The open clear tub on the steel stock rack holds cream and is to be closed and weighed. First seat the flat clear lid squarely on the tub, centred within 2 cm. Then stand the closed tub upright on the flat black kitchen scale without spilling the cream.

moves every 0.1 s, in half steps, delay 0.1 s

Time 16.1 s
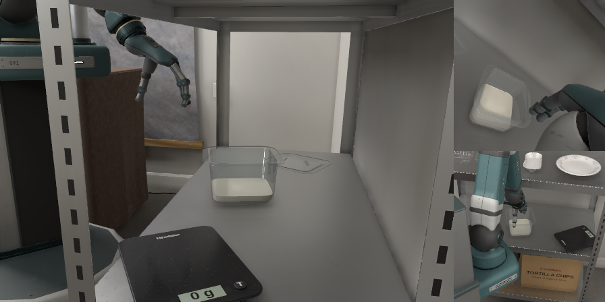C516 R463529463500600501593500463096t515488623i521606624m504606625e401396482

hold
Rm500498500
Ri498500500m500481499
Ri496500500m500456485
Ri495500500m501445462
Rm502460457
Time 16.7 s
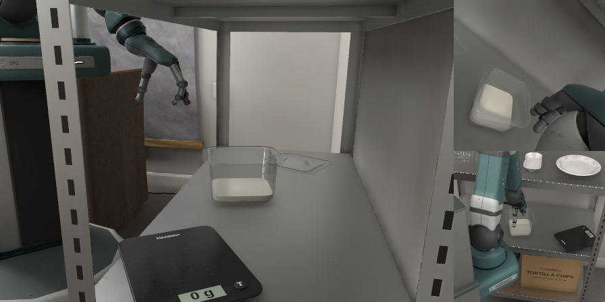C516 R463529463500600501593500463086t515488623i518605624m504572617e401396482

Ri498500500m502483469
Rm501496487
Rm500499493
Rt500501500i500499500
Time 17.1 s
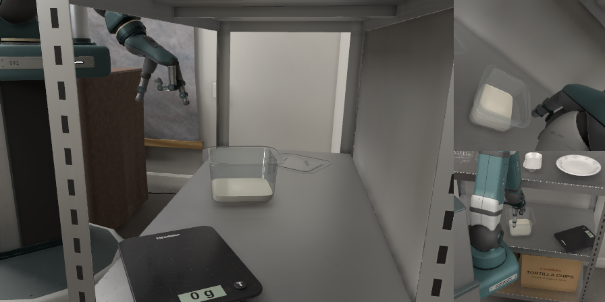C516 R463529463500600501593500463072t515488623i516605624m506544578e401396482

R495498495502504502500t500512501i500489501m500500497
R485494487505510505500t500514501i500488501
R472480484510516510500t500513499i499485495
R460460487514520515500t500511493i500486488
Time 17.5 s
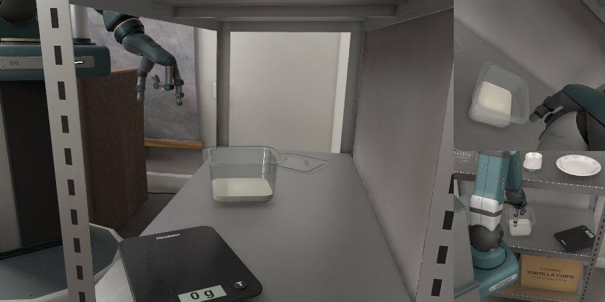C516 R461528461498600503591503459054t515500624i516593625m506544575e400396482

R450440495517520519500t500513485i500487483
R446424506517516523500t500510485i501490488
R448418514518514525500t501511489i501492494
R451416519516510525500t501504495i501497499
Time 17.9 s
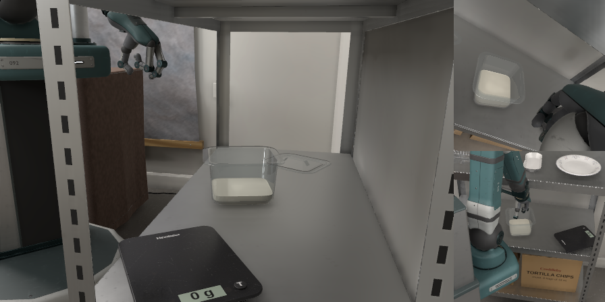C516 R449513462484597517582523448028t516516608i516575608m506544574e379390491

R459428520513506522500i500497500
R469446517510504518500t500500499i500499500
R482468512507504511500t500505499i501495498m500500498
R493486506503502505500t500504500i500499500m500499500
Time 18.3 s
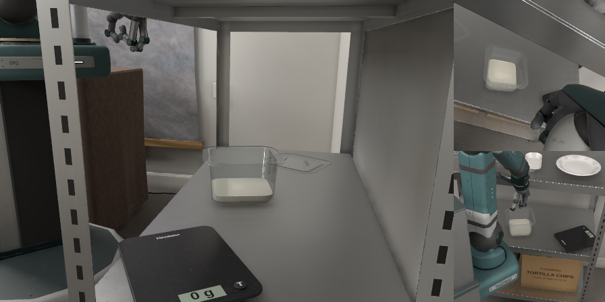C516 R442502466474593525577536447024t517519606i517572608m506544574e369390496

Rt500504500i501495499m500500499
Rt500501500i499501501m500500501
hold
R500502500
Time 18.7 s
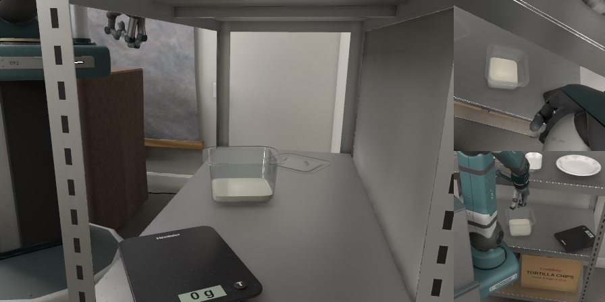C516 R442501466473593526576537447019t516523606i517570607m506543574e367390496

R500506500i500501500e502506500
R500514500e500514500
R500520500e498522500
R500526500e498530500
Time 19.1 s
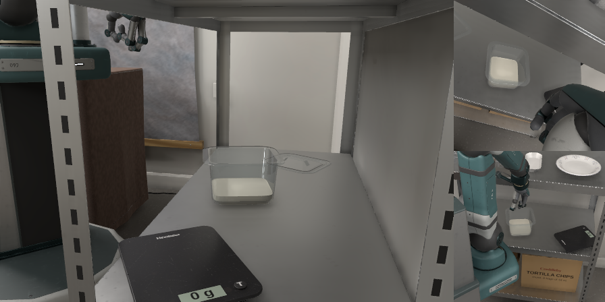C516 R442503466473593526576537447020t516523606i517571608m506543574e368391496

R500532500e498536500
R500540500e500540500
R500546500e504542499
R500552500e507542496
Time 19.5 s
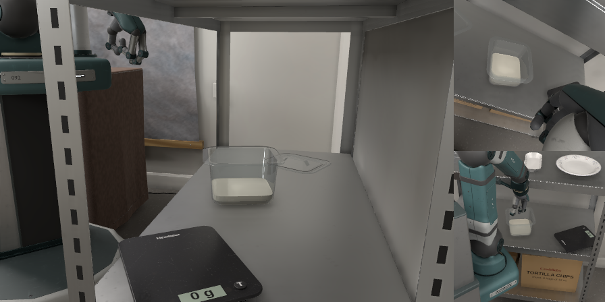C516 R442511466473593526576537447020t516523606i517571607m506543574e367398496

R500552500e507542496
R500546500e502542500
R500542500e500542500
R500542500e500542500
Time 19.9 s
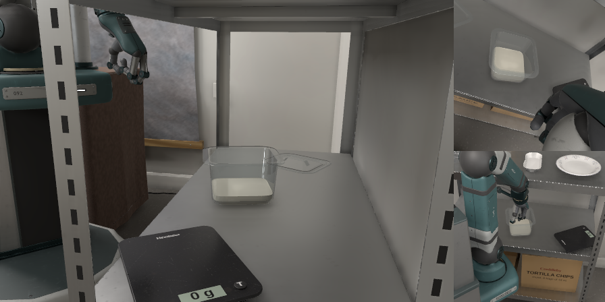C516 R442521466473593526576537447020t516523606i517571608m506543574e369407496

R500542500e500542500
R500540500e498542500
R500540500e498542500
R500540500e498542500
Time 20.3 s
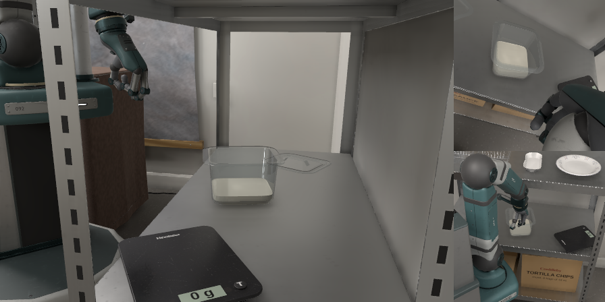C516 R442530466473593526576537447020t516523606i517571608m506543574e369416496

R500542500e500542500
R500542498e500542500
R500542498e498544500
R498544500e500544500
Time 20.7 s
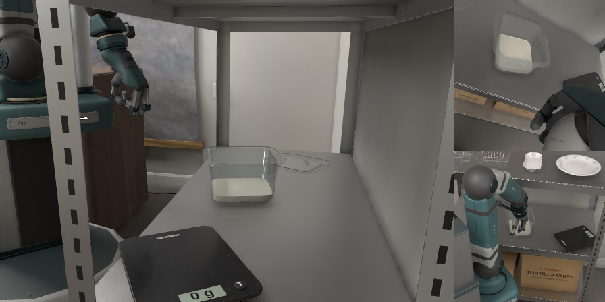C516 R442539466473593525576537447020t516523606i517571607m506543574e369424496

R498542500e500542500
R500542500e502540500
R500540500e500542500
R500542500e500542500
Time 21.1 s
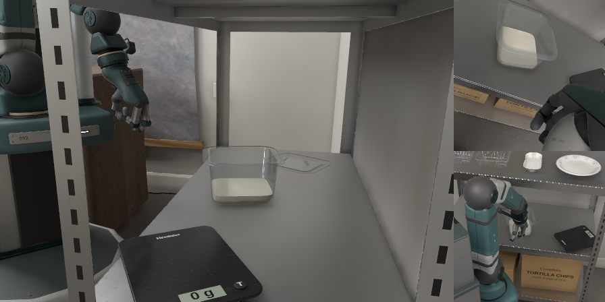C516 R442547466473593525576537447020t516523606i517571607m506543574e369433496

R500540500e500542500
R500540500e500542500
R500540500e500542500
R500542500e500542500
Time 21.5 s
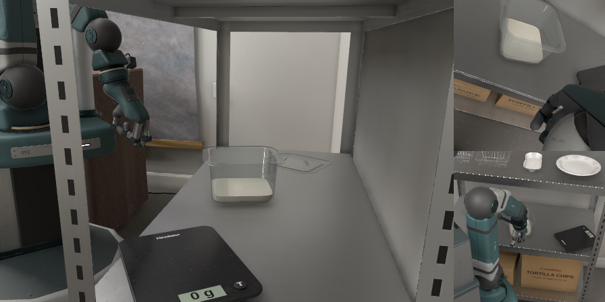C516 R442556466473593526576537447020t516523606i517571608m506543574e369442496

R500540500e500542500
R500540500e500542500
R500542500e502542500
R500542500e500542500
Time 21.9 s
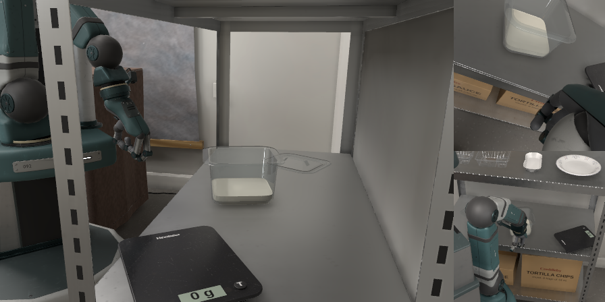C516 R442565466473593526576537447020t516523606i517571608m506543574e369451496

R500540500e498542500
R500540500e500542500
R500542500e502542500
R500540500e500542500
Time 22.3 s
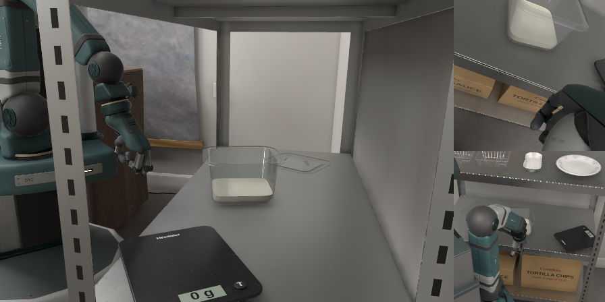C516 R442573466473593526576537447020t516523606i517571608m506543574e369459496

R500542500e500542500
R500542500e500542500
R500544500e500542500
R500542500e500542500
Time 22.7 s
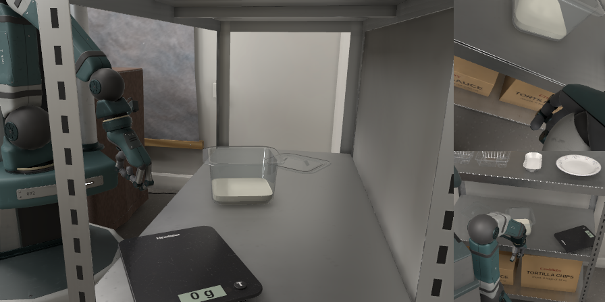C516 R442582466473593526576537447020t516523606i517571607m506543574e369468496

R500540500e498542500
R500542500e500542500
R500542500e500542500
R500542500e498542500
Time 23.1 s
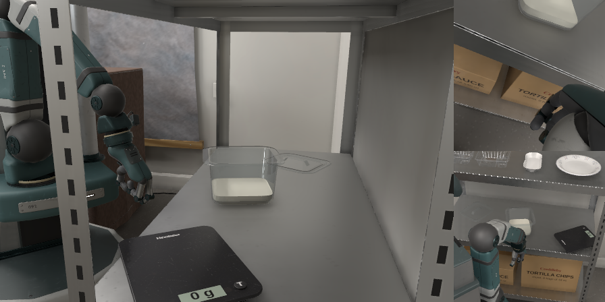C516 R442591466473593526576537447020t516523606i517571607m506543574e369477496

R498536500e495544503
R500530500e491544504
R500524500e493534504
R500518500e498522500
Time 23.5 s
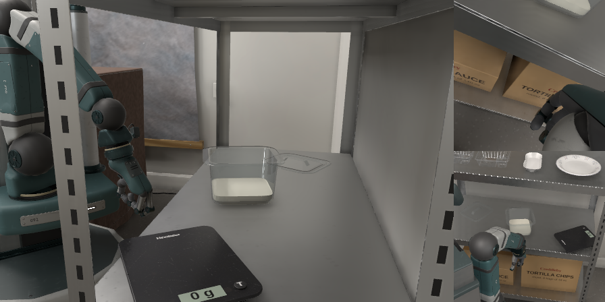C516 R442598466473593526576537447020t516523606i517571607m506543574e368486496

R500510500e502510500
hold
hold
R508482500497494495500
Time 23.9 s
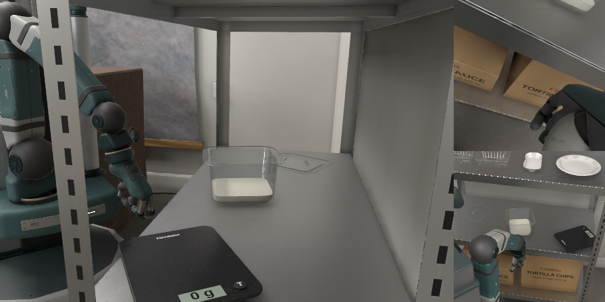C516 R442600466473593526576537447020t516523606i517571608m506543574e367489496

R518464500494490491500
R519464502494492491500
R511482502497496495500
hold
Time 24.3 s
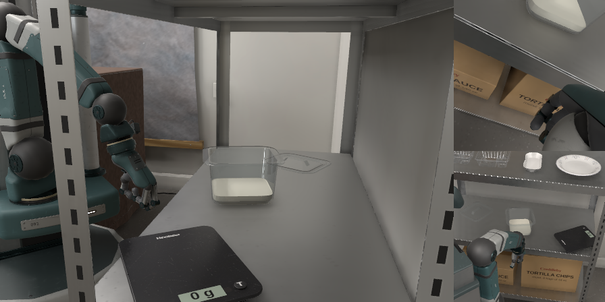C516 R445594466476595521581531450020t516523606i517571607m506543574e364489498

hold
hold
R506484499501496506500
R514464497503492512500
R526440496503486514500
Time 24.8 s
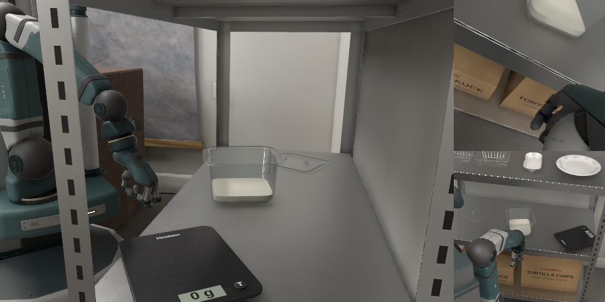C516 R446591466474594521581533451020t516523606i517571607m506543574e363489498

R536426498501482512500
R548420503498480502500
R555420508495480495500
R558428513493480487500
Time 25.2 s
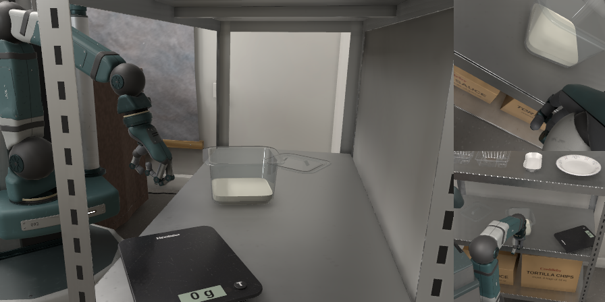C516 R453576466467593516585537462020t516523606i517571607m506543574e366489496

R557440516492482481500
R546454514492488481500
R531468509494492485500
R516486507
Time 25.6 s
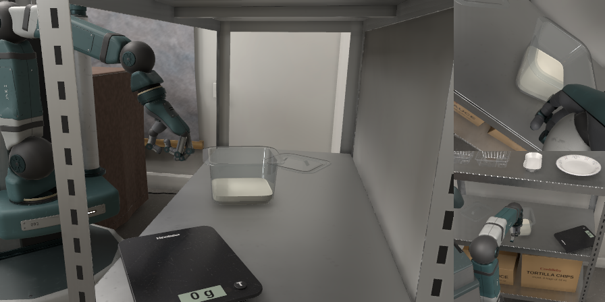C516 R464565468476597508592525470020t516523606i517571607m506543574e366489496

hold
R502500502
hold
R502500502500500498500
R509502502499498494500
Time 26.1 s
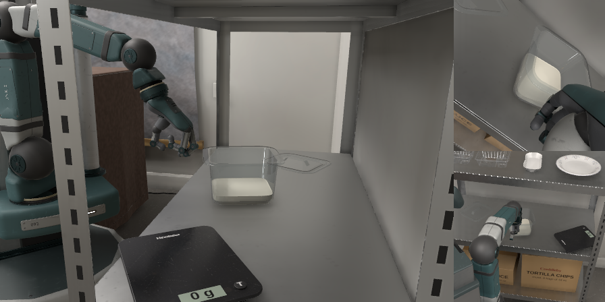C516 R466563469479597507593522471020t516523606i517571607m506543574e366489496

R519502502495498489500
R532504505494496485500
R537502510497494486500
R543502517498492492500
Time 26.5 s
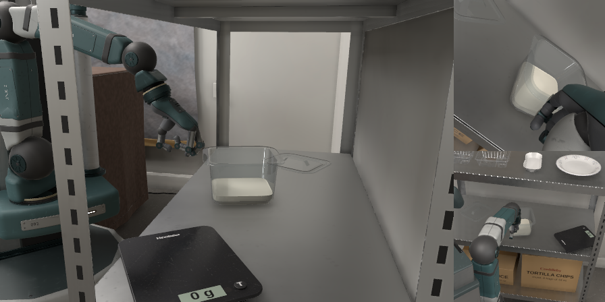C516 R471564469486599504595514472020t516523606i517571607m506543574e366489496

R549502524499490496500
R549502528500490500500
R549500526500492500500i500501500
R552500523500492500500
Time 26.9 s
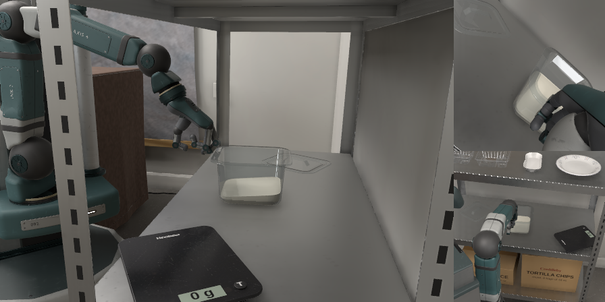C516 R480564474488599502597512479019t516523606i517571607m506543574e372489494

R553502519500494500500
R555502516500494500500i499502501
R553502515500494500500
R554502512
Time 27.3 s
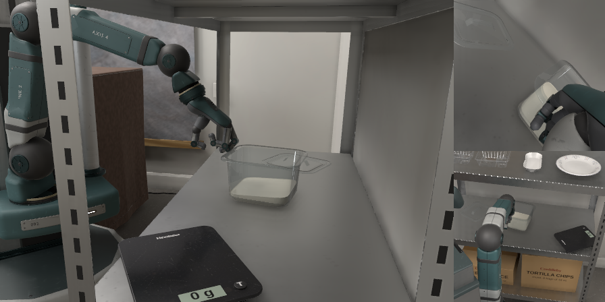C516 R491564477488599502598512483020t516523606i517571608m506543574e382489492

R555500508500498500500i500501500
R556500504500498500500
R556500502
R555500500500498498500
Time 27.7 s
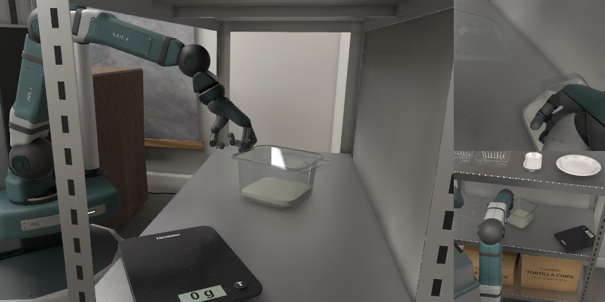C516 R503564479488599502598512486020t516523606i517572608m506543574e393491491

R555502498
R554502494500500500500
R553502490
R554500486
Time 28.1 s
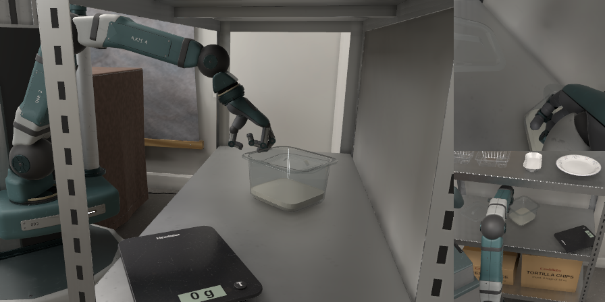C516 R514564478488599501598512487020t516523606i517571608m506544574e403495490

R554500484500502500500
R551502482
R550502478500504500500
R550502474
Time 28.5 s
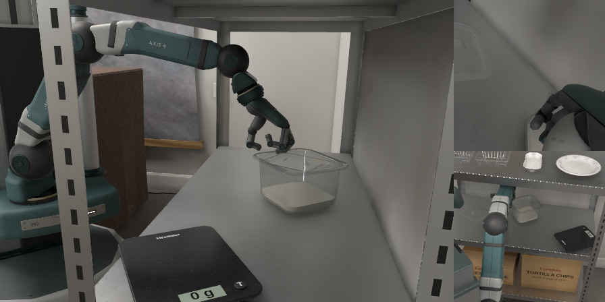C516 R525564475488599501598512486020t516523606i517572608m506543574e414500488

R545502473500504500500i499501500
hold
R502502498
R478502511500500500500
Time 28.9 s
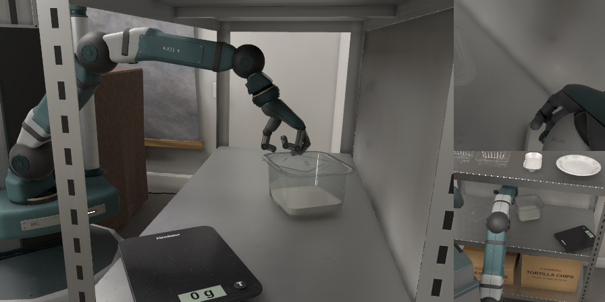C516 R532564471488599502598512484020t516523606i517572608m506543574e422506486

R467502518i500499500
R474500514
R489500507500500500500
hold
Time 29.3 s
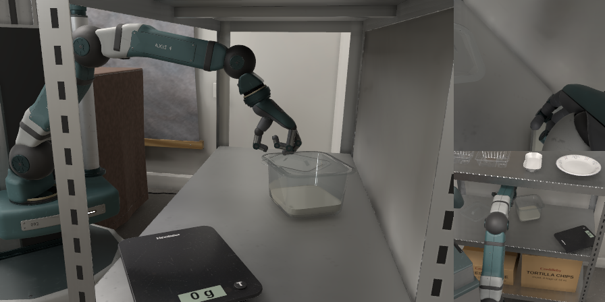C516 R527564474488599502598512485020t516523606i517572608m506544574e417502487

hold
R504500509498494498500
R509502521493486495500t500502500i500497499m500500499
R514506534490478492500t500500501i500499500m500500499
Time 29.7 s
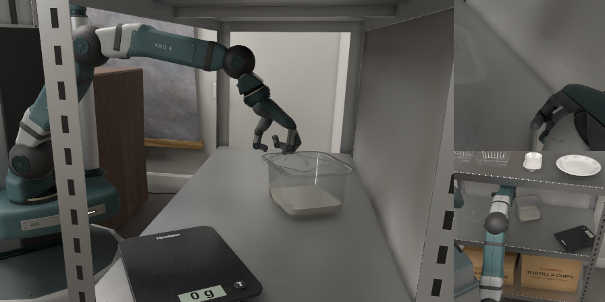C516 R528564475489599500599511487020t516523606i517571608m506544574e417502487

R518506543488472491500t500503500i500497499
R519508547486470491500t501500500i500500501m500500501
R519508549485470489500m500500501
R519508549485470489500t500499500i500501500
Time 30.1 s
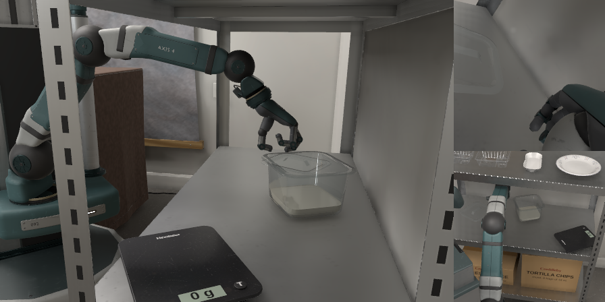C516 R532566483496599489600504506017t517524606i517569608m506543574e417502490

R520508551483470489500
R520510551483470489500
R520508551483470488500
R520508551482470486500
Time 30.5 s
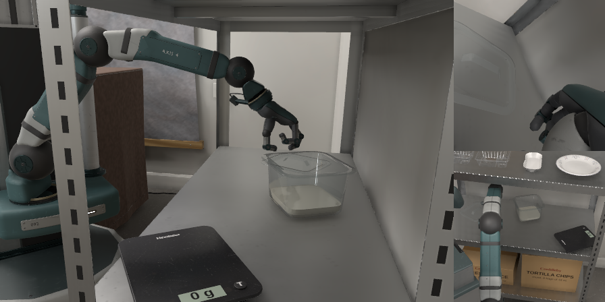C516 R536567493508597478596498528018t517524606i517570607m506544574e418502493

R520508551482472486500
R520510551483472488500
R520508551483472488500
R518510551482472486500
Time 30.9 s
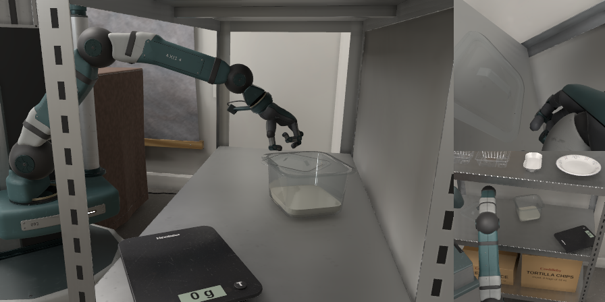C516 R541569502523592469588494548018t517524606i517570607m506544575e419503496

R518510551482472484500
R520510553482472484500
R520510551480474486500
R519510549482476486500
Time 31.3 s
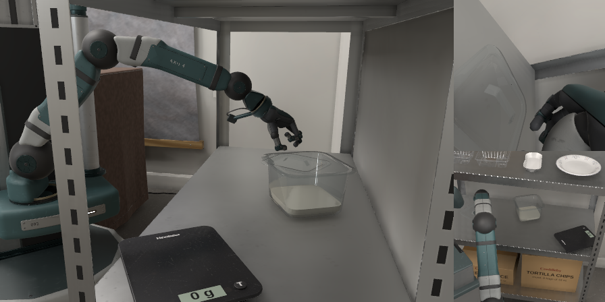C516 R546571513539584463576493565018t517524606i517570607m506544575e420504500

R519508547482478486500
R513508540485482487500
R511506528490486490500
hold
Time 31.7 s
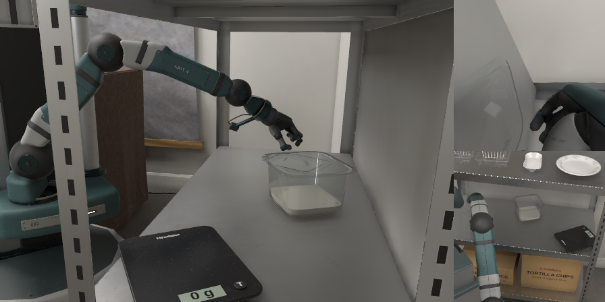C516 R550572521552576461565495576018t517524606i517570607m506544575e422506503

R501500506
R498500502500500500500
hold
R500500500
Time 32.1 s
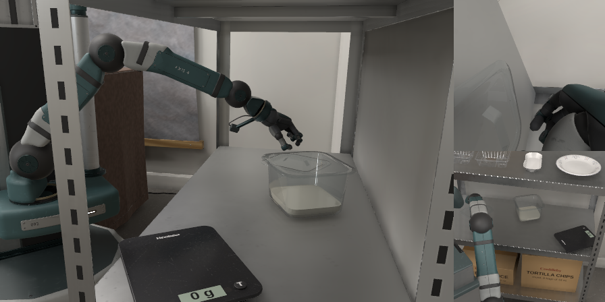C516 R550573523554574461563495577018t517524606i517570607m506544575e423506504

hold
R504508499
R510526500498500498500
R512538499498498498500
R508538500
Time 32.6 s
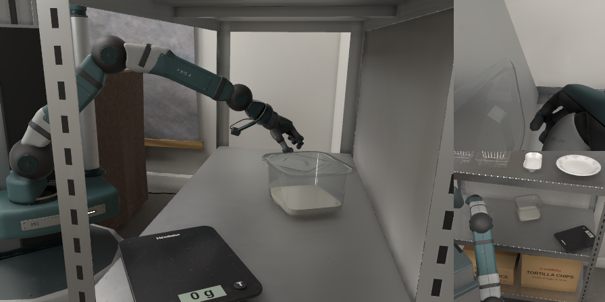C516 R551576522555574460563495578018t517524606i517570607m506544575e424507504

R504534501500500498500
R502532502
R500524500
hold
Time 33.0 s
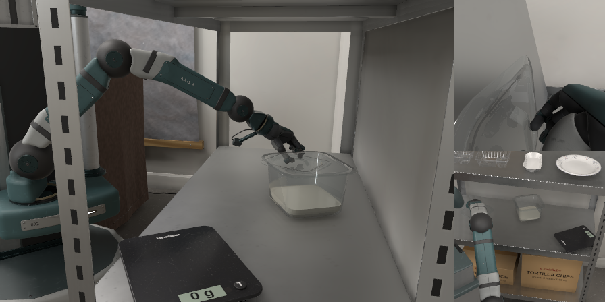C516 R552583523555573460563495578018t517524606i517570607m506544575e427510504

hold
R500504500t502504501i501495501
hold
Ri500495500
Rt501503500i500494499
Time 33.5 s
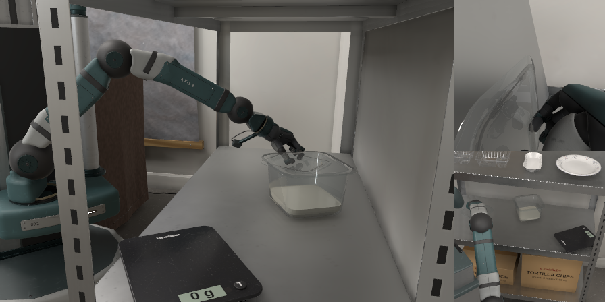C516 R552583522555573460563495578014t516526606i518567608m506544575e427510504

hold
Rt502503500i501495500
Rt502503500i500501500
Ri500501500
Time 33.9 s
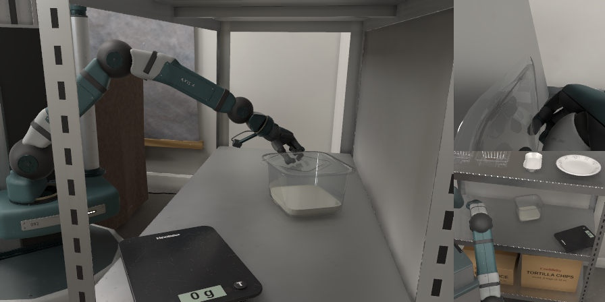C516 R552583522556573460563495578009t516529606i518562608m506544574e427510504

Rt501503501
Rt501504501
hold
Rt501499500i500499500
Rt502500499i501497498m500500499
Rt502502499i501495498m500500497
Rt502504498i501494497
Ri501495499m500500497
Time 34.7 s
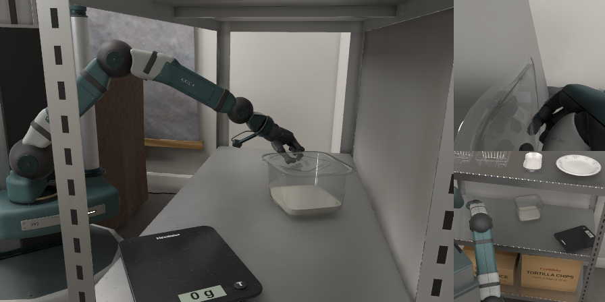C516 R552583523556573460563495578005t517533605i518562607m506544572e427510504

Rt502505499m500500497
Rm500500497
Rm500500497
Ri500495498m500500497
R500504500503504503500
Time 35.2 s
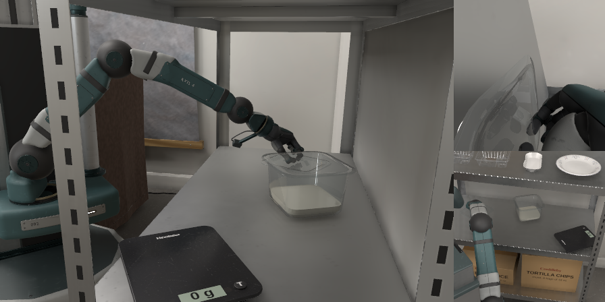C516 R552583523556573460563495578004t517533606i519561607m506544568e427510504

R500504500508508508500m500500497
R500502498513512513500
R500500498516514515500m500500497
R500500498518516516500
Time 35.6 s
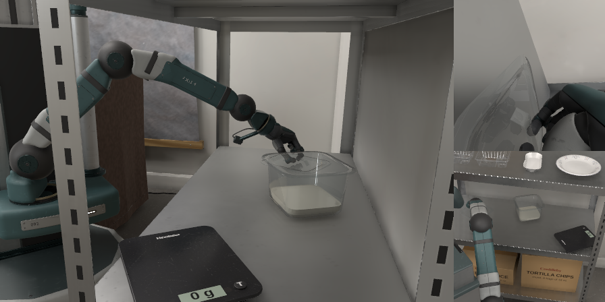C516 R552583523548579462567494574004t516534606i518561607m506544565e428510504

R502498500519518518500
R502498500518518516500m500501499
R502498500515516513500
R500498498510512510500t501503499i500496499
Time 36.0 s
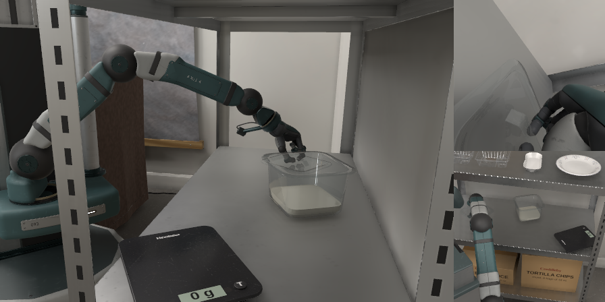C516 R552584523534588468577494564004t517533606i518561607m506544563e430513504

R500496498508508506500t501501499i501498499m500500501
R500486500i500498499m500500503
R500474500502502502500t500502499
R500458500m500500502
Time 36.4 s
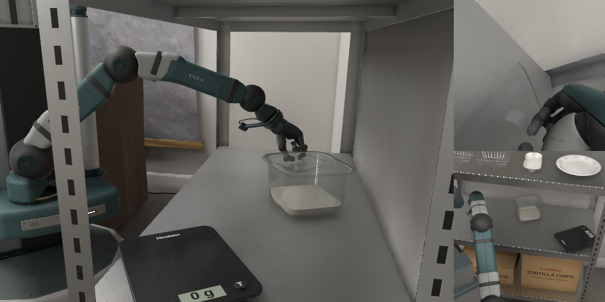C516 R552582523528591470580495560005t518533606i518562608m506545564e431513504

R500446500
R500446500t500503499i501497498
R500456500i501496498
R500478500t500504498m500500499
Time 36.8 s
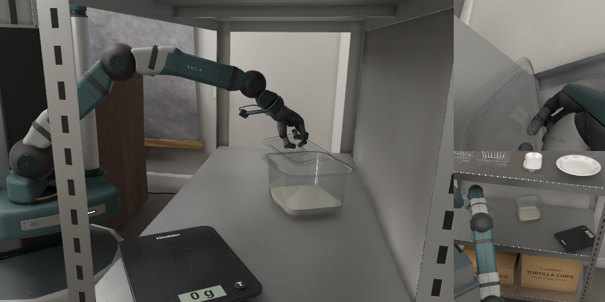C516 R552572523528591470580495559005t517533606i518561607m506545566e430512504

R500492500t500505498i500495498m500500498
hold
Ri501495498m500500498
R499498496t501506498
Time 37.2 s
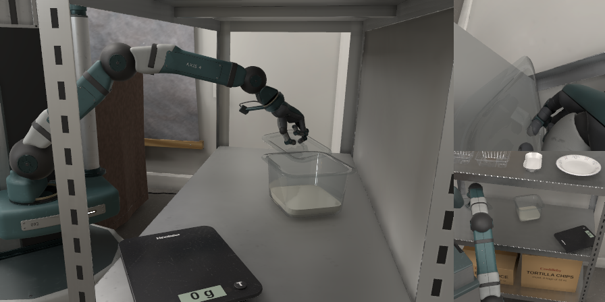C516 R552570523528591470580495559005t517533606i518561607m506545564e429512504

R496486482500502498500
R494472463499504496500
R491456441497506495500
R489444427496508493500
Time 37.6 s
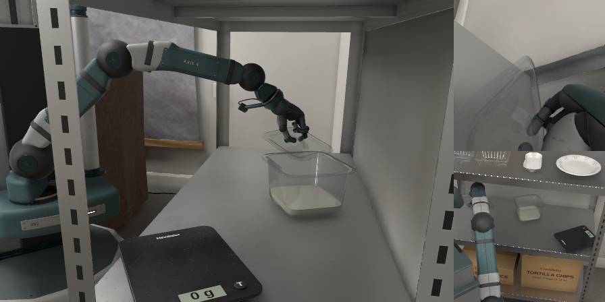C516 R551567517529591469581494558005t518533606i518561607m506545563e428510502

R487438417496508493500
R488440412496510493500
R487448407497512495500
R486458401497512495500
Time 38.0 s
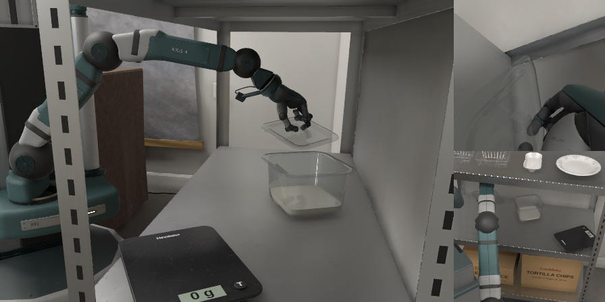C516 R549554500532588465585490553005t518533606i518561607m506545563e422505497

R487476396497514497500
R486492394498516498500
R488500392500518500500
R485502391500518500500
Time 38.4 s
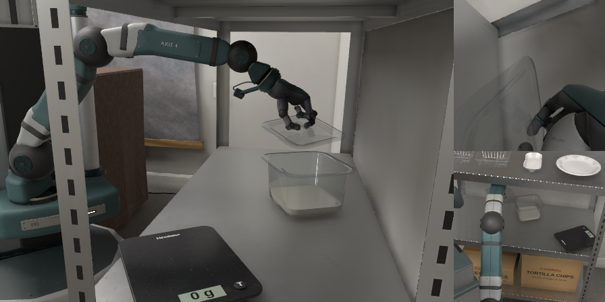C516 R546550480530587460589489544005t518533606i518561607m506545563e418502491

R485504391500518500500
R485502391500518500500
R486502394500518500500
R488502400500516500500
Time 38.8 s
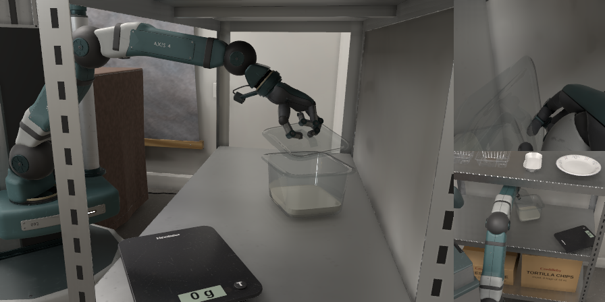C516 R543551457524587457594489531005t518533606i518561607m506545563e418502486

R488502421498512500500
R491502443498508500500
R494500466
R499498486500502500500t500506497
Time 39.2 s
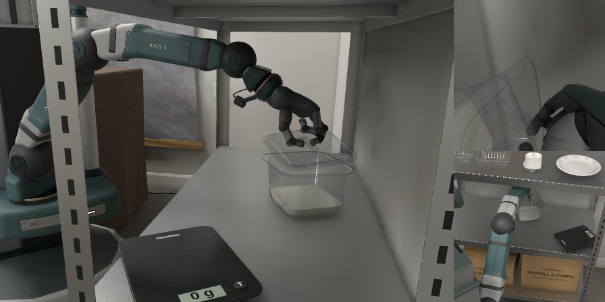C516 R541552442520587455597490524005t518533606i518561607m506545563e419504480

hold
hold
R502506502500500498500
R505514505
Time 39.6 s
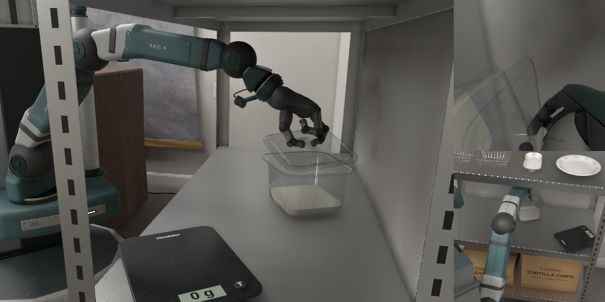C516 R542552442520587455597490523004t517534606i518561607m506545563e419504480

R506520509502500498500
R506520509
R504522507
R499524506
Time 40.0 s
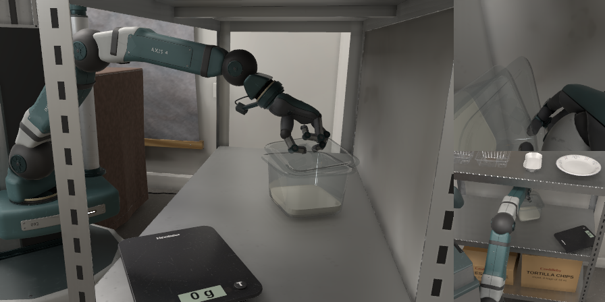C516 R543556443522587456596488523004t517534606i518561607m506545563e419504481

R493518504
R488506501
R485500497498500502500
R487500497499500504500
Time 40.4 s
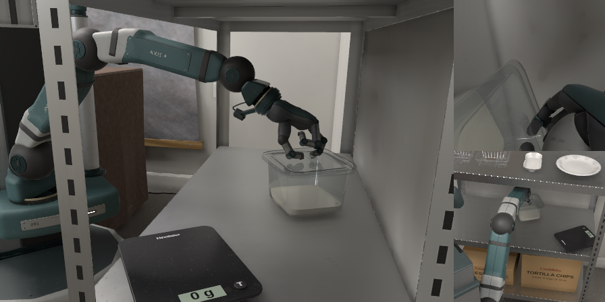C516 R541559444521587455596488524004t517534605i518561608m506545563e419504481

R493500497503500512500
R501500496506500519500
R505500493504500516500
R504500491
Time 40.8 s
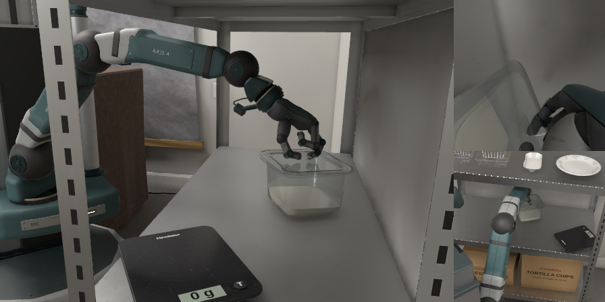C516 R540559443513589457597497524004t517534606i518562608m506545563e420505480

R502500491
R502502491
R501506496t500505498i501494498
R502510498
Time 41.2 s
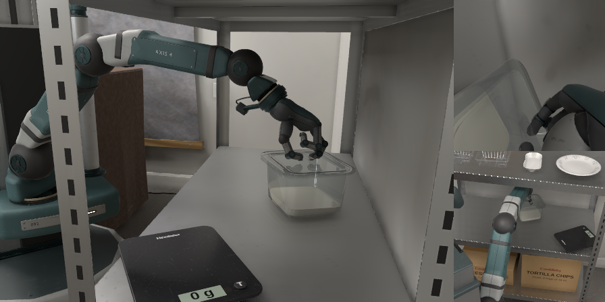C516 R541559441512589457597498524004t517534606i518561607m506545563e422507479

R499512504
R498514509
R498518509
R499522504
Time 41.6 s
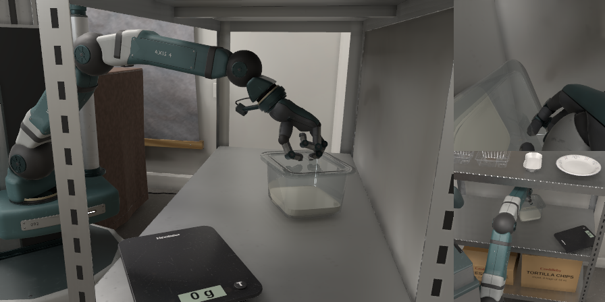C516 R540559442513589457597497524004t516534605i518561607m506545563e422506479

R498526502
R500528500
R500512500
R500496498
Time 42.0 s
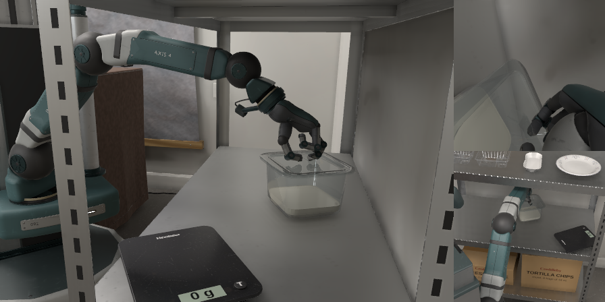C516 R540560443513589457597497524004t516534605i518561606m506545563e422506480

R500494498
hold
hold
Rt500503499i500497499
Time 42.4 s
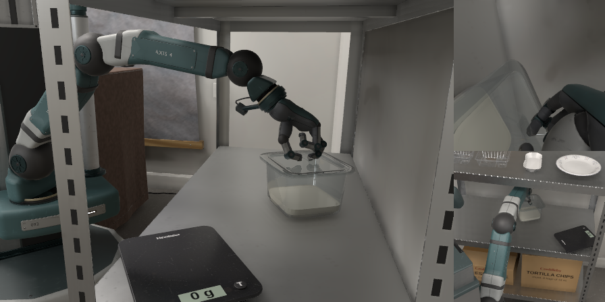C516 R540559443512590457597498524005t517533606i518561608m506545563e422506480

Rt499500500i500499500
Rt500498500i500502499
Rt500495501i500504499
Rt499492499i499507499m500499503
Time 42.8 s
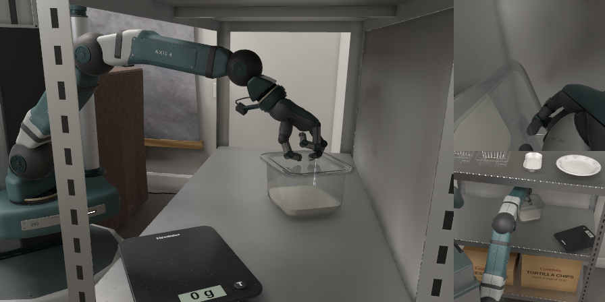C516 R540559443512589457597498524007t517531606i518563608m506545563e422506480

Rt500494500i499507500m500500506
Ri499504501m500500506
Rm500500506
Rm500500505
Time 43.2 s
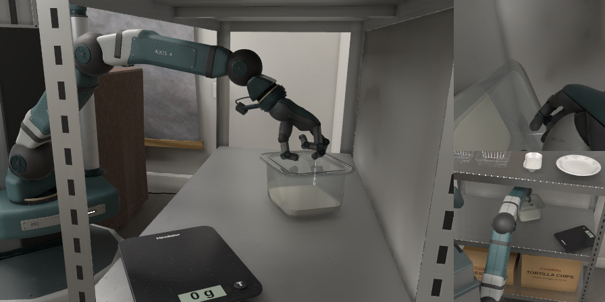C516 R540559443512590457597498524017t516525606i517569608m506544569e422506479

Rm500500504
Rm500500503
hold
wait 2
R500492500499500496500
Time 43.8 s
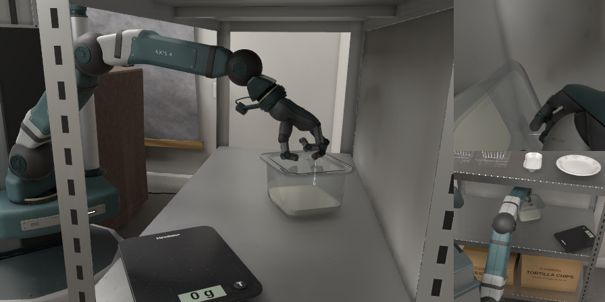C516 R540559443512590457597498524017t517525607i517569608m506544574e422506479

R500476500498500490500
R493466497498504482500
R482464494501508475500
R473470490504512470500
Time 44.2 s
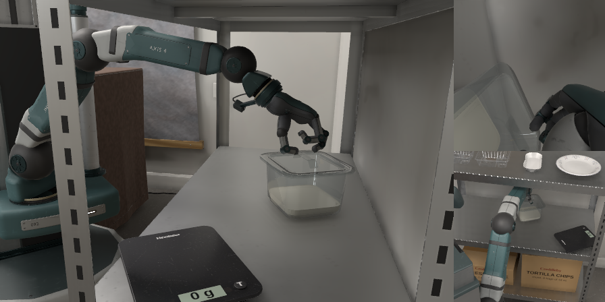C516 R540554442519588456597490522017t517525607i517569608m506544574e419504480

R469478489507514470500
R466484487509516469500
R464484486509516469500
R464486486509514469500
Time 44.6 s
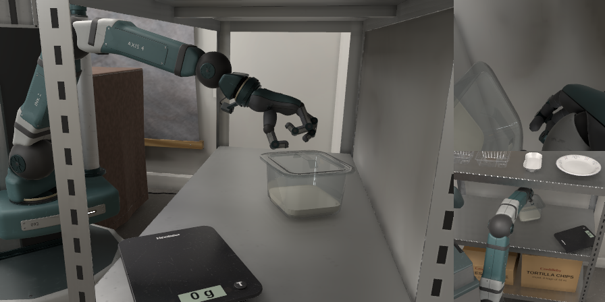C516 R534550440534584458594467511017t517525607i517569608m506544574e408497482

R464492488507512470500
R467498489507512470500
R469504491509510467500
R472510494509510467500
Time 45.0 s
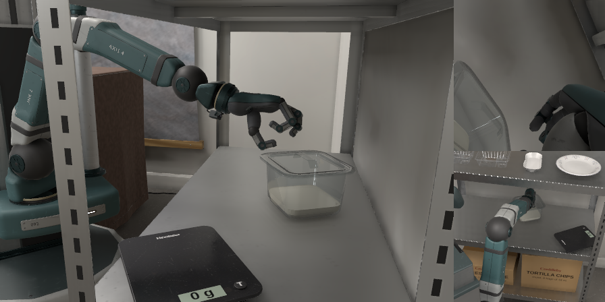C516 R527548437551576459583444499017t517525607i517569608m506544574e398493485

R473514498509508467500
R473518500509506467500
R475524499507504466500
R476528501507504466500
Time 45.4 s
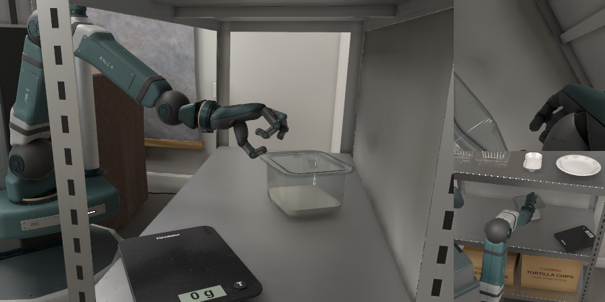C516 R522550437564566461569428491017t517525607i517569608m506544574e396492485

R478532503507502466500
R481534504507500466500
R481538504507500468500
R483534506506498472500
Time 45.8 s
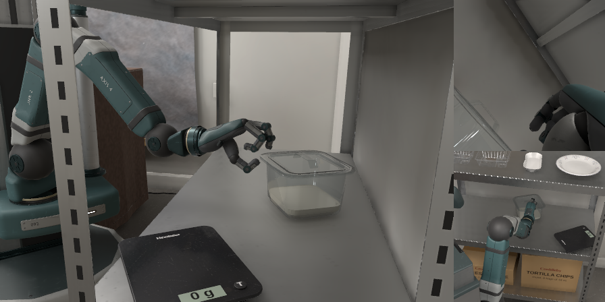C516 R518557438578551464550414487017t517525607i517569608m506544574e400494483

R489526505503498479500
R495516503503498485500
hold
R500500500500500498500
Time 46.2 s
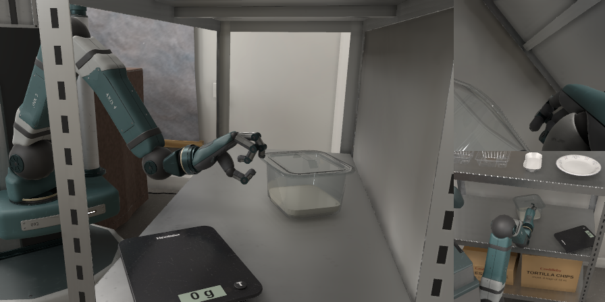C516 R516561439585541466538409484017t517525607i517569608m506544574e407498480

hold
hold
R512500497
R524500497
R532500495500498500500
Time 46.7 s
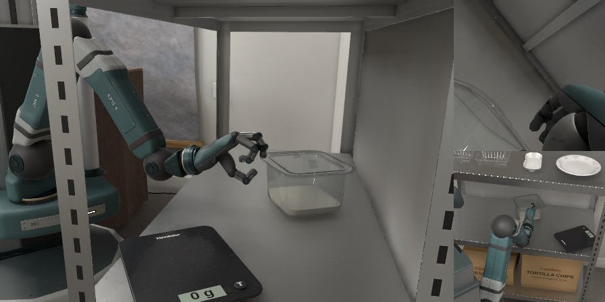C516 R518561439585540466537409485017t517525607i517569608m506544574e408498479

R532498495
R530500495
R528500496
R518500498
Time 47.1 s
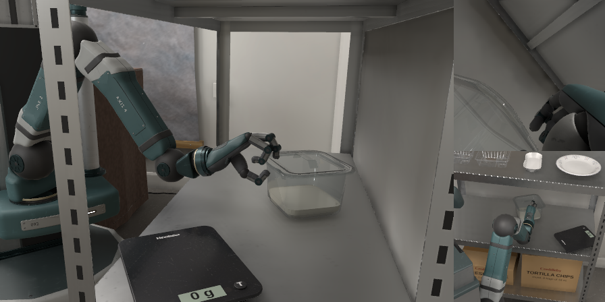C516 R525561438585540466538408485017t517525607i517569608m506544574e412500478

R506500501500500500500
hold
Rt501505500i501495500
hold
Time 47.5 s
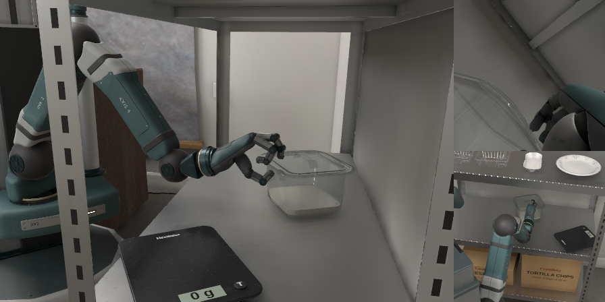C516 R526561438585540467538409485017t517525607i517569608m506544574e413501478

Ri501495500
Ri500495500
Ri500495500
Rt500502500i500495500
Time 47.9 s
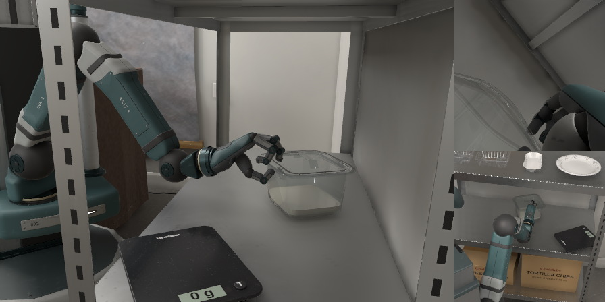C516 R526561438585540467538409485009t517529607i518562608m506544574e413501478

Rt501504500i501495500
Rt501504500i501494500
Rt501505500i501494500
Ri500499499
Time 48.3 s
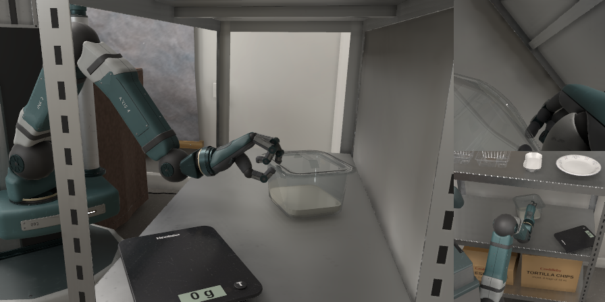C516 R526561438585540467538408486004t517531607i519557609m506544574e413501478

Rt501504499
Rt501501498i501496497
Rt501507495i502488494m500500498
Rt502515491i504482489m500500497
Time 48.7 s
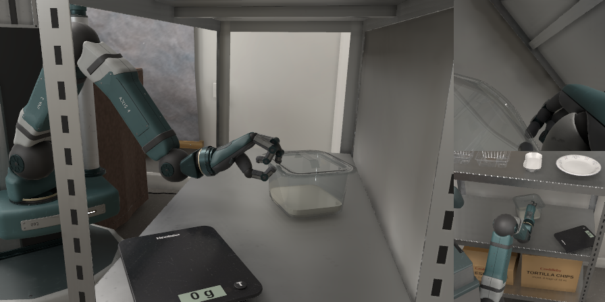C516 R526561438585540467538408486001t518534606i519556608m506544574e413501478

Rt503521487i505478484m500500497
Rm500500497
Rt503521487i505478485m500500497
Rm500500497
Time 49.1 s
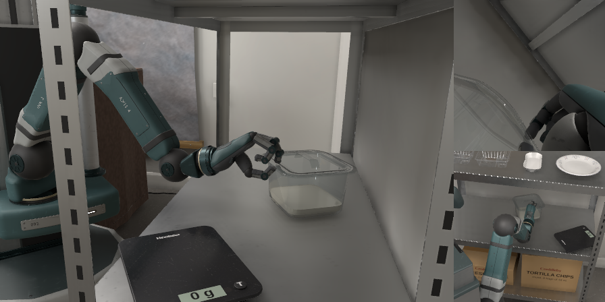C516 R526560438585540467537408486000t518534606i519556608m506544570e413501478

Rm500500497
Rm500500497
Rm500500497
Rm500500497
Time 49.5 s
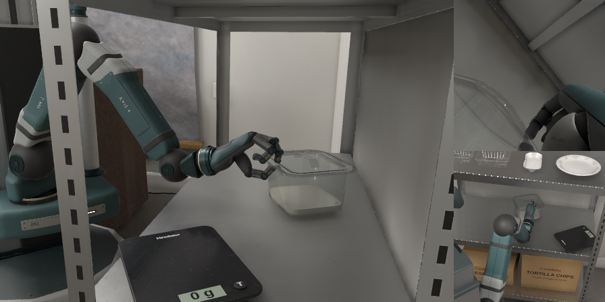C516 R526560438586539467537408486000t518534606i519555608m506544566e413501478

Ri505478484m500500497
Rm500501498
hold
hold
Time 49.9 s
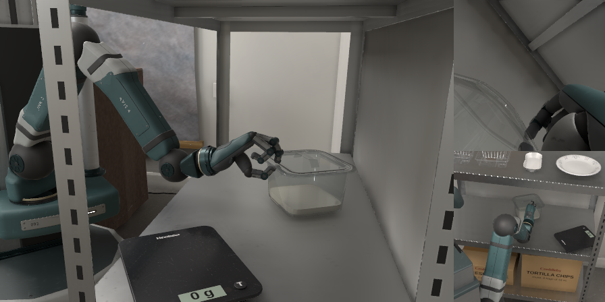C516 R526560439586539467537408486001t518534606i519555608m506545563e413501478

hold
hold
hold
Rt503521486
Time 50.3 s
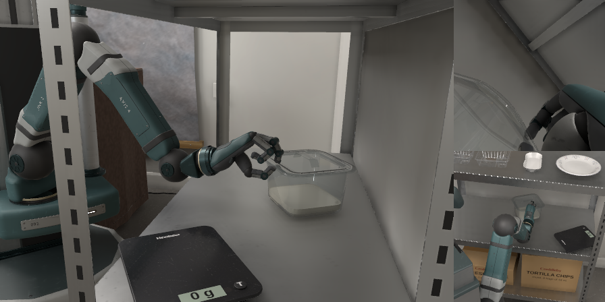C516 R526560439586539467537408486001t518534606i519555608m506545563e413501478

hold
hold
R505498495500500498500
R509492494498500492500
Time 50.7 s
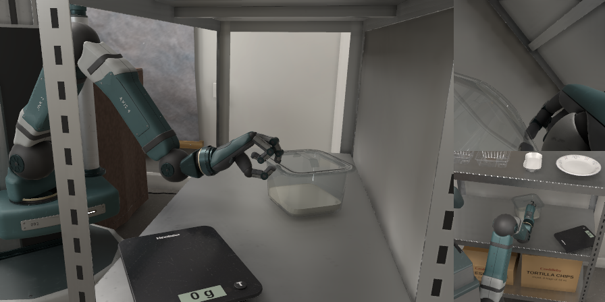C516 R526560439586539466536408487001t518534606i519555608m506545563e414501478

R511488495497500488500
R511486495497500488500i505479484
R513484495495500489500t503521486
R513484495495500487500
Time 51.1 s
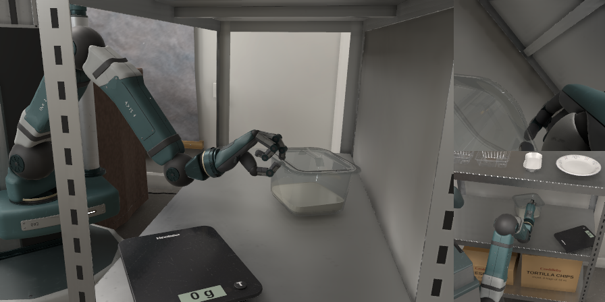C516 R529557438589530466528405490000t517536605i519554609m506545563e417504477

R516484496495500487500i505479483
R518480496497498486500t503519488
R522476497497498486500
R524470497494498485500
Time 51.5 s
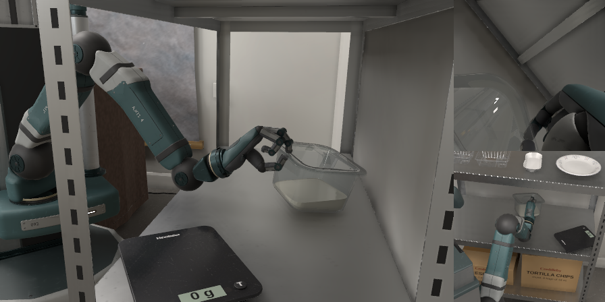C516 R532554438592521466519402493000t517537604i519554609m506545563e420506476

R519466496494500483500
R511460495494500483500t503518489i505479482
R502452498494500481500
R496448499493500479500
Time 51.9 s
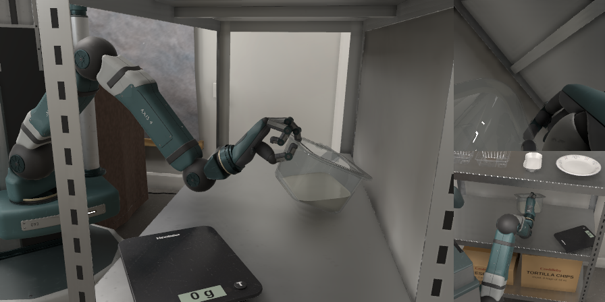C516 R536547438593509465509400497000t515537605i519554610m506545563e423509475

R493452497493500479500
R493462497494500483500i505480481
R495476497497500488500
R497486497498500492500
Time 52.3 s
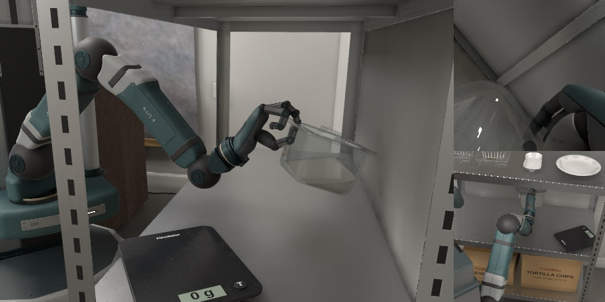C516 R535537438594496465496400502000t515537604i519554610m506545563e424509475

R499496496
hold
hold
hold
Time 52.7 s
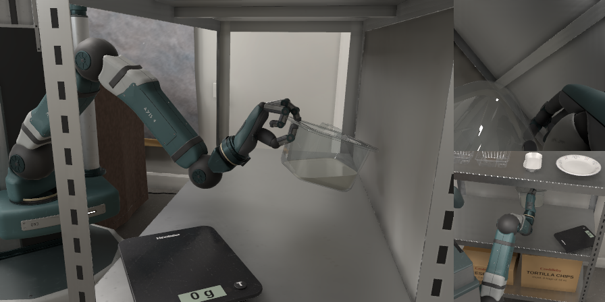C516 R536537438594495465496400502000t515537604i519554610m506545563e424509475

R497496495
R495496495502500498500
Rt505518490i505479480
R497496497
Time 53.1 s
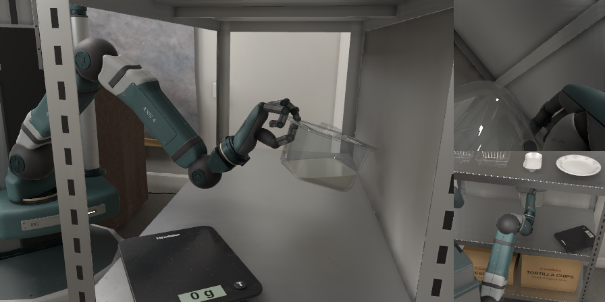C516 R535537438594495465496400502000t515537605i519554610m506545563e424509475

hold
hold
R482496484501504496500
R464496469501506496500
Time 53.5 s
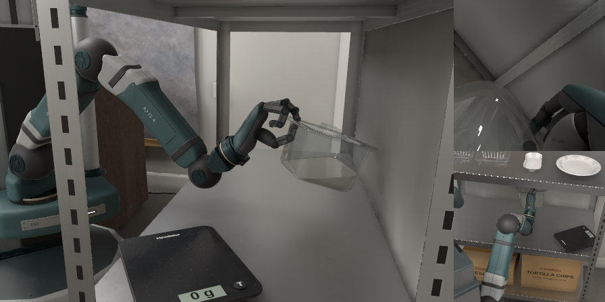C516 R535537437594495465496400502000t515537605i519553610m506545563e424509475

R447494455502510498500
R436494445502514498500
R426494437502516498500t506518490i505479479
R421496432502518498500
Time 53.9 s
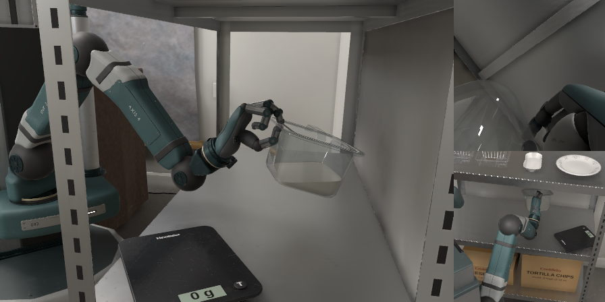C516 R524537428591495458496400502000t515537605i519553610m506545563e419506473

R418494428501518496500
R418496428501518496500
R418494428499520496500
R418496428500520498500
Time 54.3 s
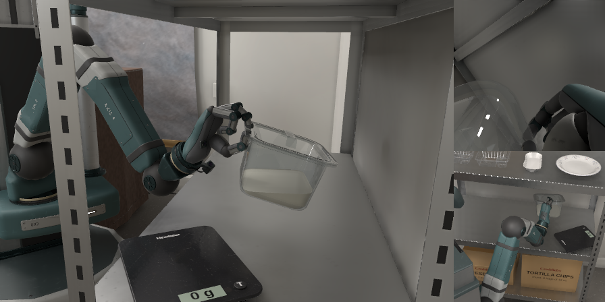C516 R508536414585495448495400502000t516536605i519553610m506545563e412503470

R418494428502520498500
R418496428502520498500
R418496428501520496500
R420498430501520496500t506518491
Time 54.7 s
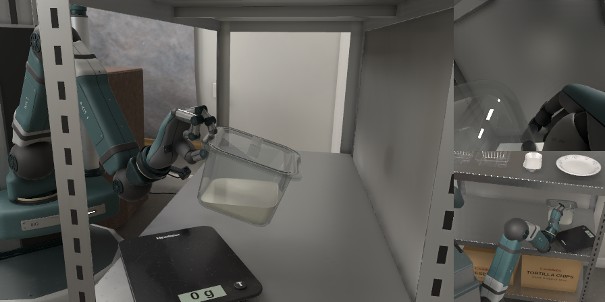C516 R492536400577495437496400503000t516536605i519553610m506545563e406500467

R428498436502518498500
R439502446502516500500
R451512458505514503500
R463524465510510506500
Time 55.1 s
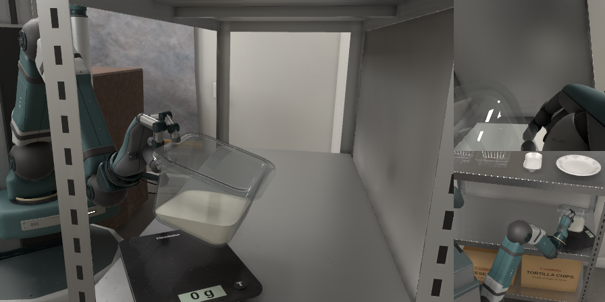C516 R479537388569497428497400502000t516536605i519553610m506545563e401499464

R477530479512506508500
R484532491512504508500
R484528502512502508500
R479526507512502506500
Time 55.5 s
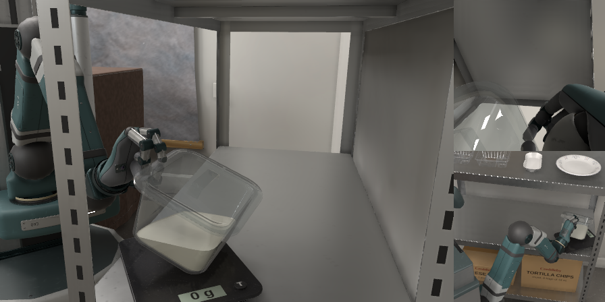C516 R474545385567508426505400494000t516536605i519553610m506545563e398499464

R477526507512502508500
R477528505510504510500i505480479
R477528505508504508500t506519490
R479528505508502508500i505480480
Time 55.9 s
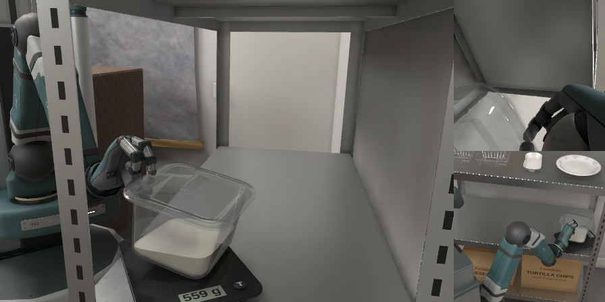C516 R470550387565517426511401487000t517535606i519552608m506545563e396497466

R481524504510502506500i505481481
R482520504510502506500i505481482
R488512503t504521488
Rt504522487i505482484
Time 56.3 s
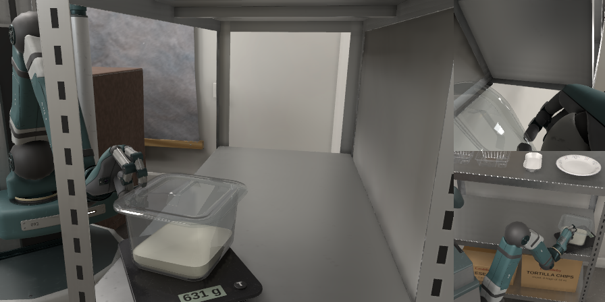C516 R466555388563523426515403482000t519533608i519552606m506545563e395496467

Ri504483485
Rt503523485i504483487
R500504498i504484489
hold
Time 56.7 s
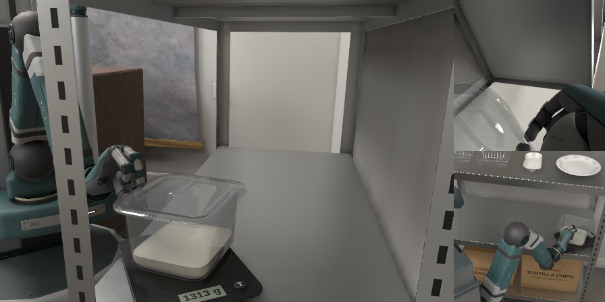C516 R466555388563523426515403482000t519533608i520551604m506545563e394496467

Rt502519488i503487491
Rt501508496i501494497
Rt500499500i500501500
Rt500497500i500502500
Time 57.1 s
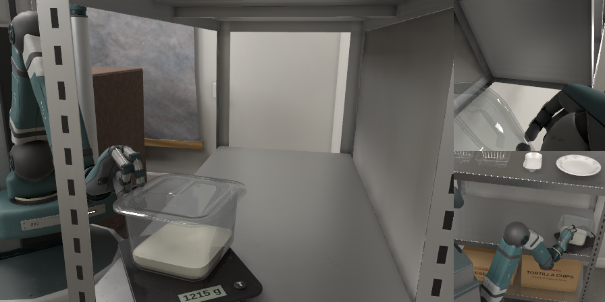C516 R466555388563524426515403482001t519533608i520552605m506545563e394496467

Rt500494501i499504500
Rt499490499i498514502m500501503
Rt499496498i498514502m500500505
Rt499499498i499510502m500500506
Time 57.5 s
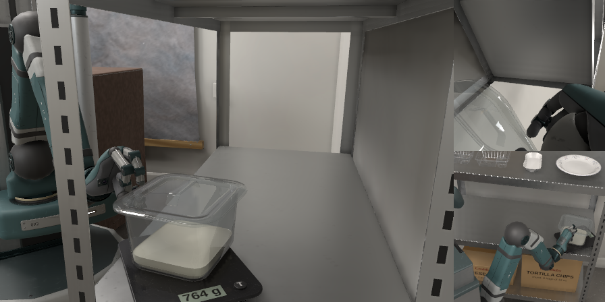C516 R466555388563524426515403481014t519525608i518561606m506545565e394496467

Rt499502499m500500506
Ri500501501m500499505
Rm500499504
Rm500499503
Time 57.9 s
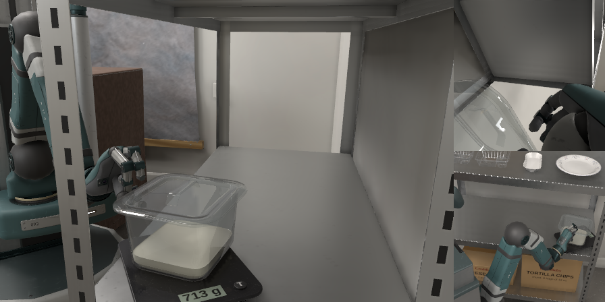C516 R466555388563524426515403481015t517526607i518568607m506544572e394496467

hold
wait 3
R498500502
R489500513
R480500527
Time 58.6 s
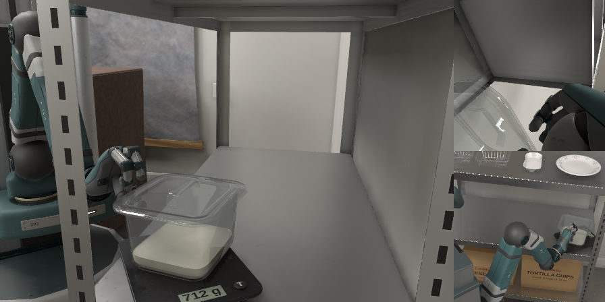C516 R465555389563524426515403481015t517526607i518568608m506544574e394496468

R485498542500496500500
R499494551500492500500
R520484561500488500500
R536478568500484500500
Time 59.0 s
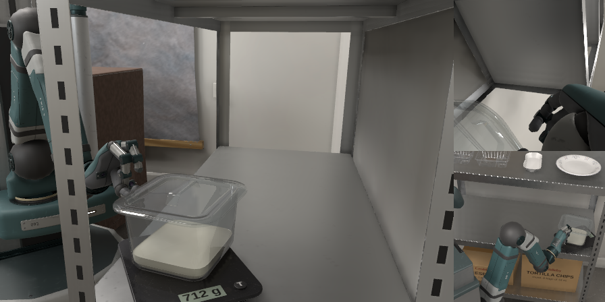C516 R464554398565524428516403482015t517526607i518568608m506544574e392494471

R543476572500482500500
R545478570500482500500
R538480559500484500500
R529486545500488500500
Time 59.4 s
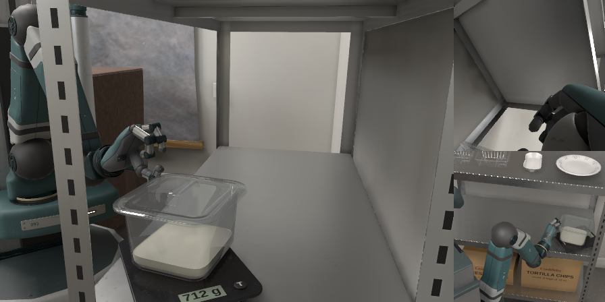C516 R472550412573524436518403484015t517526607i518568608m506544574e389492479

R516492527
hold
hold
R502500502500500500500
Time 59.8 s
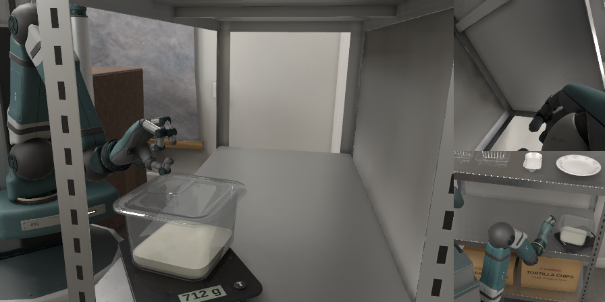C516 R475548416576524439518403485015t517526607i518568608m506544574e387491481

hold
hold
R500500502
hold
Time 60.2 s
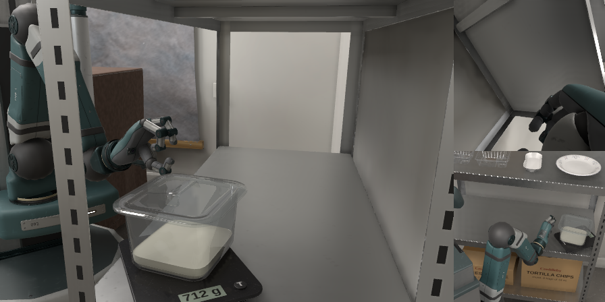C516 R475548417576524440519403485015t517526607i518568608m506544574e388491481

R500500502500500500500
hold
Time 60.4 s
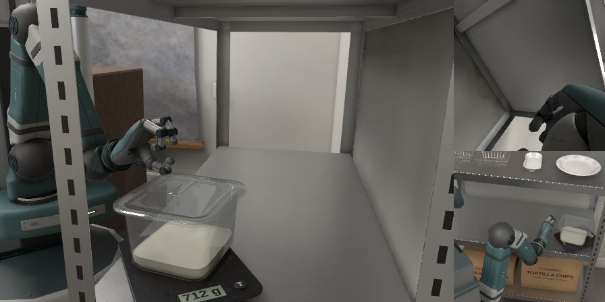C516 R475548417576524440519403485015t517526607i518568608m506544574e388491481

hold
hold
hold
hold
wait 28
done
